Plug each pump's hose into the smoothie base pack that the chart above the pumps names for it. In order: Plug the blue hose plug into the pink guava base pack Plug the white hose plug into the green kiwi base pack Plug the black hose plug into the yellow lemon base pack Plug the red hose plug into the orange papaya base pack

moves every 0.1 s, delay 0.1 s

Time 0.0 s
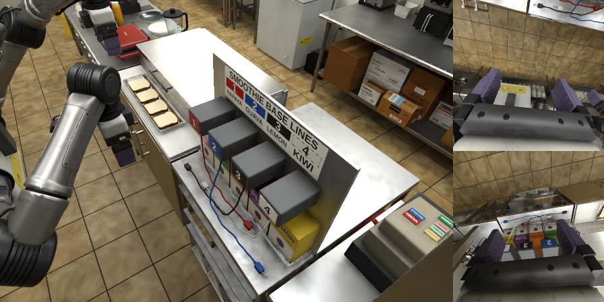C547 R436625366500600500446500584094e412618299 L415601446500600500554500416094e345594463

hold
B500498503
B500493512
B500486525
B500479538
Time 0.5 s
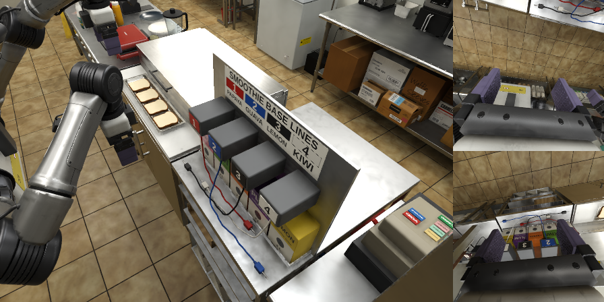C547 R439625369500600500443500582094e416618300 L414601448500600500557500418094e344594462

B499473550
B497468560
B496463567
B494459572
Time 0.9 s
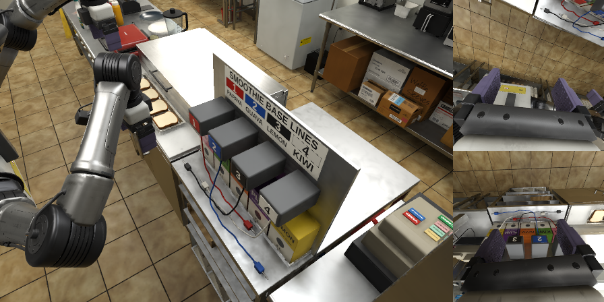C547 R447626380500600500430500572094e437618309 L410601454500600500570500428094e338594457

B491457577
B488457579
B486458578
B485461575
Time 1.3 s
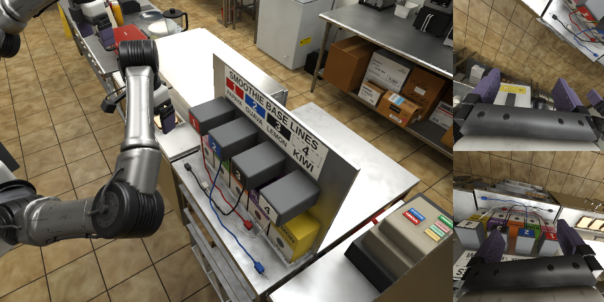C547 R454625395500600500416500554094e460618323 L400601458501600500584499446094e330594444

B484464570
B483469563
B484475555
B487480545
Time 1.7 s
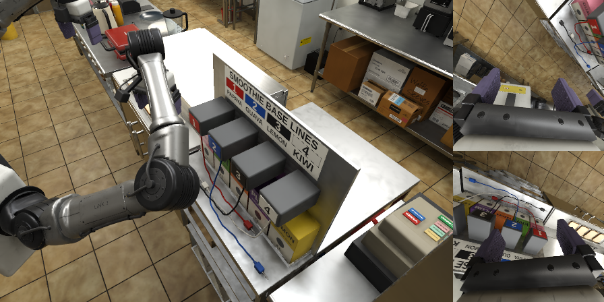C547 R453625406500600500407500537094e473618337 L389601458501600500593499463094e322594431

B490486533
B493492520
hold
hold
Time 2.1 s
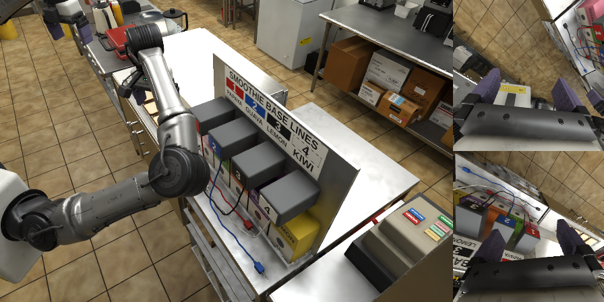C547 R452625410500600500405500530094e476618342 L384601457501600500595500470094e320594426

hold
hold
hold
hold
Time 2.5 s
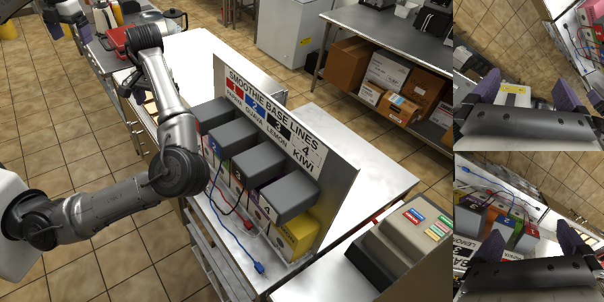C547 R452625410500600500405500530094e476618342 L384601457500600500595500469094e320594426

hold
R500499500 L500499500
R500495500e500495500 L500495500e500495500
R500489500e500489500 L500489500e499488500
R500483500e500483500 L500483500e499482501
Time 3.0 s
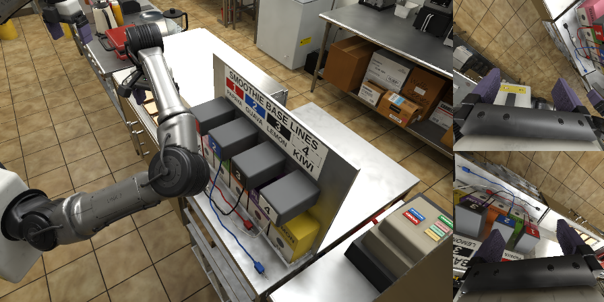C547 R452624410500600500405500530094e476615342 L384599457500600500595500469094e320592426

R500479500e500480500 L500479500e501480500
R500475500e499477501 L500475500e504480498
R500474500e499477501 L500474500e506478494
R500477500e499478501 L500477500e504478496
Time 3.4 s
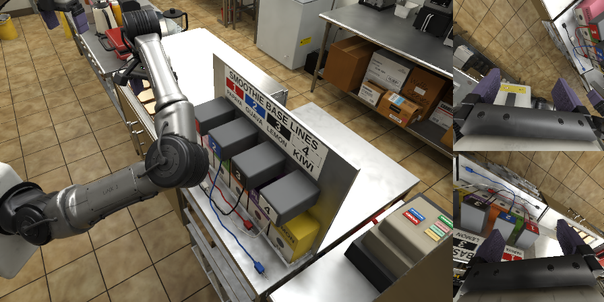C547 R452614410500600500405500531094e476606342 L384589457501600500595500469094e321583425

R500479500e500479500 L500479500e502479498
R499481500e500480500 L500481500e498480502
R499480500e500479500 L500480500e498479502
R500479500e500479500 L500479500e500479501
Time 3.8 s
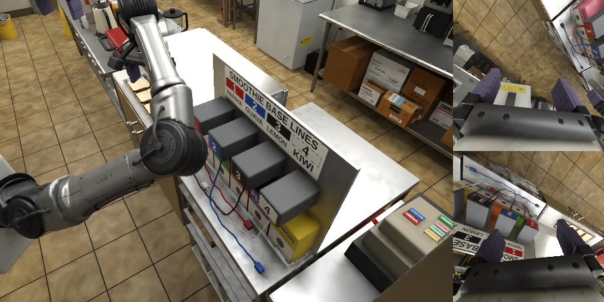C547 R452605410500600500405500530094e476597342 L384580457500600500595500469094e321574425

R500480500e500479500 L500479500e500479501
R500480500e500479500 L500479500e500479500
R500478500e500479500 L500479500e501479499
R500479500e500479500 L500480500e500480500
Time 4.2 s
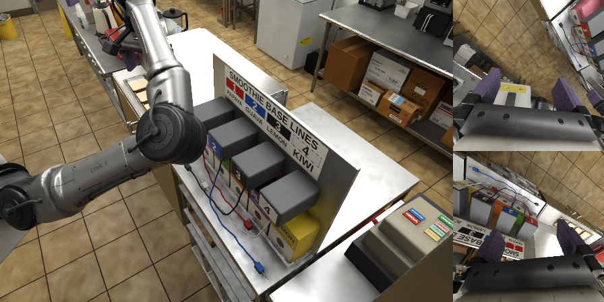C547 R452596410500600500405500530094e476588342 L384571457500600500595500469094e321565425

R500480500e500480500 L500480500e500480500
R500481500e501481500 L500481500e499480502
R500479500e500479500 L500479500e500479500
R500480500e500479500 L500480501e499480501
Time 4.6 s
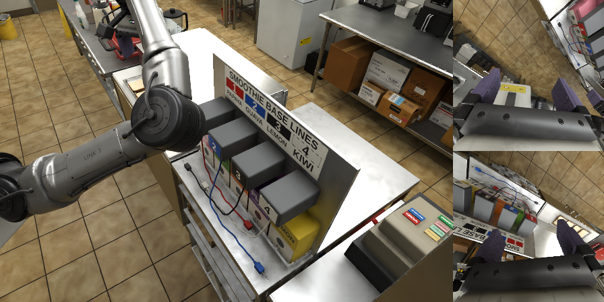C547 R452588410500600500405500530094e476580342 L384563457500600500595500469094e321557425

R500479500e500479500 L500479500e501479499
R500480500e500480500 L500480500e500480501
R500480500e500480500 L500480500e499480501
R500482500e501480500 L500481500e498481503
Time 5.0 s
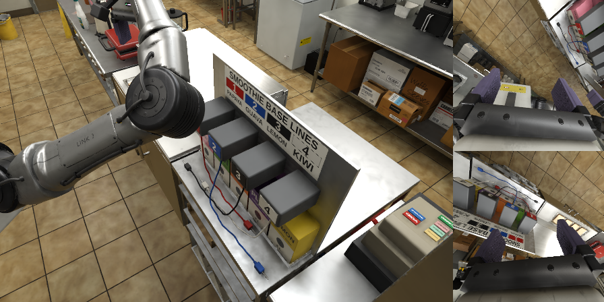C547 R452580410500600500405500530094e476573342 L384555457500600500595500469094e321550425

R500485500e501482499 L500484500e495479504
R500489500e501486499 L500489500e494483504
L500495500e497492502
hold
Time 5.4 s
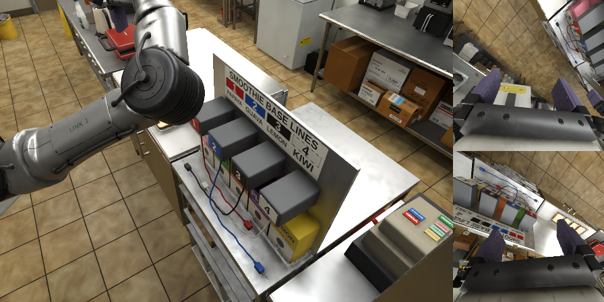C547 R452573410500600500405500530094e476565342 L384548457500600500595500469094e319541426

hold
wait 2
R500499500
hold
R499500501
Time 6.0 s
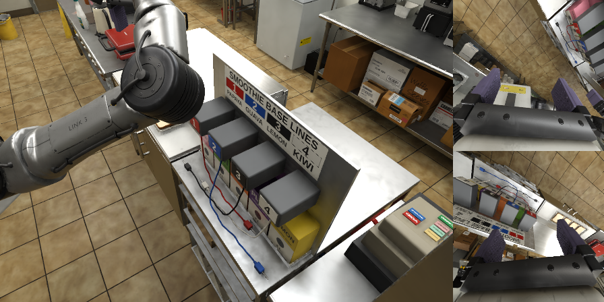C547 R452573410500600500405500530094e476565342 L384548457500600500595500469094e319542426

R497501502500500501500
R495502503501499503500
R494503504501499503500
R493504505501499504500e502505505
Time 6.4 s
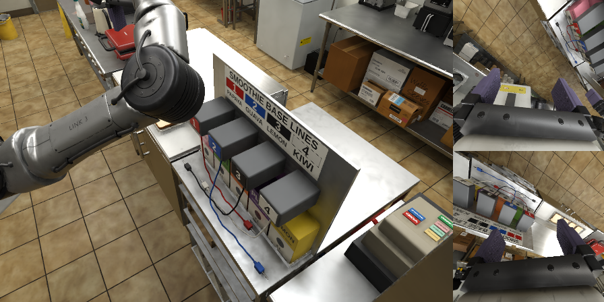C547 R450574411497600501405497530094e476566343 L384548457500600500595500469094e319542426

R491504506501499505500e503506507
R489504507502499506500e503506507
R487505508502499507500e502506507
R486506508501499508500e502507508
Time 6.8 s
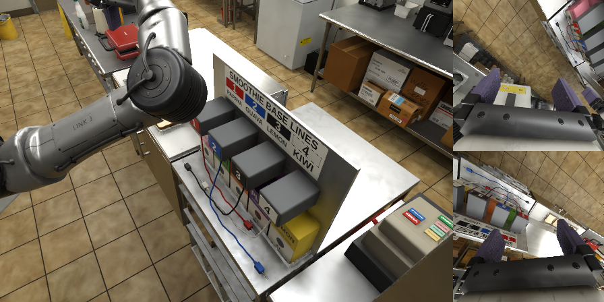C547 R446575414490599503405490528094e477567345 L384548457500600500595500469094e319541426

R485505508501499508500e503508509
R483505509502500509500e503509509
R481506509502500511500e504512509
R480505508501500512500e504512509
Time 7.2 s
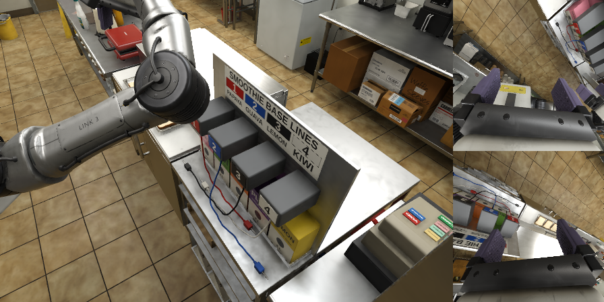C547 R438578418475597505407475527094e479572349 L384548457500600500595500469094e320542426

R480504508501499513500e504512509
R479504508501500514500e504514509
R478503507500501515500e504516510
R477502506500501516500e504517510
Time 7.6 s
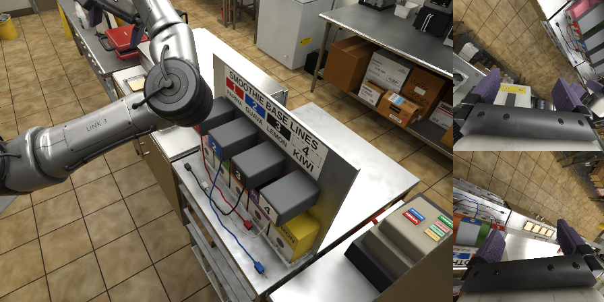C547 R430580420459591506413459527094e480576353 L384548457500600500595500469094e319541426

R477500506499501517500e504518509
R478499505499501518500e504519508
R479497504498502519500e504520508
R481495503497503520500e504522507
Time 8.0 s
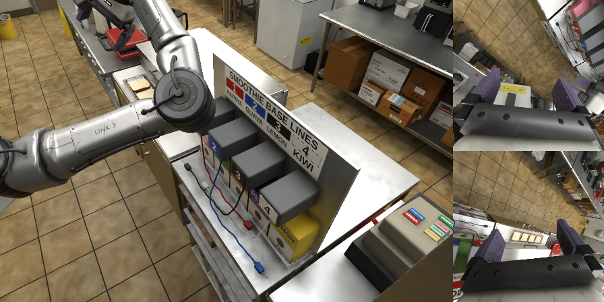C547 R421580423438578505426439529094e481584357 L384548457500600500595500469094e320542426

R482493502496503521500e504523506
R484492501495503521500e504524504
R487490500494503522500e503524504
R490488500493504523500e503525502
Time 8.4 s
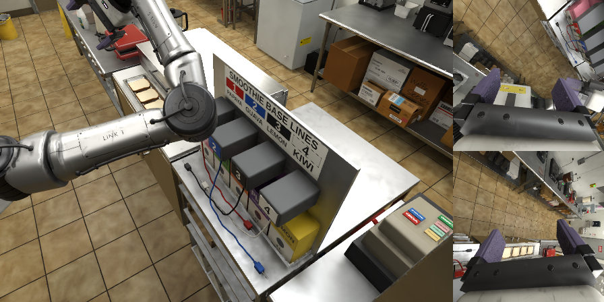C547 R413577423417556504449422537094e483593359 L384548457500600500595500469094e319541426

R493486500492504523500e503527501
R496486500491504523500e502526501
R499486501490505524500e502528500
R501487504489506524500e501530497
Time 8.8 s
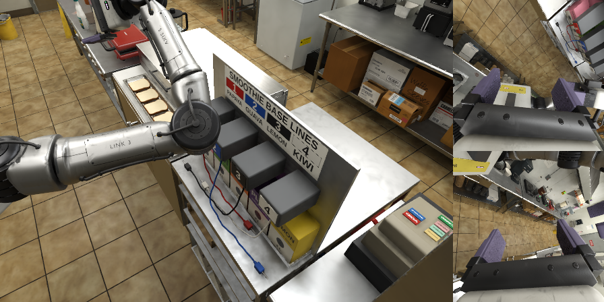C547 R411570423403522505484415551094e484607360 L384548457500600500595500469094e319542426

R503491508489507523500e500530498
R504495513488509522500e499530498
R504500519487511522500e498530498
R504507524487513521500e496533499
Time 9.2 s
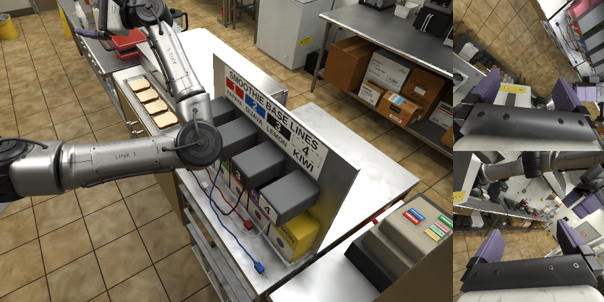C547 R412568429402491517518426565094e484619359 L384548457500600500595500469094e320542426

R505513528487514521500e494535500
R506517531487516522500e493536498
R508521531487517522500e492537496
R511523528488518522500e490538495
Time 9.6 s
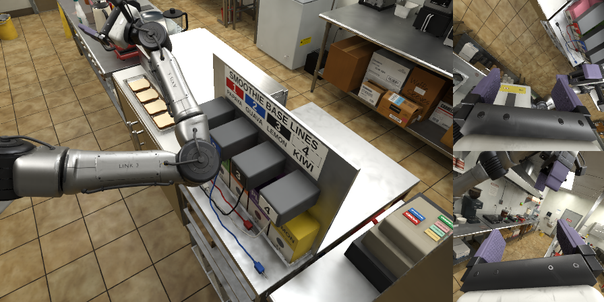C547 R415574441416467543554451569094e481634359 L384548457500600500595500469094e319542426

R516524524490519523500e489538491
R520525520491519525500e487538489
R525526514492518525500e486537486
R529527508493518526500
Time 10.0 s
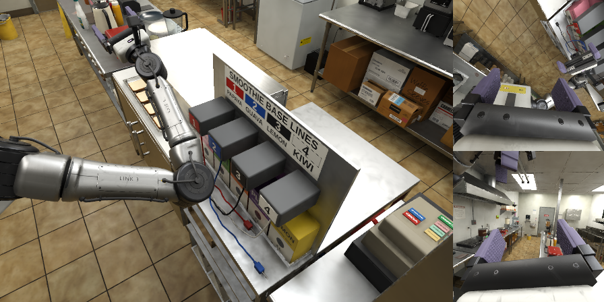C547 R423585450446450568582485555094e475650354 L384548457500600500595500469094e319542426

R533528502494519526500e484535480
R535530496496520526500e483532477
R536533491498520524500e483530475
R534536485498520522500e482528473
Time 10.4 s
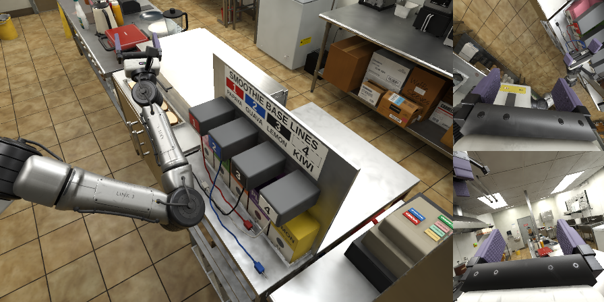C547 R438598449488442581593521530094e469664344 L384548457501600500595500469094e319542426

R531541482497521518500e482525470
R527546480495521513500
R521551479492520508500
R515555479488520504500
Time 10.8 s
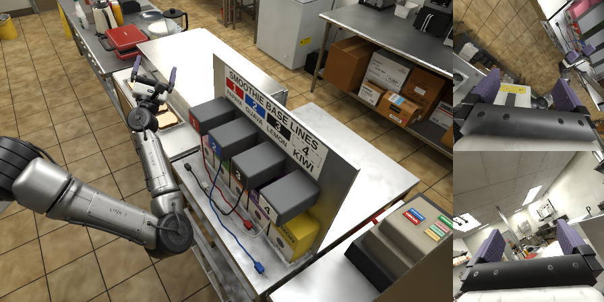C547 R449614441520448583591541503094e463672334 L384548457500600500595500469094e320542426

R510558478485519500500
R506561477482517498500
R504563476480515498500
R505563474480513500500
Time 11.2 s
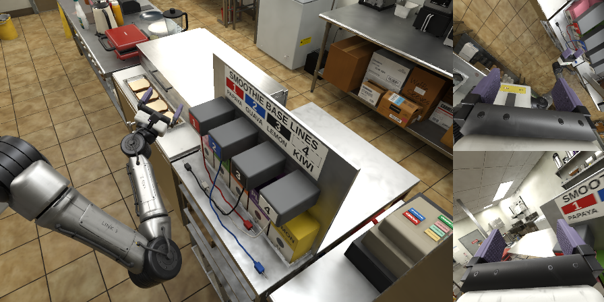C547 R453639431543467584588537470094e456676319 L384548457500600500595500469094e319542426

R506563470480512502500
R507562466480512504500e494491468
R508561462481513506500e499486471
R510559458482513508500e501483473
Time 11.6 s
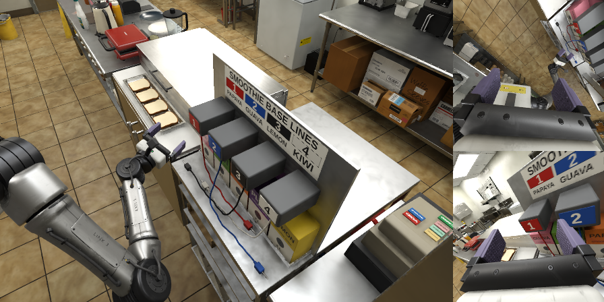C547 R456669416561497579577527442094e452672301 L384548457500600500595500469094e320542426

R511557454484514510500e501482475
R511553451486515510500e503481478
R511547449488516509500e504481481
R511541447489517508500e505481484
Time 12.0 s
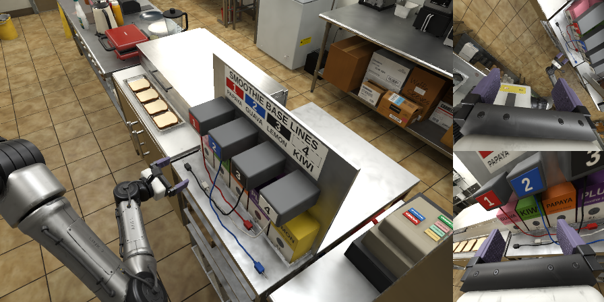C547 R461691395575521563559522423094e453664291 L384548457500600500595500469094e319542426

R510536446490517507500e506480486
R509530448491516505500e506481488
R508524450492514503500e506482490
R507520452493514502500e505484491
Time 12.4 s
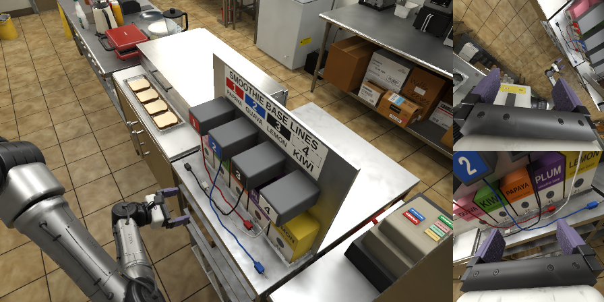C547 R464705373585534541539514409094e456656285 L384548457500600500595500469094e319542426

R507515455494513500500e505485493
R506511460494511499500e505487495
R505508464495510499500e505488496
R504506468496509499500e504490497
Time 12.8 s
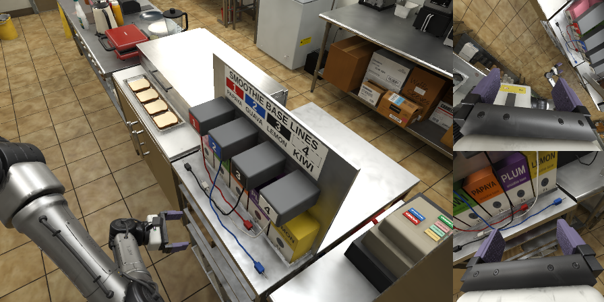C547 R467710355590536524523506403094e458650283 L384548457500600500595500469094e320542426

R503504473497507499500e503491497
R502502478497506498500e503493498
R502501483497505498500
R501500488498503499500
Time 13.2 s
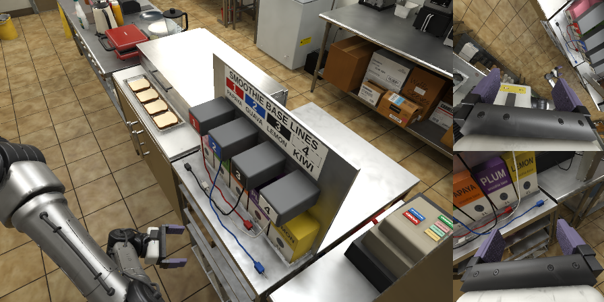C547 R468711346593535515515501401094e459647282 L384548457500600500595500469094e320542426

R501500492
R500500496500501500500
hold
hold
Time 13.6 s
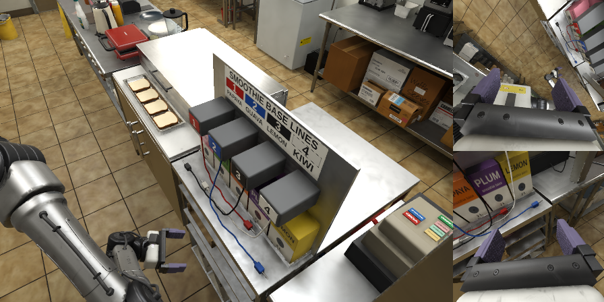C547 R468711343593534512513500401094e459646281 L384548457500600500595500469094e319542426

hold
hold
R516506500500505502493
R531512500499510505484
R541514500499513507500
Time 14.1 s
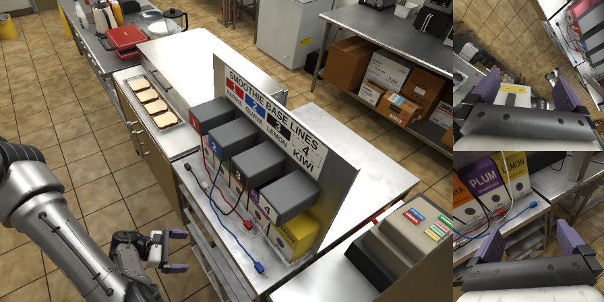C547 R472713343593536508508500400094e459646281 L384548457500600500595500469094e319542426

R542515499500514508476
R543516500501514508500
R543516500501514508485
R543516500501514509500
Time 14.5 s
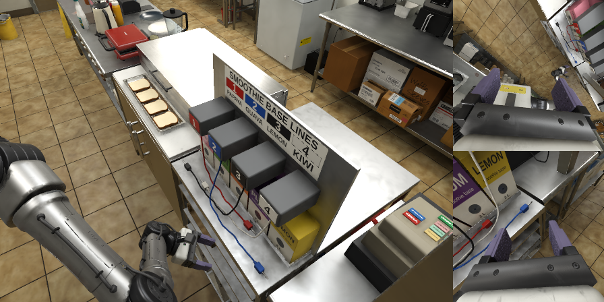C547 R493720343587548487485500401060e462646286 L384548457500600500595500469094e319542426

R543517500502515509490
R543516500502515508500
R542516501503514508493
R540517501503514507500
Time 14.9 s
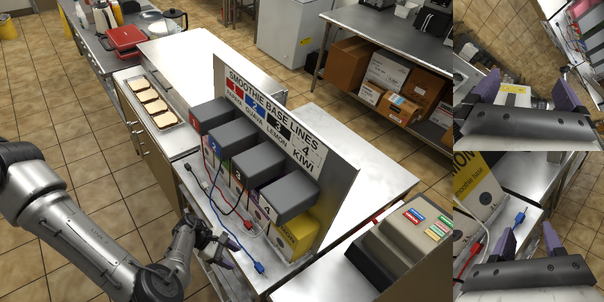C547 R511727343576558471464500407044e464651292 L384548457500600500595500469094e319542426

R537518502503514507500
R530519503504514507500
R525519503504513507500
R519517503503511506500
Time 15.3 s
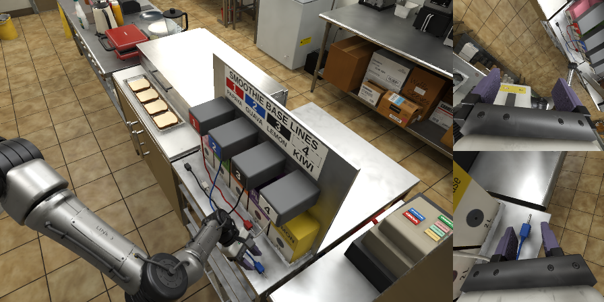C547 R524734344564566461448500415044e464657299 L384548457500600500595500469094e319542426

R513514503503508504503
R506508502502505502500
R501503500
hold
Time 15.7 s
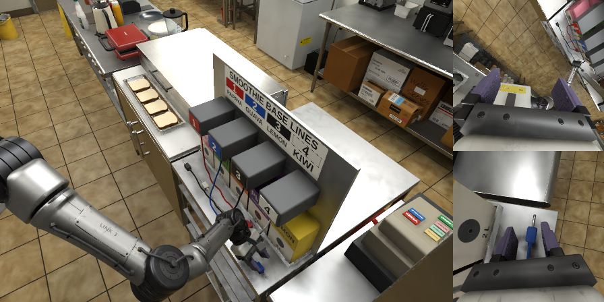C547 R529739345556571457439500421047e463663307 L384548457500600500595500469094e319542426

R500500500500499500495
hold
hold
R500506499
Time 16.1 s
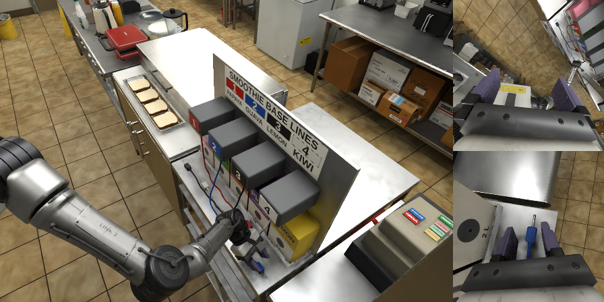C547 R529739345556571457439500420042e463663307 L384548457500600500595500469094e319542426

R500512499
R499514499
R499512500
R500510500
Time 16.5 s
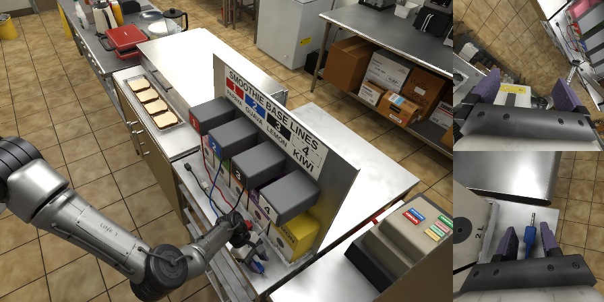C547 R529744344556571457439500420042e462666309 L384548457500600500595500469094e319542426

R500508500
R500505500
hold
hold
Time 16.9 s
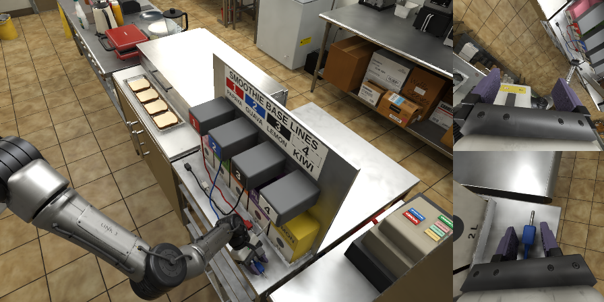C547 R529747344556571457439500420042e461668311 L384548457500600500595500469094e319542426

R500499500500501500460
R500500500500501500460
R500500500500500500460
R500500500500500500463
hold
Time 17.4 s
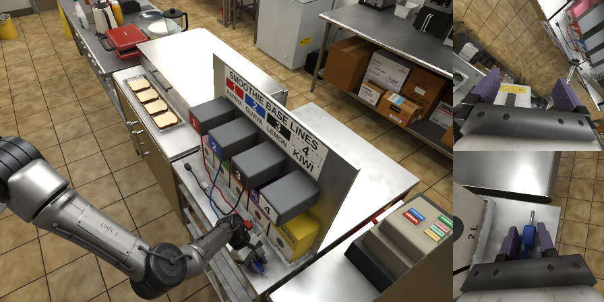C547 R529747344556571457439500421028e461668311 L384548457500600500595500469094e319542426

hold
R500499500
R497493498
R493486496
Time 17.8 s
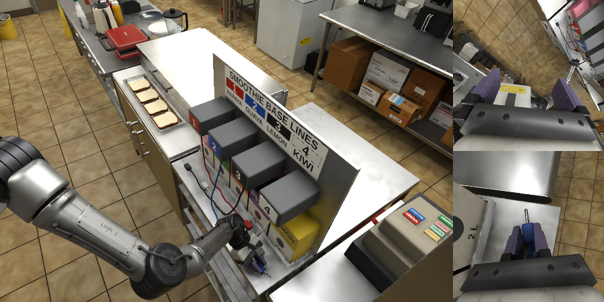C547 R528746344556571457439500421021e461667310 L384548457500600500595500469094e319542426

R491484494
R490487493
R493493495
hold
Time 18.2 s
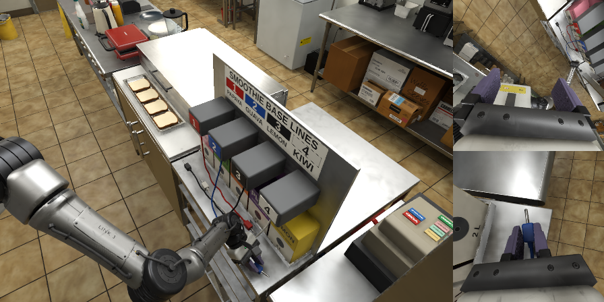C547 R525740342556571457439500421021e462662304 L384548457500600500595500469094e319542426

hold
hold
R500500500
hold
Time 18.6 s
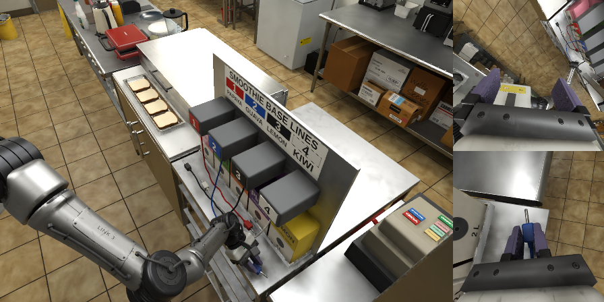C547 R524740342556571457439500421021e462662304 L384548457500600500595500469094e319542426

hold
hold
R487496503504495497500
R474492507507489494500
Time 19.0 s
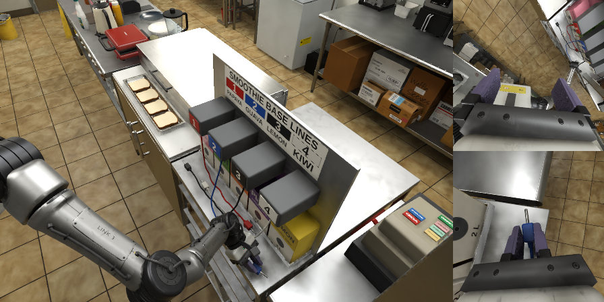C547 R523739342558571460441503420021e462662302 L384548457500600500595500469094e319542426

R467491512510486493500
R467492521511486494500
R469492531512486494500
R470493537513486494500
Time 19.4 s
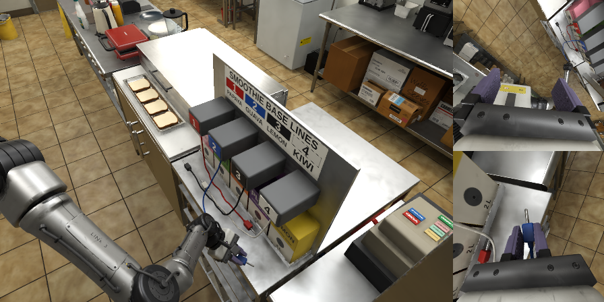C547 R511736349569570480457518412021e460658293 L384548457500600500595500469094e319542426

R470492540513485495500
R471492541513485496500
R471492541513485497500
R470493542514485497500
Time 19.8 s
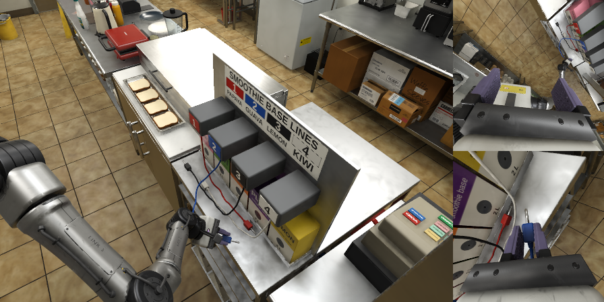C547 R498733366575566509478538410021e457660291 L384548457500600500595500469094e319542426

R471493542514485498500
R471494543514485499500
R473496544514485499500
R473499544514485500500
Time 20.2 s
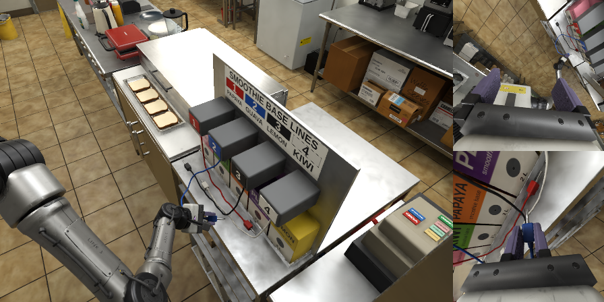C547 R484730386571558541500558418021e452668293 L384548457500600500595500469094e319542426

R474501545513485501500
R476502546513485502500
R476502546514485503500
R475502545514485503500
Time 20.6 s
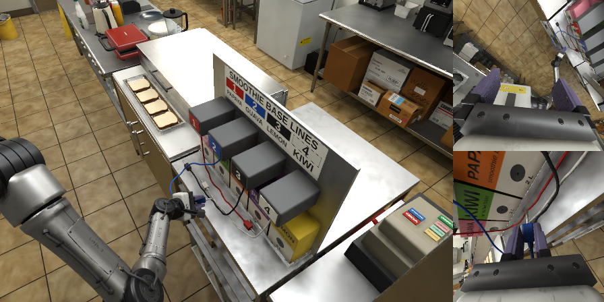C547 R473730405558549566515573433021e447676300 L384548457500600500595500469094e319542426

R474502545513485504500
R474502545513485505500
R476502545512486505500
R477503544511487505500
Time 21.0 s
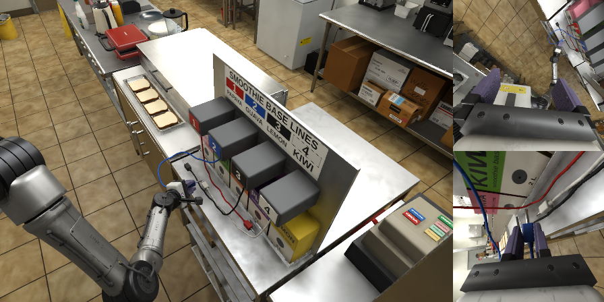C547 R462731425539537584522585452021e441684309 L384548457500600500595500469094e319542426

R481502543509489505500
R486502542507492504500
R494502540504495502500
R499503537
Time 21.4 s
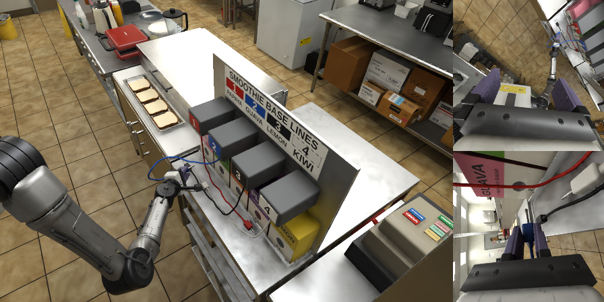C547 R456732443526530592523591464021e436691323 L384548457500600500595500469094e319542426

R506502532
R511502527
R515501521
R518501516500500501500
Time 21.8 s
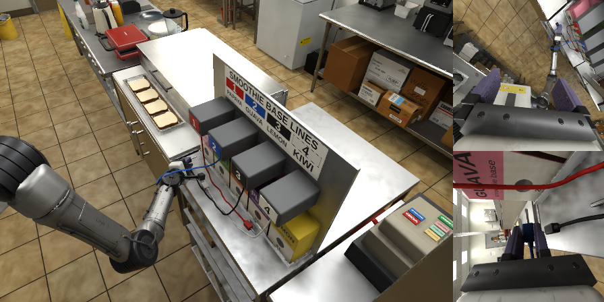C547 R460733455526529592523591465021e437692336 L384548457500600500595500469094e319542426

R517501511
R514501508
R508501504
hold
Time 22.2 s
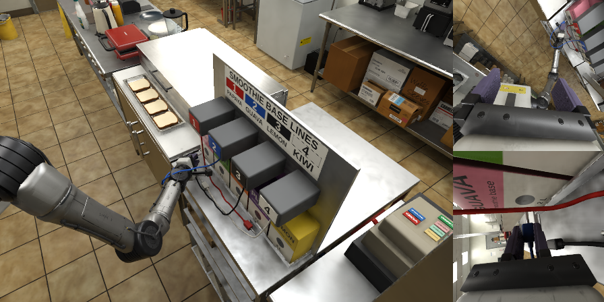C547 R465733459525530592522591465021e439691341 L384548457500600500595500469094e319542426

hold
hold
R503500502
R506500504500499500500
R507499505
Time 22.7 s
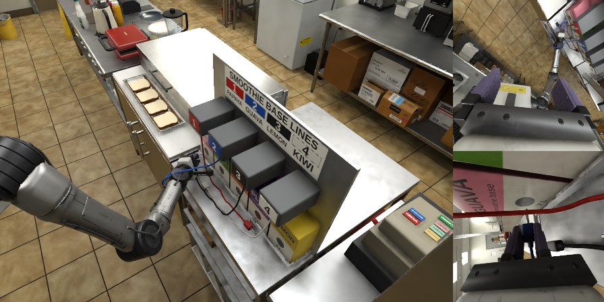C547 R466733459525530592522591464021e439691341 L384548457500600500595500469094e319542426

R507499504
R508500505
R508500506
R509500506
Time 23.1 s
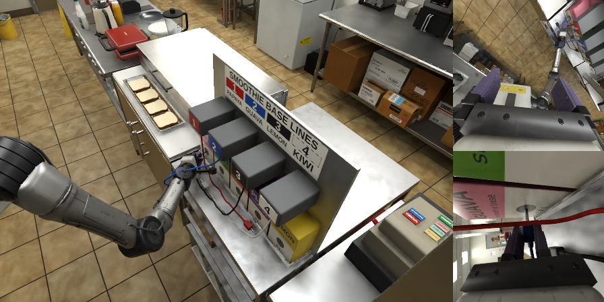C547 R469733461524530592523591465021e440690344 L384548457500600500595500469094e319542426

R510500506
R512499507
R513499508
R513499508
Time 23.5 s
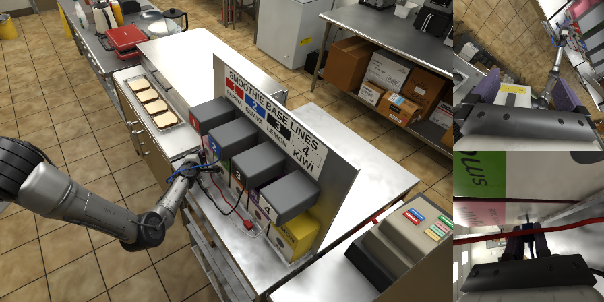C547 R472733463524530592523591465021e440689347 L384548457500600500595500469094e319542426

R513499508
R510499506
R506499504
R502499501
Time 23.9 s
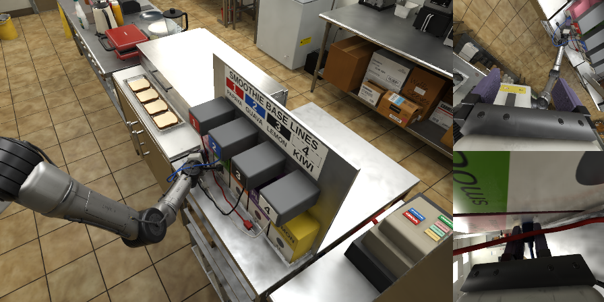C547 R475733464523530593523591465021e441689350 L384548457500600500595500469094e319542426

R498499499
R497499498
hold
hold
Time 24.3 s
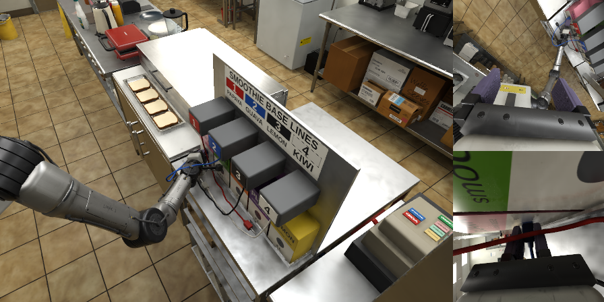C547 R475733465525530592522591464021e441689349 L384548457500600500595500469094e319542426

R497500498500500500515
hold
hold
hold
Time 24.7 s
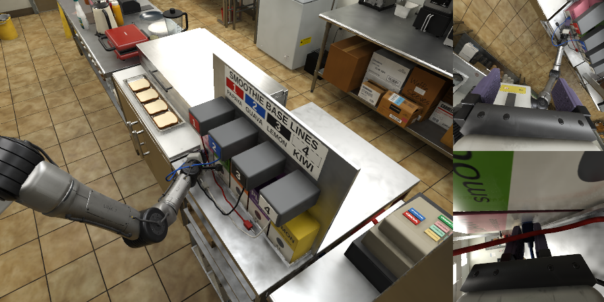C547 R475733465525530592522591464022e441688349 L384548457500600500595500469094e319542426

R499500498
hold
hold
hold
R496501489500503499504
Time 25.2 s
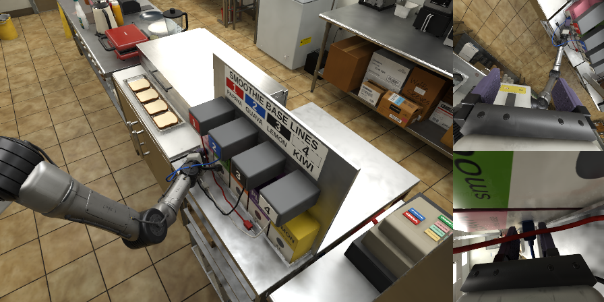C547 R474733464525530592522591464036e441689349 L384548457500600500595500469094e319542426

R492501477499506499506
R492504467497509498500
R499504465495511497500
R506504463492512496500
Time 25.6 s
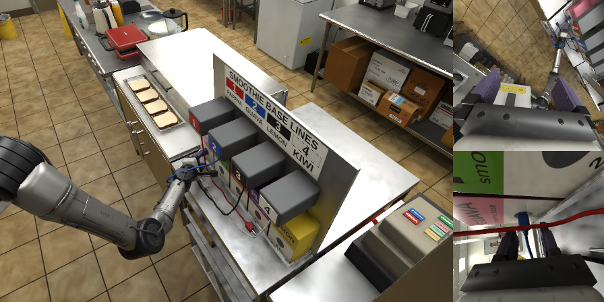C547 R472734454535532588521589459042e440690337 L384548457500600500595500469094e319542426

R511505461490512496500
R516505461487509495500
R519504463486504495500
R520501465486498495500
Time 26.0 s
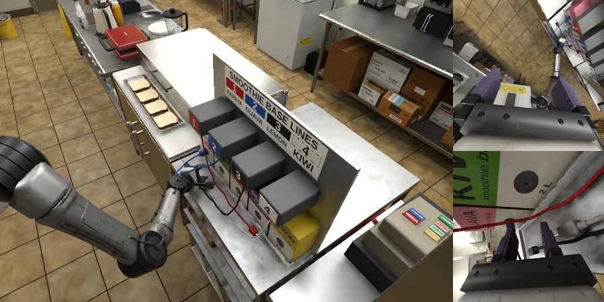C547 R477736438549543576519580443042e449684326 L384548457500600500595500469094e319542426

R517501468486493495500
R513500474486489495500
R509499480487487495500
R503497487489486494500
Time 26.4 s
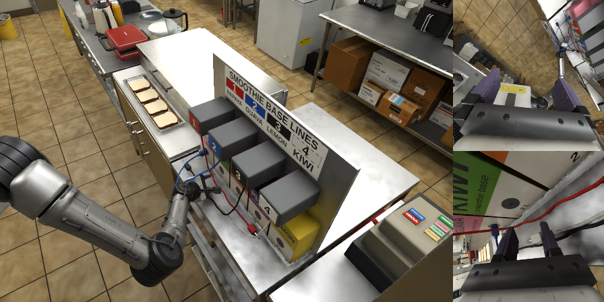C547 R483736426546553572530567432042e459674321 L384548457500600500595500469094e319542426

R497497492490485494500
R494497497490485494500
R495496499490485494500
R493496500491484493500
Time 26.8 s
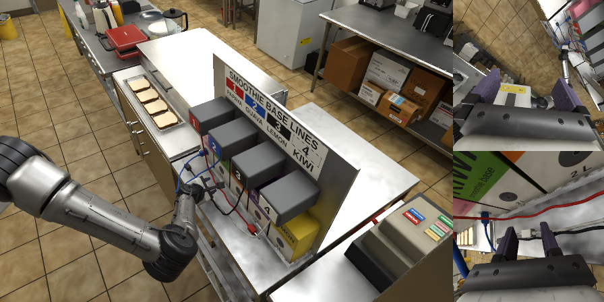C547 R482735422535561571553550431042e470660321 L384548457500600500595500469094e319542426

R493497499492484493500
R493497499492484492500
R494496499493484492500
R493495499493485491500
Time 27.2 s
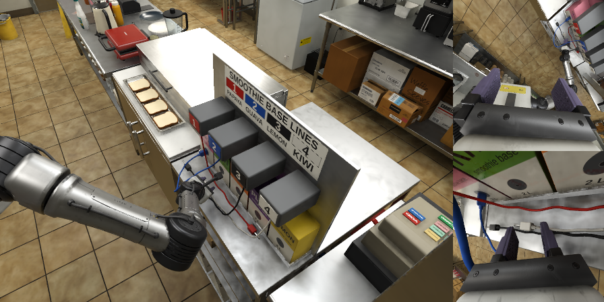C547 R479733421525566571573535441042e475653324 L384548457500600500595500469094e319542426

R493496499494485491500
R494497500494484491500
R495498501495484491500
R496499504496484492500
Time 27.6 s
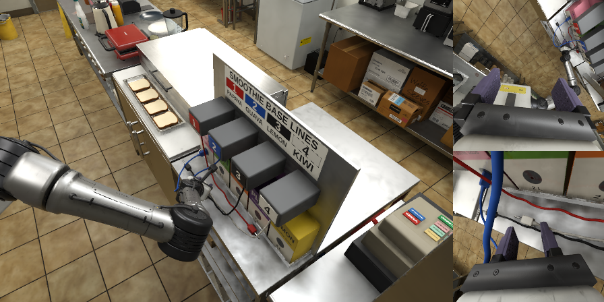C547 R477732421518569570588519457042e478647327 L384548457500600500595500469094e319542426

R497502506497483493500
R499505510498482494500
R501508512499481495500
R501509513500481496500
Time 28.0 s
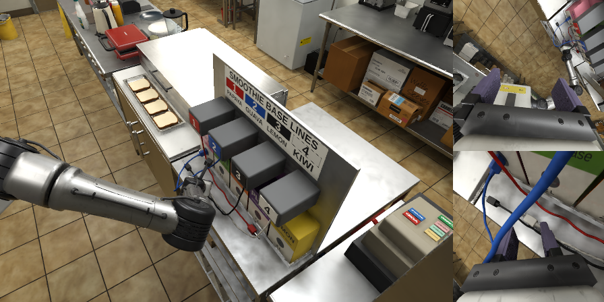C547 R476733424508571570598509481042e479646332 L384548457500600500595500469094e319542426

R502509512500482496500
R501510512500482497500
R501509512500483497500
R502507510500485497500
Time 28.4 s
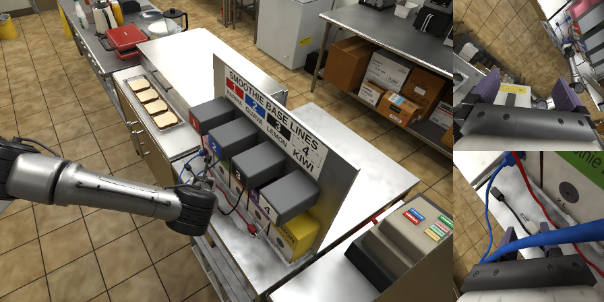C547 R476737429494570571600504505042e479646339 L384548457500600500595500469094e319542426

R501506508500488497500
hold
R499501502500498500500
hold
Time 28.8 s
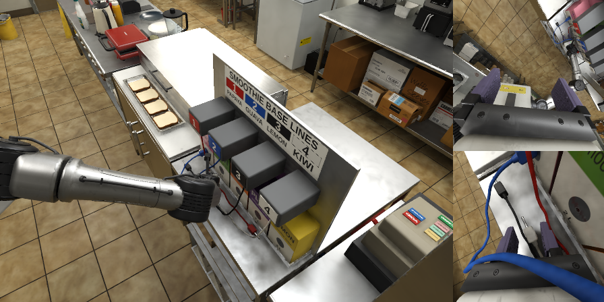C547 R477739433485571569598500522042e479646346 L384548457500600500595500469094e319542426

hold
hold
R501506500
R501512500
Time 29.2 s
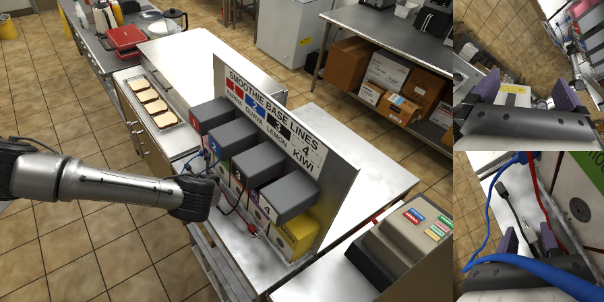C547 R477739433484570569598500522042e479646346 L384548457500600500595500469094e319542426

R500514500
R499512500
R500510500
R500508500
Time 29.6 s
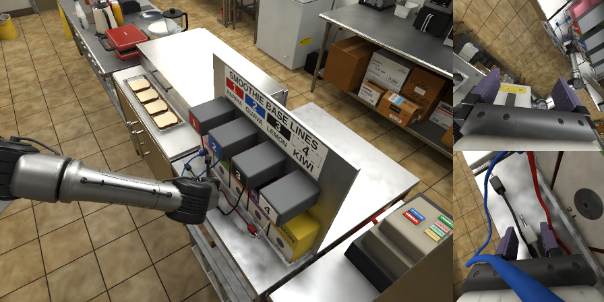C547 R477744433484570569597501522042e477650347 L384548457500600500595500469094e319542426

R500505500
hold
hold
R500500500500500500460
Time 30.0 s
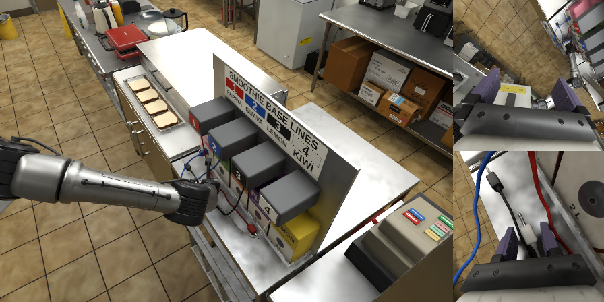C547 R477746433484570569598500522042e476652347 L384548457500600500595500469094e319542426

R500500500500500500460
R500500500500500500460
hold
R500500500500500500462
hold
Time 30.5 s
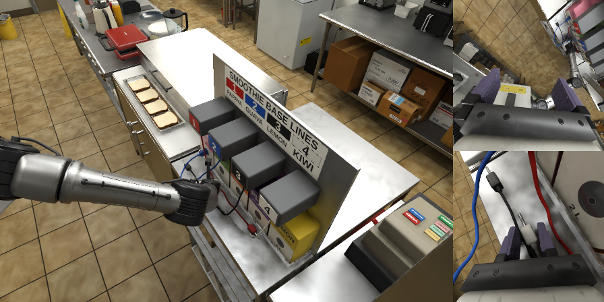C547 R477746433484570569598500522024e476652347 L384548457500600500595500469094e319542426

hold
hold
R499499500
R497493498
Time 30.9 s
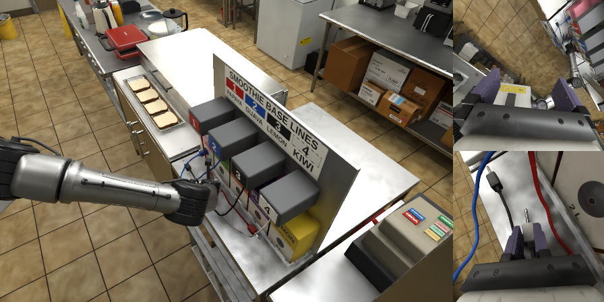C547 R477746433484570569598500522021e476652347 L384548457500600500595500469094e319542426

R494486496
R491484494
R490487494
R492493496
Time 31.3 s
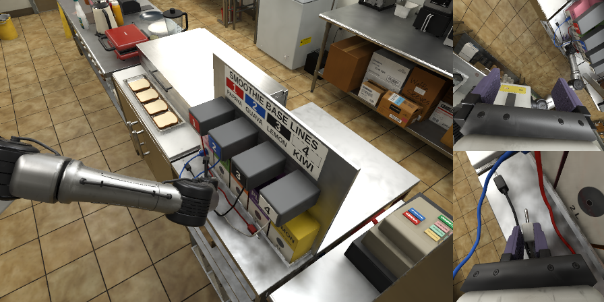C547 R475742431484571569598500522021e478648344 L384548457500600500595500469094e319542426

hold
hold
hold
hold
R501494500500507500500
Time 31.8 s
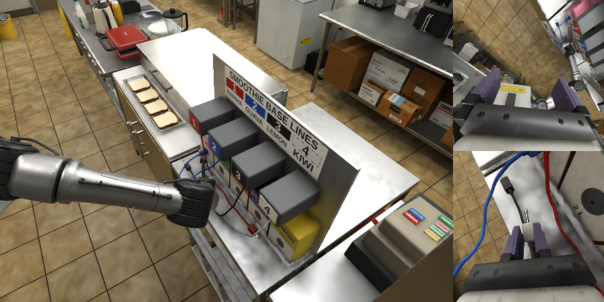C547 R473740430484570569598500522021e479647343 L384548457500600500595500469094e319542426

R502489500500514500500
R502487500500518500500
R502486500500519500500
R502485501500519500500
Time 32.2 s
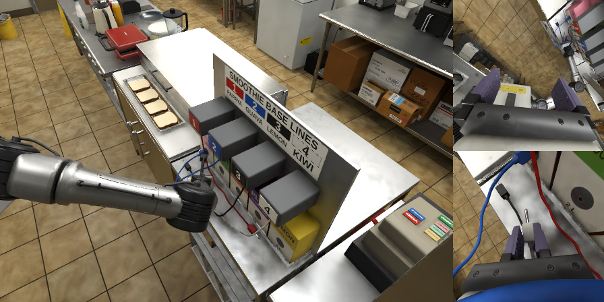C547 R473736430498570571600501502021e479646338 L384548457500600500595500469094e319542426

R503485500500520500500
R503487500500520500500
R502490501500520500500
R502494503500520500500
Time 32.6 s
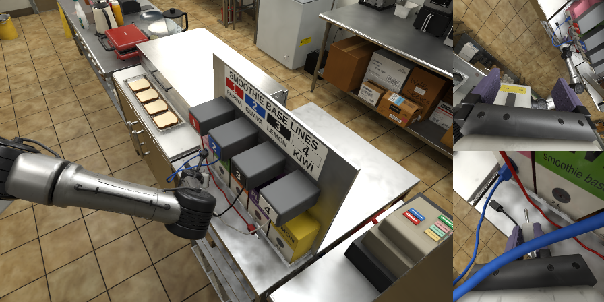C547 R475730430519571568596500473021e479646336 L384548457500600500595500469094e319542426

R504498504500520500500
R506502503500520499500
R507503504500520499500
R507503504500520500500
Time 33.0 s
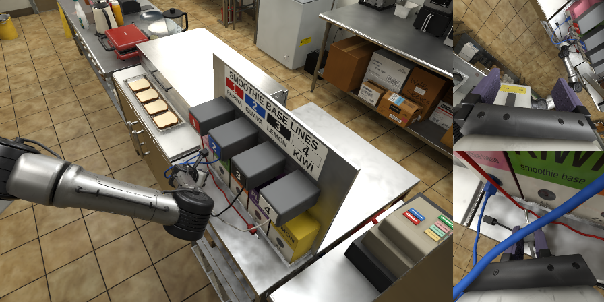C547 R477729431538570560584500446021e477651339 L384548457500600500595500469094e319542426

R507503503500520500500
R507504502500519500500
R507504502500518500500
R506503502500516500500
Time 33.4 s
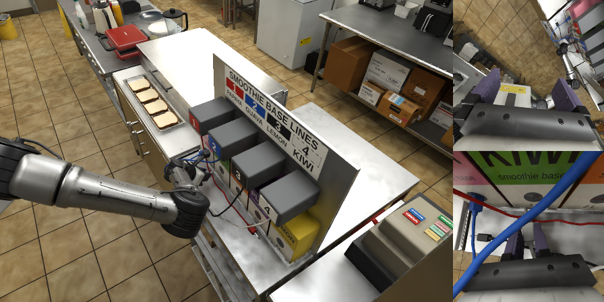C547 R479731432552571549568500427021e474656342 L384548457500600500595500469094e319542426

R504502503500513500500
R502501501499508500500
hold
hold
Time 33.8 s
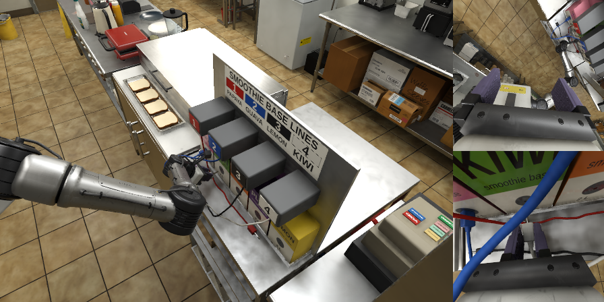C547 R481732433560571538553500415021e472659346 L384548457500600500595500469094e319542426

hold
hold
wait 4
R503500502
R506500504
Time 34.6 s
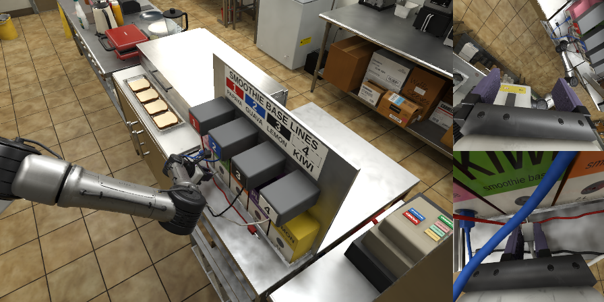C547 R481732433560571538553500415021e472659347 L384548457500600500595500469094e319542426

R508500506
R508500505
R508500505
R508499505
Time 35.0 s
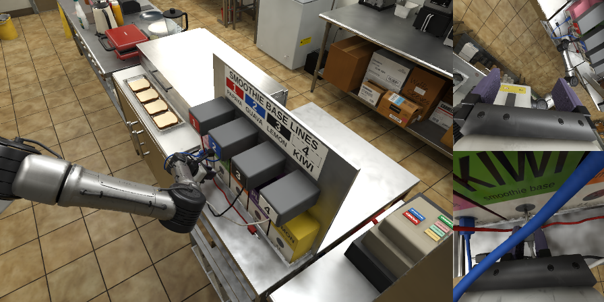C547 R485732435560571537553500415021e472659348 L384548457500600500595500469094e319542426

R509499506
R510500507
R511500507
R512500508
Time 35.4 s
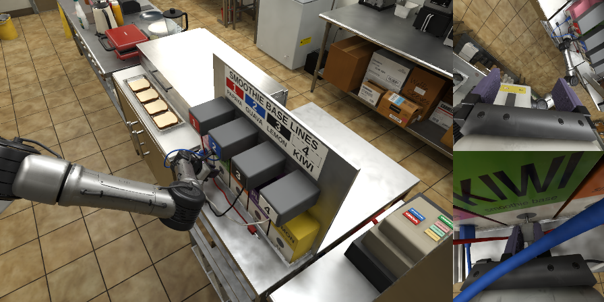C547 R488732438560571537553500415021e471659350 L384548457500600500595500469094e319542426

R513500508
R514499508
R510499506
R506499504501500499500
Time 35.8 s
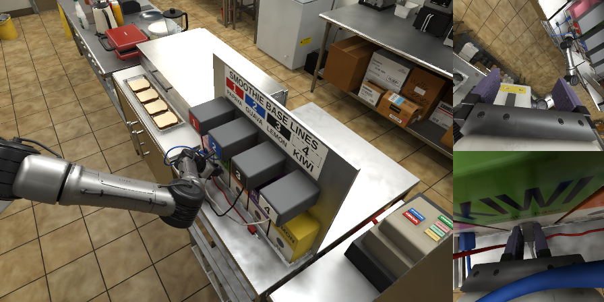C547 R491732439559572537553500415021e471659351 L384548457500600500595500469094e319542426

R503499501
R499499499
R498499498
hold
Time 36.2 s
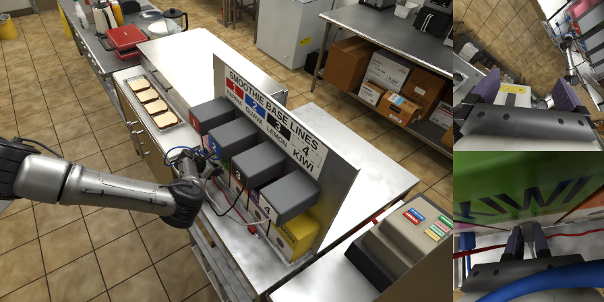C547 R491732439560571538554500416021e471659351 L384548457500600500595500469094e319542426

hold
R498499499500500500515
hold
hold
hold
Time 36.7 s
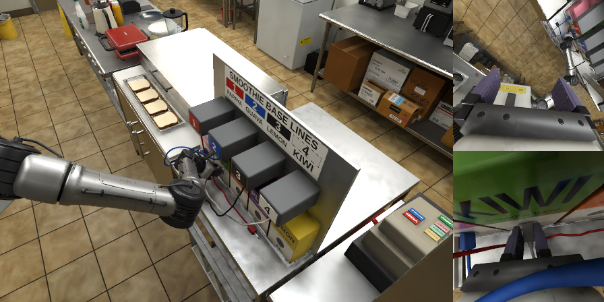C547 R490731439559571538554500416030e471659350 L384548457500600500595500469094e319542426

R500500499
hold
hold
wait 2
R489498494500500500503
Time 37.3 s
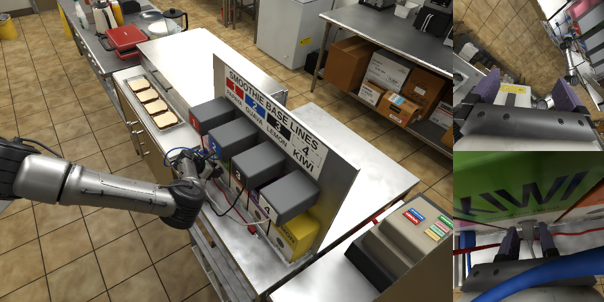C547 R490731439560571538554500416036e471659350 L384548457500600500595500469094e319542426

R479496487500499500506
R475495484500496500500
R477495486500493500500
R480495490500489500500
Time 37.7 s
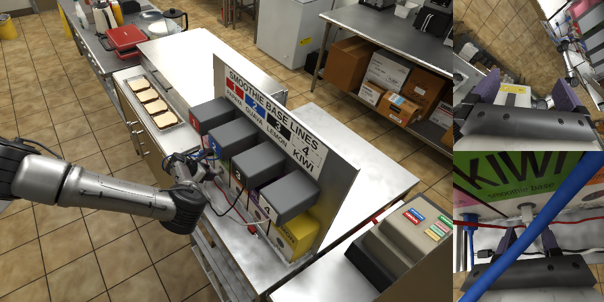C547 R481729433558571541558500419042e473657345 L384548457500600500595500469094e319542426

R483495493500485500500
R487495496500482500500
R488497498500481500500
R488499502500481500500
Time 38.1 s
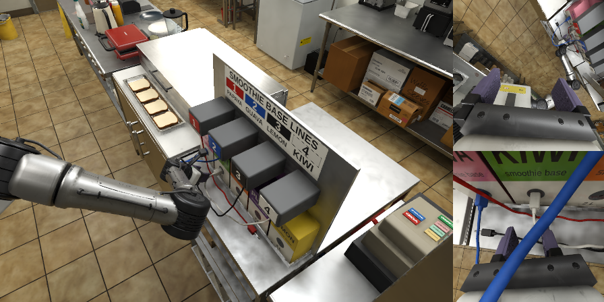C547 R475727431548570552574500433042e475654340 L384548457500600500595500469094e319542426

R488500505500481500500
R490501510500481500500
R491503512500480500500
R490503513500480501500
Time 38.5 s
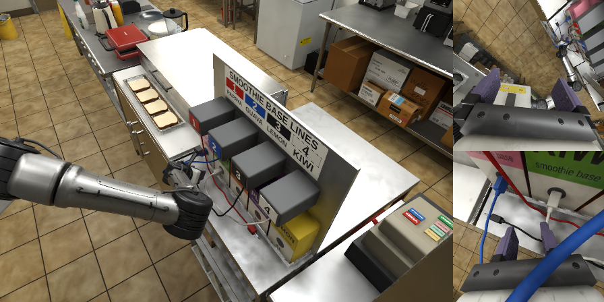C547 R470728435529570565591500459042e477651339 L384548457500600500595500469094e319542426

R489503513500481501500
R489504513500481500500
R489506513500481500500
R489509513500481500500
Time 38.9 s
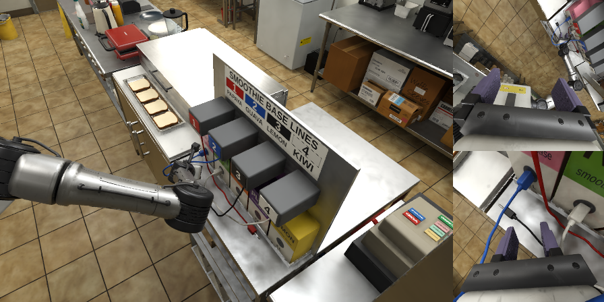C547 R465730440509571570599500487042e478649344 L384548457500600500595500469094e319542426

R489513513500482500500
R488518513500483500500
R488522513500484500500
R490521512500486500500
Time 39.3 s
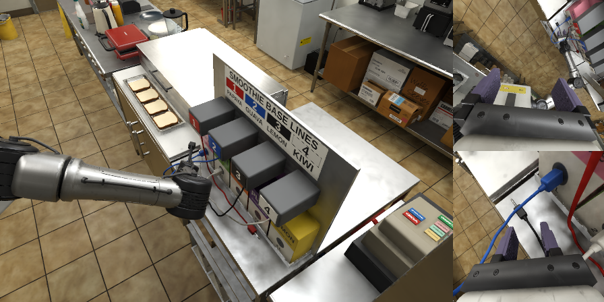C547 R460737446491570570599500512042e476650353 L384548457500600500595500469094e319542426

R492518509499489500500
R496510504499494500500
R499504501500498500500
R500501499
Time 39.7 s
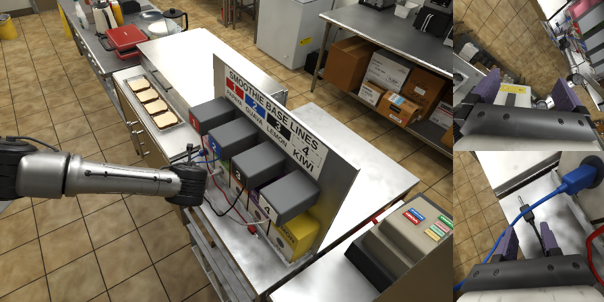C547 R458742448484571569597500523042e474651359 L384548457500600500595500469094e319542426

hold
hold
hold
R501500501
hold
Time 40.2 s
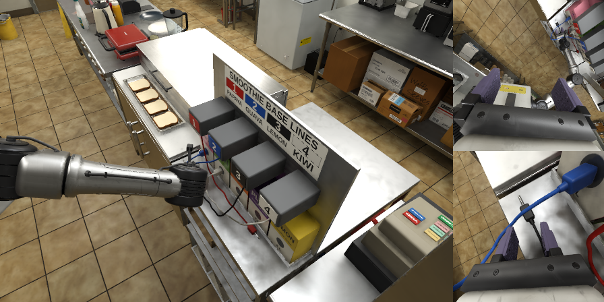C547 R458742448484571569597500523042e474651359 L384548457500600500595500469094e319542426

hold
hold
R502505500497500500500
R506510500495500499500
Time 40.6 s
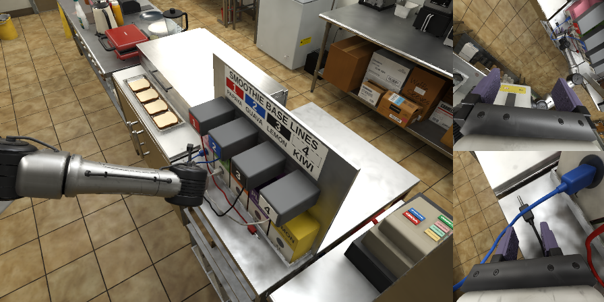C547 R458742448484571569597500523042e474651361 L384548457500600500595500469094e319542426

R506511503494499499500
R504510504494499498500
R501506509496500498500
R498504512497501499500
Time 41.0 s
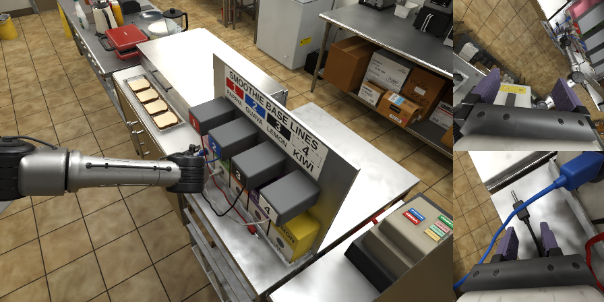C547 R461746449485576563597500524042e472648370 L384548457500600500595500469094e319542426

R494503514499500500500
R493501515502500501500
R492500514504500501500
R492499512505500501500
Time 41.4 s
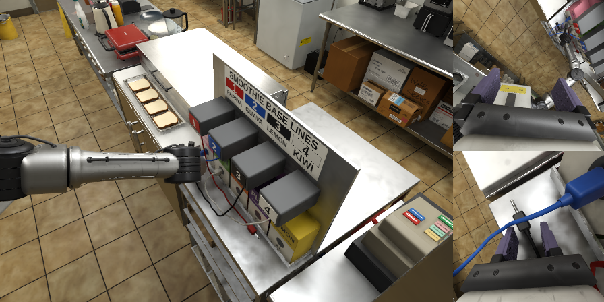C547 R459747455485576563597501523042e470649374 L384548457500600500595500469094e319542426

R493498511506500501500
R494498508505500501500
R497499504
hold
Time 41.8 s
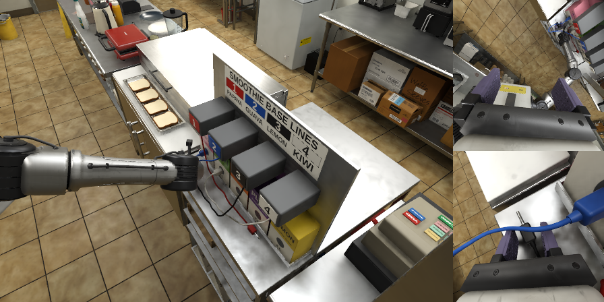C547 R456747459483571568597500523042e468654372 L384548457500600500595500469094e319542426

hold
R500501500500500500460
R500501500500500500460
R500500501500500500460
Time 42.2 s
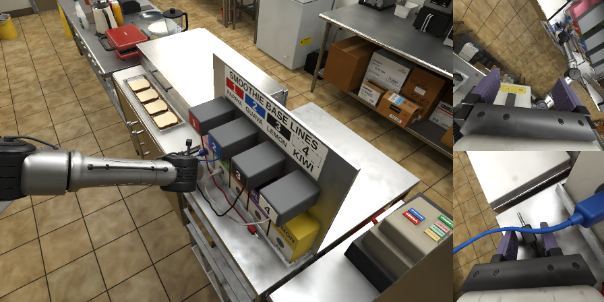C547 R456747459483571569597500523038e467654372 L384548457500600500595500469094e319542426

R500500501500500500462
hold
R500500500
R500499499
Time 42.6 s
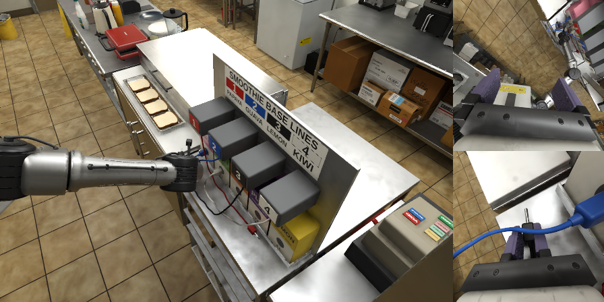C547 R456747460483571569597500524021e467654372 L384548457500600500595500469094e319542426

R501495493
R502491487
R504489481
R503488479
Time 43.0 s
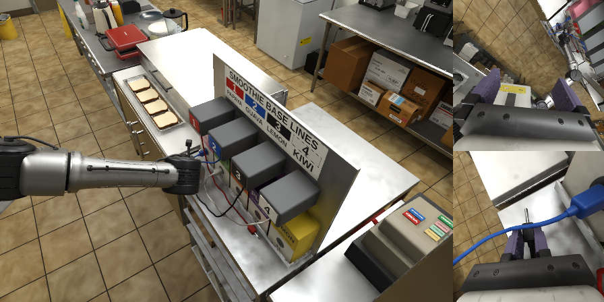C547 R456743455483571569597500523021e471652367 L384548457500600500595500469094e319542426

R503490480
R502492483
R501496490
hold
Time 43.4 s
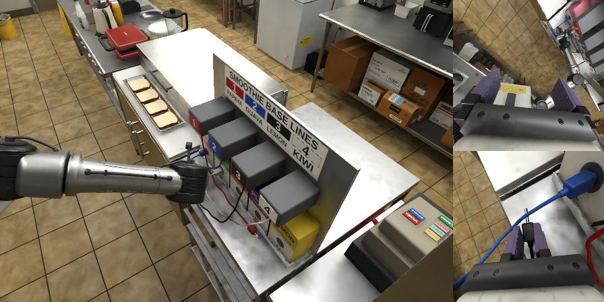C547 R457740447483571569597500523021e475649359 L384548457500600500595500469094e319542426

hold
hold
hold
R510488495500502500500
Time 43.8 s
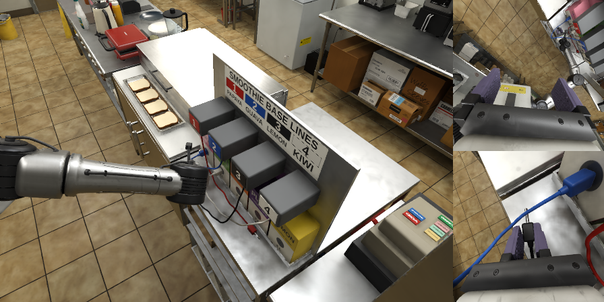C547 R457740448483571569597500523021e475649359 L384548457500600500595500469094e319542426

R520477489500504500500
R527474479500506500500
R526478472500506500500
R526484462500506500500
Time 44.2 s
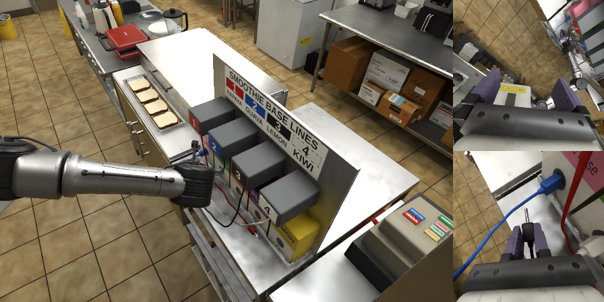C547 R467731440489571570599500516021e480641350 L384548457500600500595500469094e319542426

R527489456500506500500
R526495452500507500500
R523498453500507499500
R517500459500508496500
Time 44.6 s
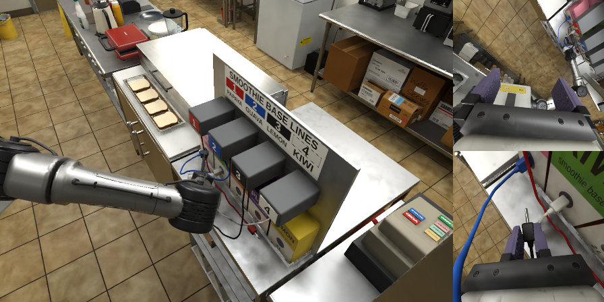C547 R478728421496571570600499506021e482637330 L384548457500600500595500469094e319542426

R511501466500508494500
R505502469500510491500
R502501469500512488500
R499501468499513486500
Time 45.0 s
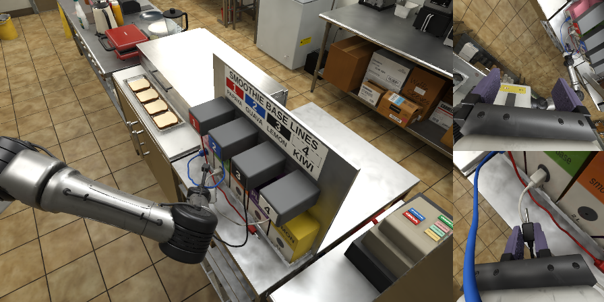C547 R481728406516570569599486492021e480638317 L384548457501600500595500469094e319542426

R498502468498513486500
R498502469497513486500
R499502468496514485500
R501503468495514485500
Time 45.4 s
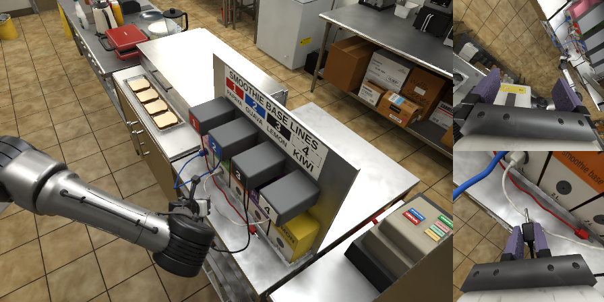C547 R480729393543566561590465474021e479638312 L384548457500600500595500469094e319542426

R506503468495514486500
R512502470494514487500
R518502471493514487500
R521503471492514487500
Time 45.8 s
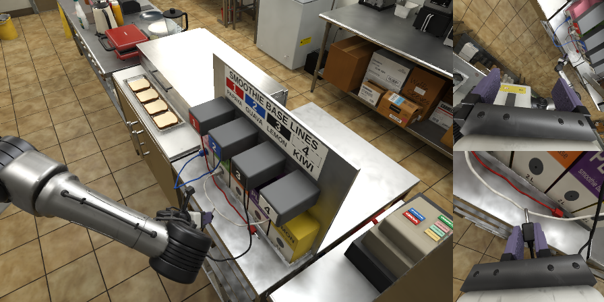C547 R484729381564561547577449462021e477640310 L384548457500600500595500469094e319542426

R521503471492513487500
R520502471491513487500
R520502471491514488500
R521502471491514489500
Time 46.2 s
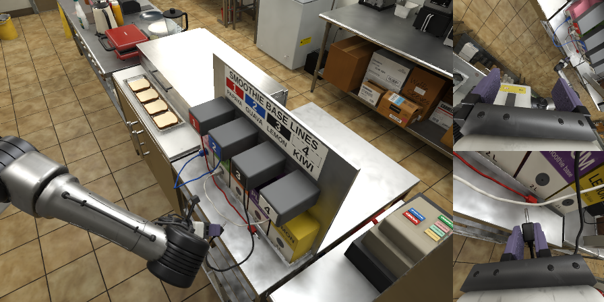C547 R493731369582552526557431457021e476643310 L384548457500600500595500469094e319542426

R520502471490514489500
R520501471489514489500
R520501472489514490500
R522502475490512492500
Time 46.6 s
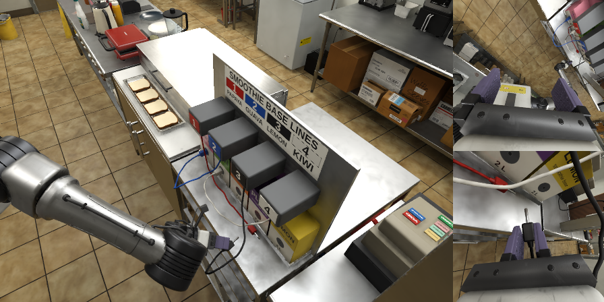C547 R502731355593538498534415459021e474648310 L384548457500600500595500469094e319542426

R525502479491510494500
R528502485494507496500
R532502492497504497500
R534502498
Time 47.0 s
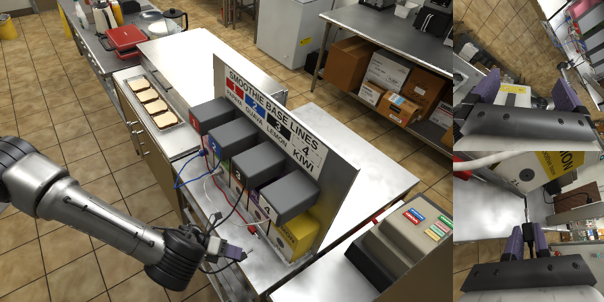C547 R513732349594531485524410464021e473650310 L384548457500600500595500469094e319542426

R533501503499500500500
R529501507
R524501511
R519501511
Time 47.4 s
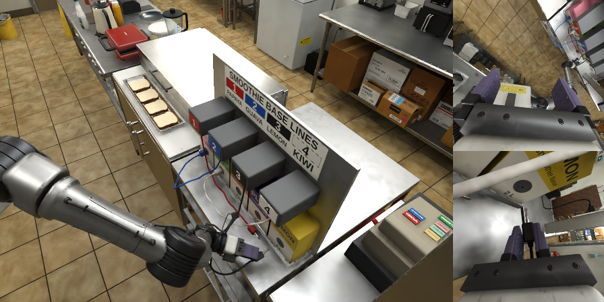C547 R527733351594530484523409465021e473652314 L384548457500600500595500469094e319542426

R516501510
R511500507
hold
hold
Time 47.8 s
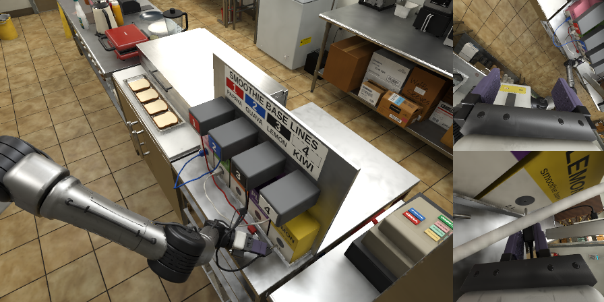C547 R532733354594530484523409465021e473653316 L384548457500600500595500469094e319542426

hold
hold
R503500502501501500500
R506500504
R507500506
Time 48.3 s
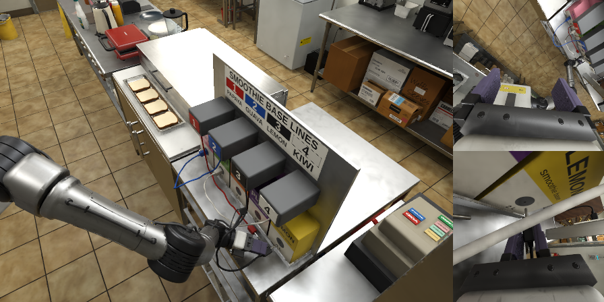C547 R533733355594530484523410464021e473654317 L384548457500600500595500469094e319542426

R507500505
R507500505
R508500505500500499500
R510500506
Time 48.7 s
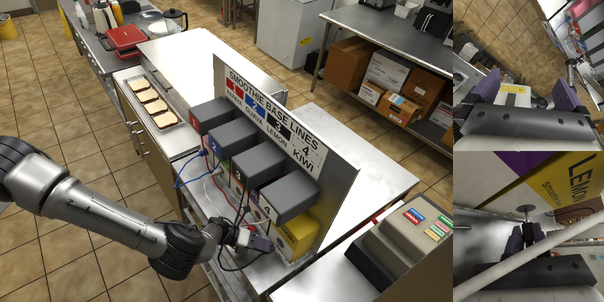C547 R536733357594530484523410464021e473655318 L384548457500600500595500469094e319542426

R510500507
R511499508
R512499508
R513499508
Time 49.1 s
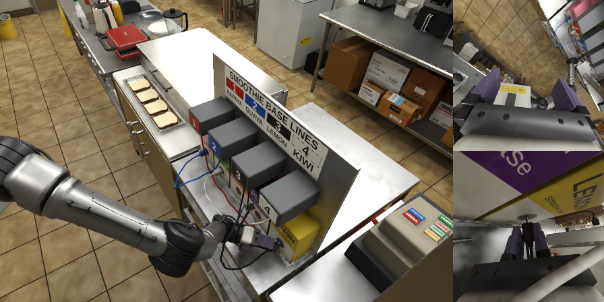C547 R539733359594529483522409464021e472657321 L384548457500600500595500469094e319542426

R513499508
R509499506
R506499504
R502499501
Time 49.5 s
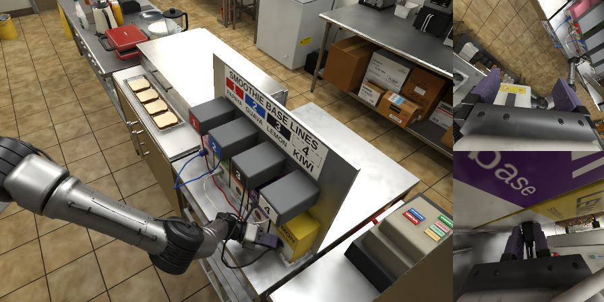C547 R541733360594529482522409464021e472658322 L384548457500600500595500469094e319542426

R498499499
R497499499
hold
hold
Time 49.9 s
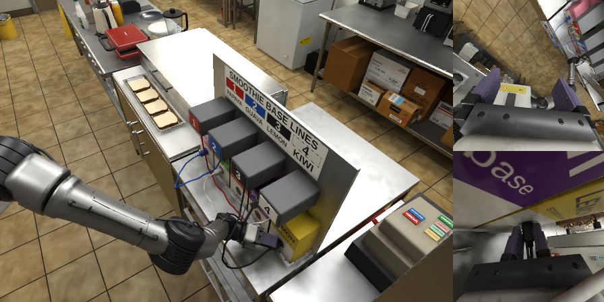C547 R541733360594530484523410464021e472657321 L384548457501600500595500470094e319542426

R497500499500500500515
hold
hold
hold
hold
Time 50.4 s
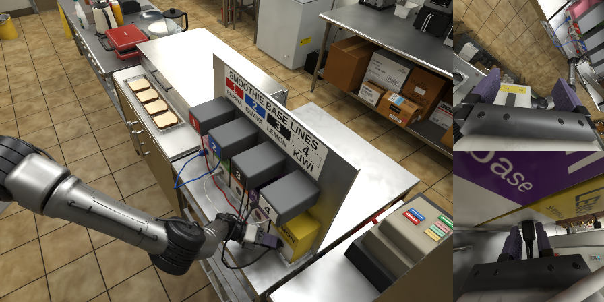C547 R540733360594530484523410464031e472657321 L384548457500600500595500469094e319542426

hold
hold
hold
R488498499500498500500
R474497498500496500500
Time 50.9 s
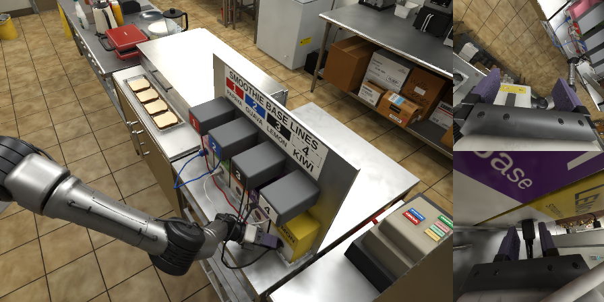C547 R540733360594530484523410464036e472657321 L384548457500600500595500469094e319542426

R464495496500493500500
R462493497501490501500
R462492501502487502500
R463492507503485503500
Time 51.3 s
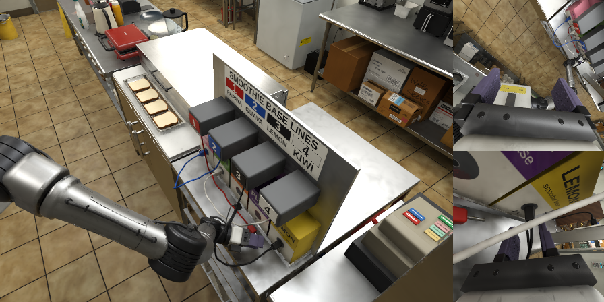C547 R527731359595531493527410466036e474651315 L384548457500600500595500469094e319542426

R466492515505483504500
R470493520506483506503
R473494524506487508500
R476495526507493509497
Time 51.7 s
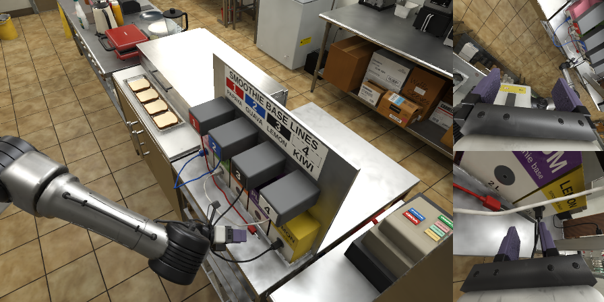C547 R511728365590538520542415468036e477642311 L384548457500600500595500469094e319542426

R480496528509499511500
R484498527509504512492
R487499526510509512500
R490500523510512512500
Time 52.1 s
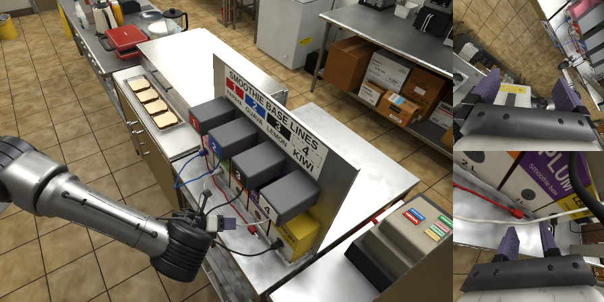C547 R504726375584547525554426460039e477642312 L384548457500600500595500469094e319542426

R493501517510514511500
R497501512509515509500
R499501508509515508500
R500502507509516507500
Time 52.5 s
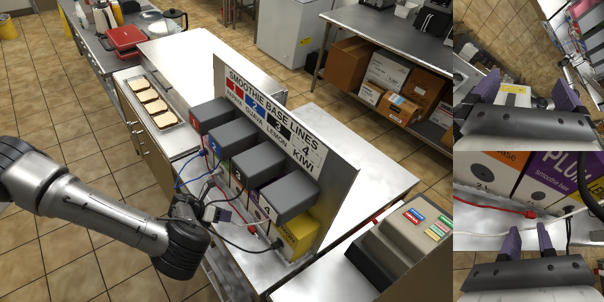C547 R500727383580557517554442439031e476646315 L384548457500600500595500469094e319542426

R500502506510516507500
R500502506510516506500
R501501505510516505500
R501501506511516505500
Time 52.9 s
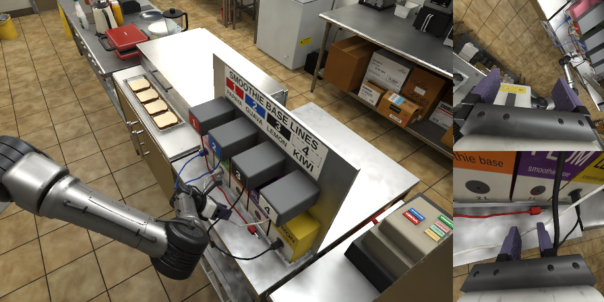C547 R500727386577564507543457420031e475650317 L384548457500600500595500469094e319542426

R500502506511516504500
R501502506511516503500
R502502506511516503500
R504501505511517502500
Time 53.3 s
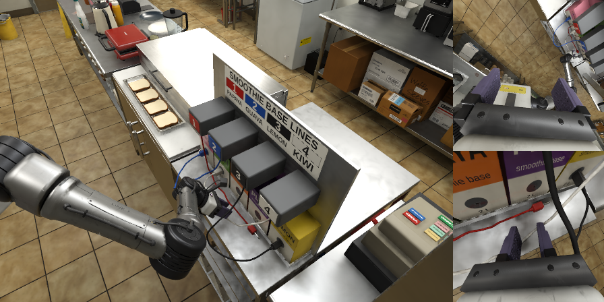C547 R501728388573568500524474407031e473655318 L384548457500600500595500469094e319542426

R507501504510518501500
R509501504509518500500
R511501504508518500500
R511502503508518499500
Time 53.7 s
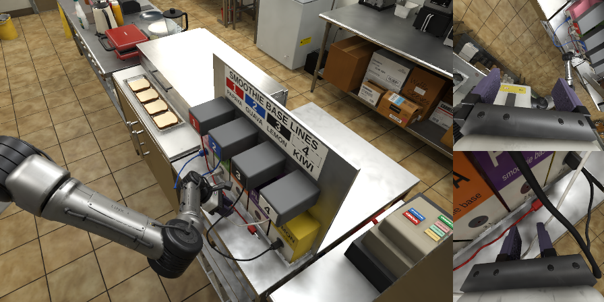C547 R504729390571570490496490401031e470661322 L384548457500600500595500469094e319542426

R511502502508518499500
R511502503508518498500
R512501503508518497500
R511502503508517497500
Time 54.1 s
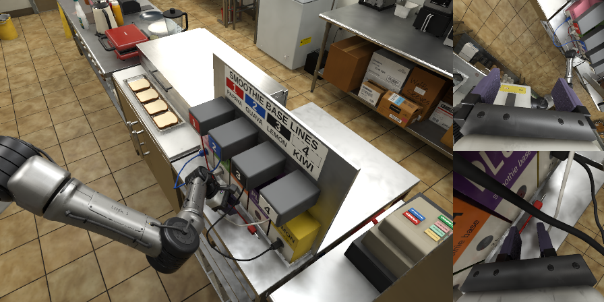C547 R509730392568571480469502405031e467666327 L384548457500600500595500469094e319542426

R511506502507517497500
R511511502506516496500
R510516500506513496500
R510518497505511496505
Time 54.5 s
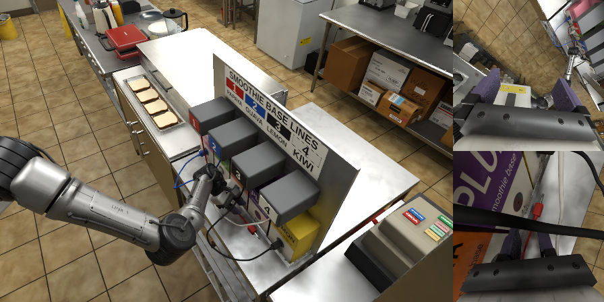C547 R514733393565570471448513416031e463671333 L384548457500600500595500469094e319542426

R511516489504510497500
R511510484504509497500
R511505478503509498500
R510501475502508498507
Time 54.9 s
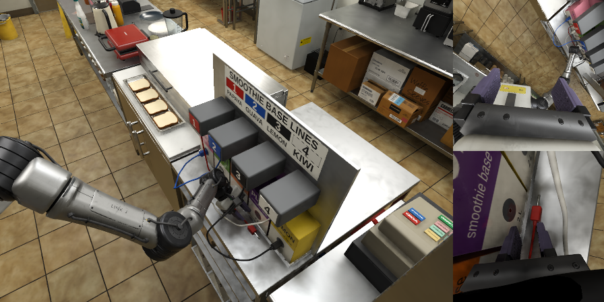C547 R518738389564569466438520424031e462673334 L384548457500600500595500469094e319542426

R508500477502506498500
R507499481502505498500
R504499490
R501499497
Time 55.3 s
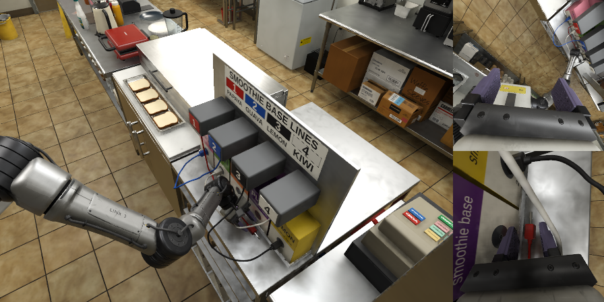C547 R522739378562568462431525432038e463671329 L384548457500600500595500469094e319542426

hold
hold
hold
hold
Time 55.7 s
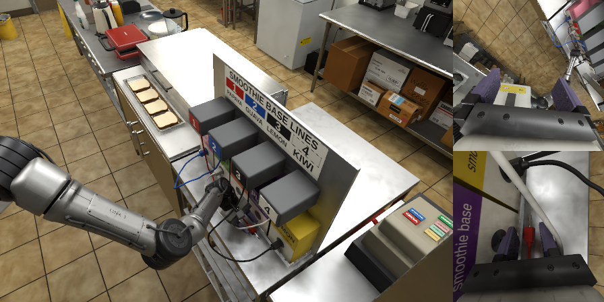C547 R522739378562568462431525432038e463671329 L384548457500600500595500469094e319542426

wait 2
R502503502498502502500
R503506503496503504500
R503507505496503505500
R502508503497502504500
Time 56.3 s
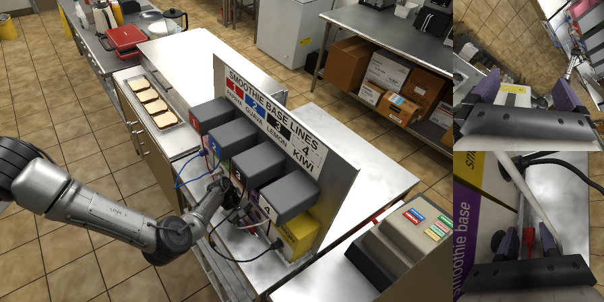C547 R523740379558569458428520433038e462672334 L384548457500600500595500469094e319542426

R502508501498501502500
R500508501
R500508500
R500508500500500500500
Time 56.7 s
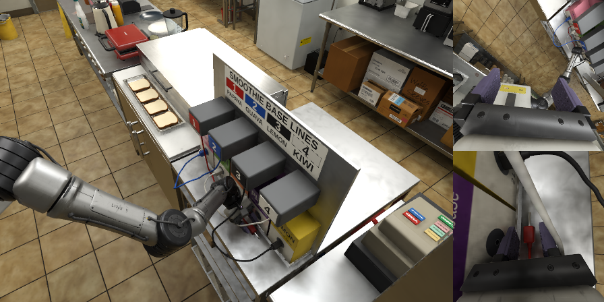C547 R523744380556570455427516434038e461674338 L384548457500600500595500469094e319542426

R500507500
R500506500
R500504500
R500502500
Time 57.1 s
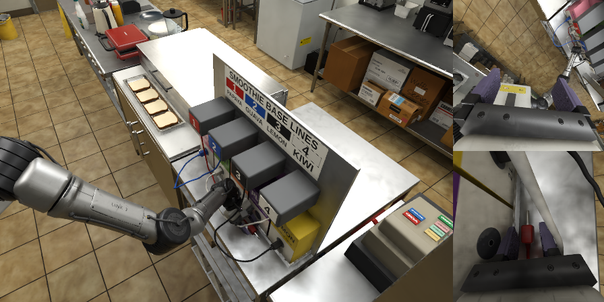C547 R523746380556570455427516434038e460675339 L384548457500600500595500469094e319542426

hold
R500501500500500500462
hold
hold
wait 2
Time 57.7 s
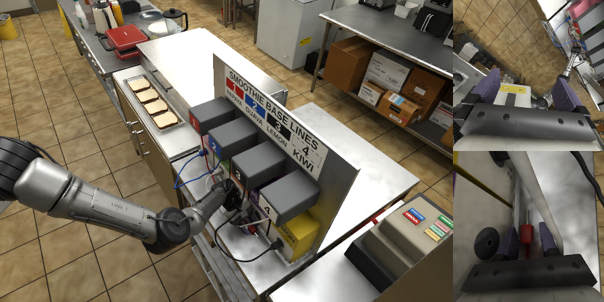C547 R523746380556570455427516434030e460675340 L384548457500600500595500469094e319542426

hold
R500499499
R497493497
R493487495
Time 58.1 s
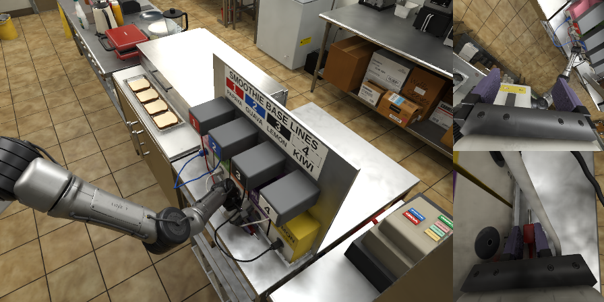C547 R523746380556570455427516434021e460674338 L384548457500600500595500469094e319542426

R491484493
R491486493
R494492496
hold
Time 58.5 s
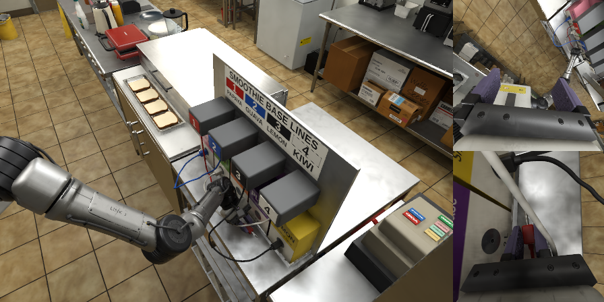C547 R519740377556570455427516434021e462672331 L384548457500600500595500469094e319542426

hold
hold
hold
R496495504499493500500
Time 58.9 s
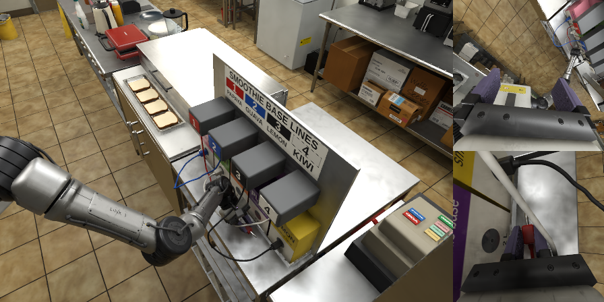C547 R519740377556570455427516434021e462672331 L384548457500600500595500469094e319542426

R492490507499487501500
R489487509499483502500
R488486510498481502500
R488487512498480501500
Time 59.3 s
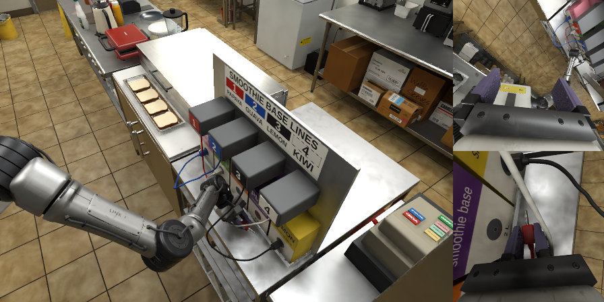C547 R515736380562570466441514421021e465668325 L384548457500600500595500469094e319542426

R488490513498480501500
R487494515498481501500
R486496517498481501500
R486498519498480501500
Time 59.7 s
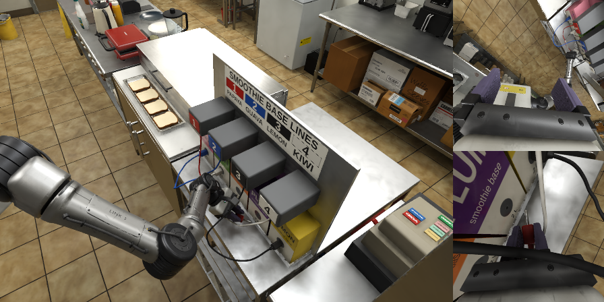C547 R510732386569570482466510407021e467664321 L384548457500600500595500469094e319542426

R487499519498480501500
R486499519498480501500
R486499519498481500500
R486499519498481500500
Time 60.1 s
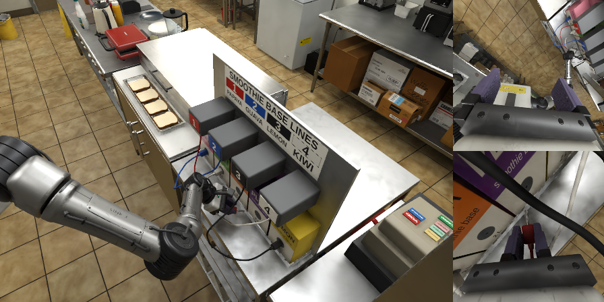C547 R504731394571571501495507400021e468662321 L384548457500600500595500469094e319542426

R486500519498480500500
R488499518498480500500
R491500516498480500500
R496501514498481500500
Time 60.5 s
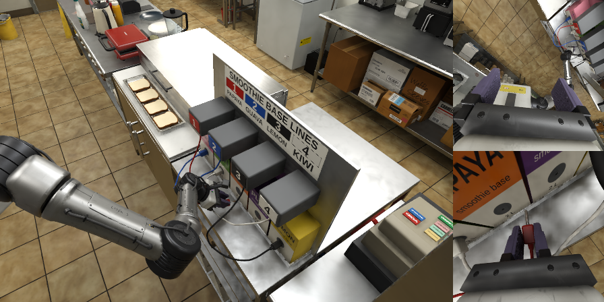C547 R498731402568571519523503403021e470660321 L384548457500600500595500469094e319542426

R501502511498482499500
R504502508499484499500
R505501505499487500500
R503501503499493500500
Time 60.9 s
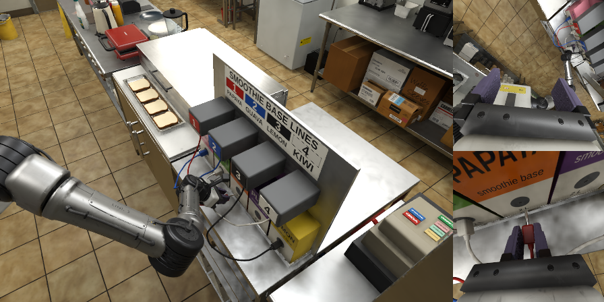C547 R499732406563570532545501411021e472658321 L384548457500600500595500469094e319542426

hold
hold
hold
R504499501501499499500
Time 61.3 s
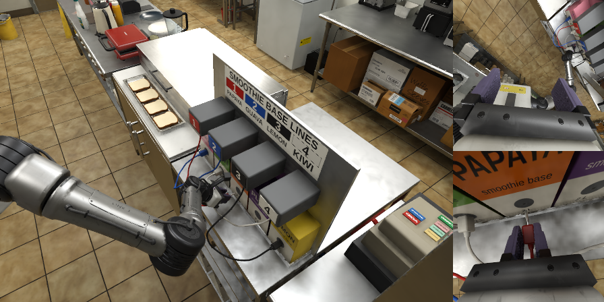C547 R499732407561571535550500414021e472657321 L384548457500600500595500469094e319542426

R506500503501498499500
R508500505501498499500
R508500506501499499500
R508500505
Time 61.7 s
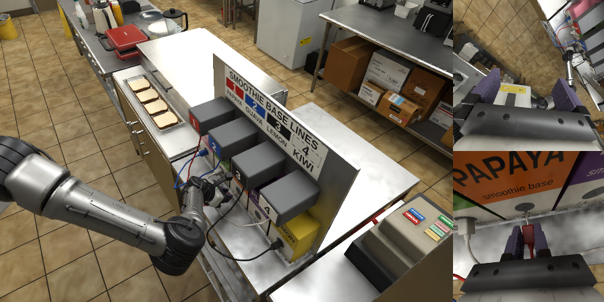C547 R501732408561569537552500415021e472657321 L384548457500600500595500469094e319542426

R508500505
R510499506
R510499506
R512499507
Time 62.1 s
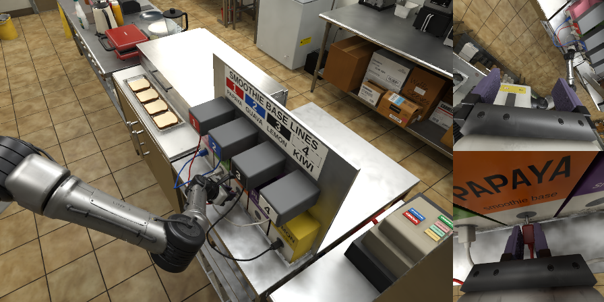C547 R505732411561569538552500415021e472657324 L384548457500600500595500469094e319542426

R513499508
R514499508
R514499508
R510499506
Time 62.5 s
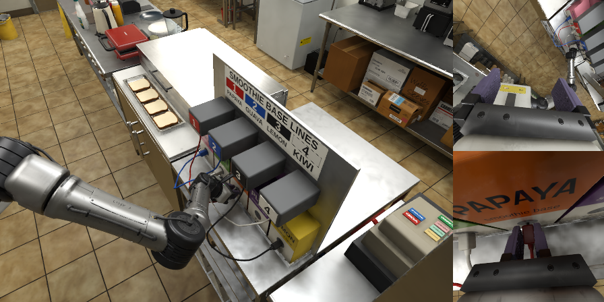C547 R508732412561570538552500415021e472658325 L384548457500600500595500469094e319542426

R507499504
R503499501
R499499498
R498499498
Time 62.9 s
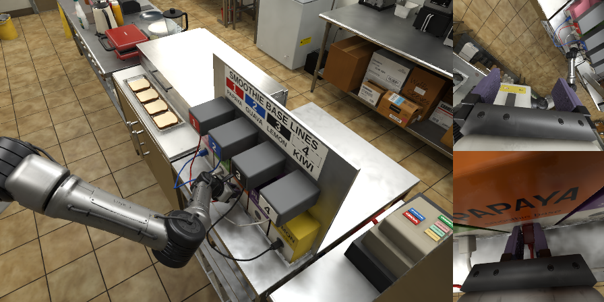C547 R509732413561570538552500415021e472658326 L384548457500600500595500469094e319542426

hold
hold
R498500498500500499515
hold
hold
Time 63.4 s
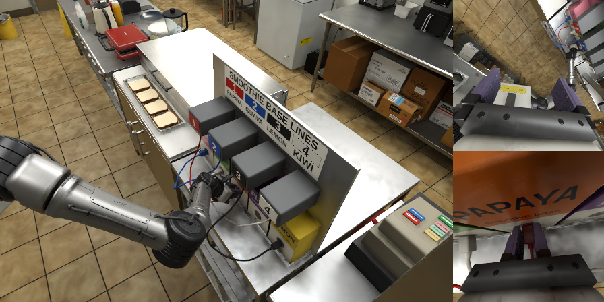C547 R509732413562569538553500415021e472658325 L384548457500600500595500469094e319542426

R498500498500501500500
hold
hold
hold
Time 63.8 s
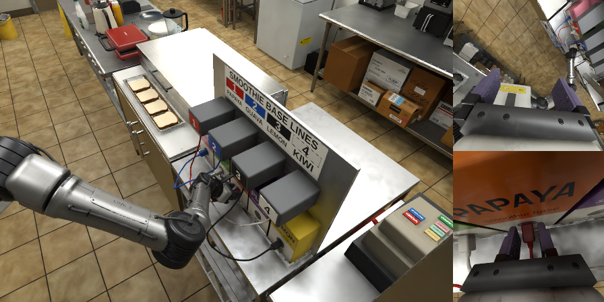C547 R508732412562569538552500415036e472658325 L384548457500600500595500469094e319542426

hold
R494499497
R485497491
R477495485500500500503
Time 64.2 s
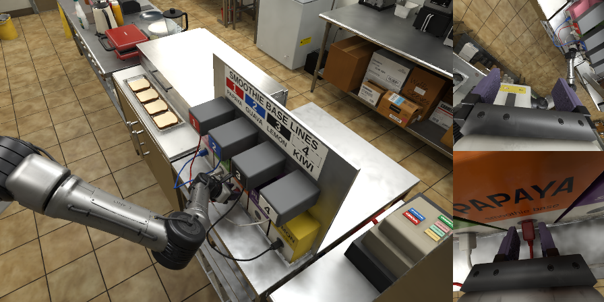C547 R505731411562569538552500415036e472657323 L384548457500600500595500469094e319542426

R473493483
R472489482500500500504
R470486481
R468483479
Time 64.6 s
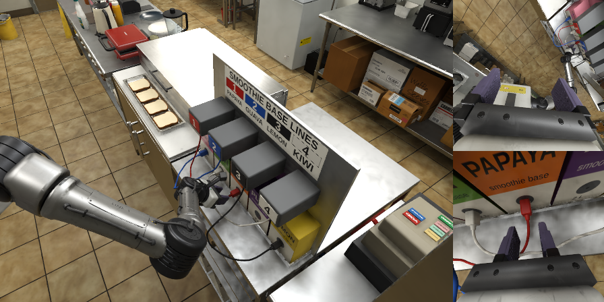C547 R495728404562569538552500415040e473654318 L384548457500600500595500469094e319542426

R466481478
R466479478
R467478479
R470480481
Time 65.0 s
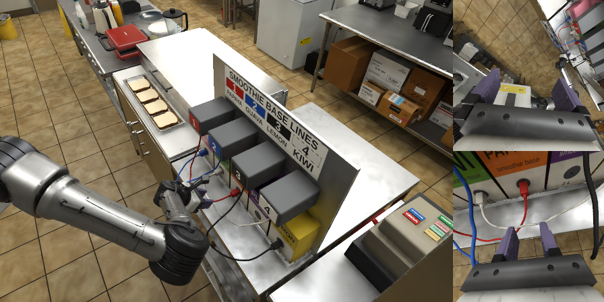C547 R479718394562569538552500415040e476644311 L384548457500600500595500469094e319542426

R475484484
R483489489
R492495495
hold
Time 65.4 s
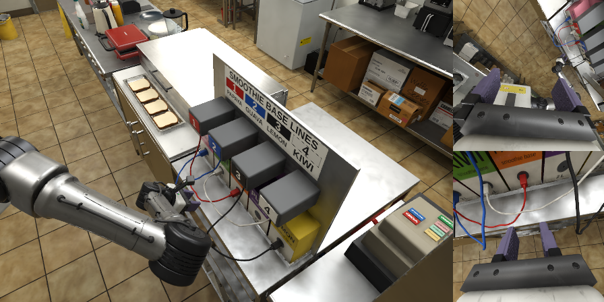C547 R471713389562569538552500415040e477640310 L384548457500600500595500469094e319542426

hold
hold
hold
hold
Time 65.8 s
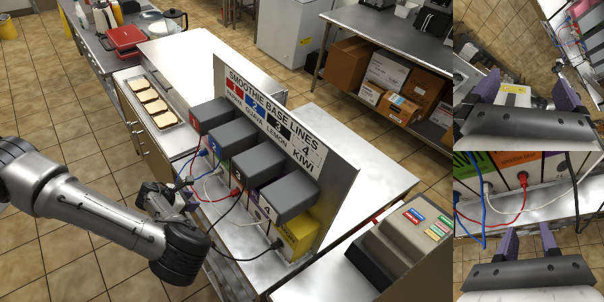C547 R471713389562569538552500415040e477640310 L384548457500600500595500469094e319542426

hold
hold
hold
hold
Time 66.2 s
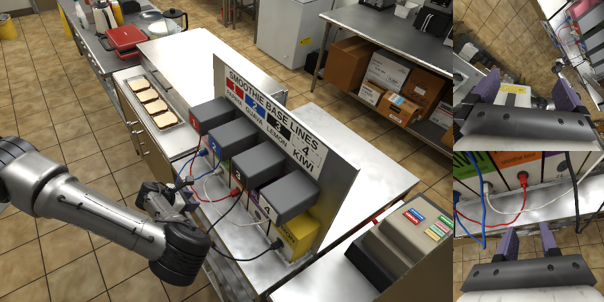C547 R471713389562569538552500415040e477640310 L384548457500600500595500469094e319542426

done
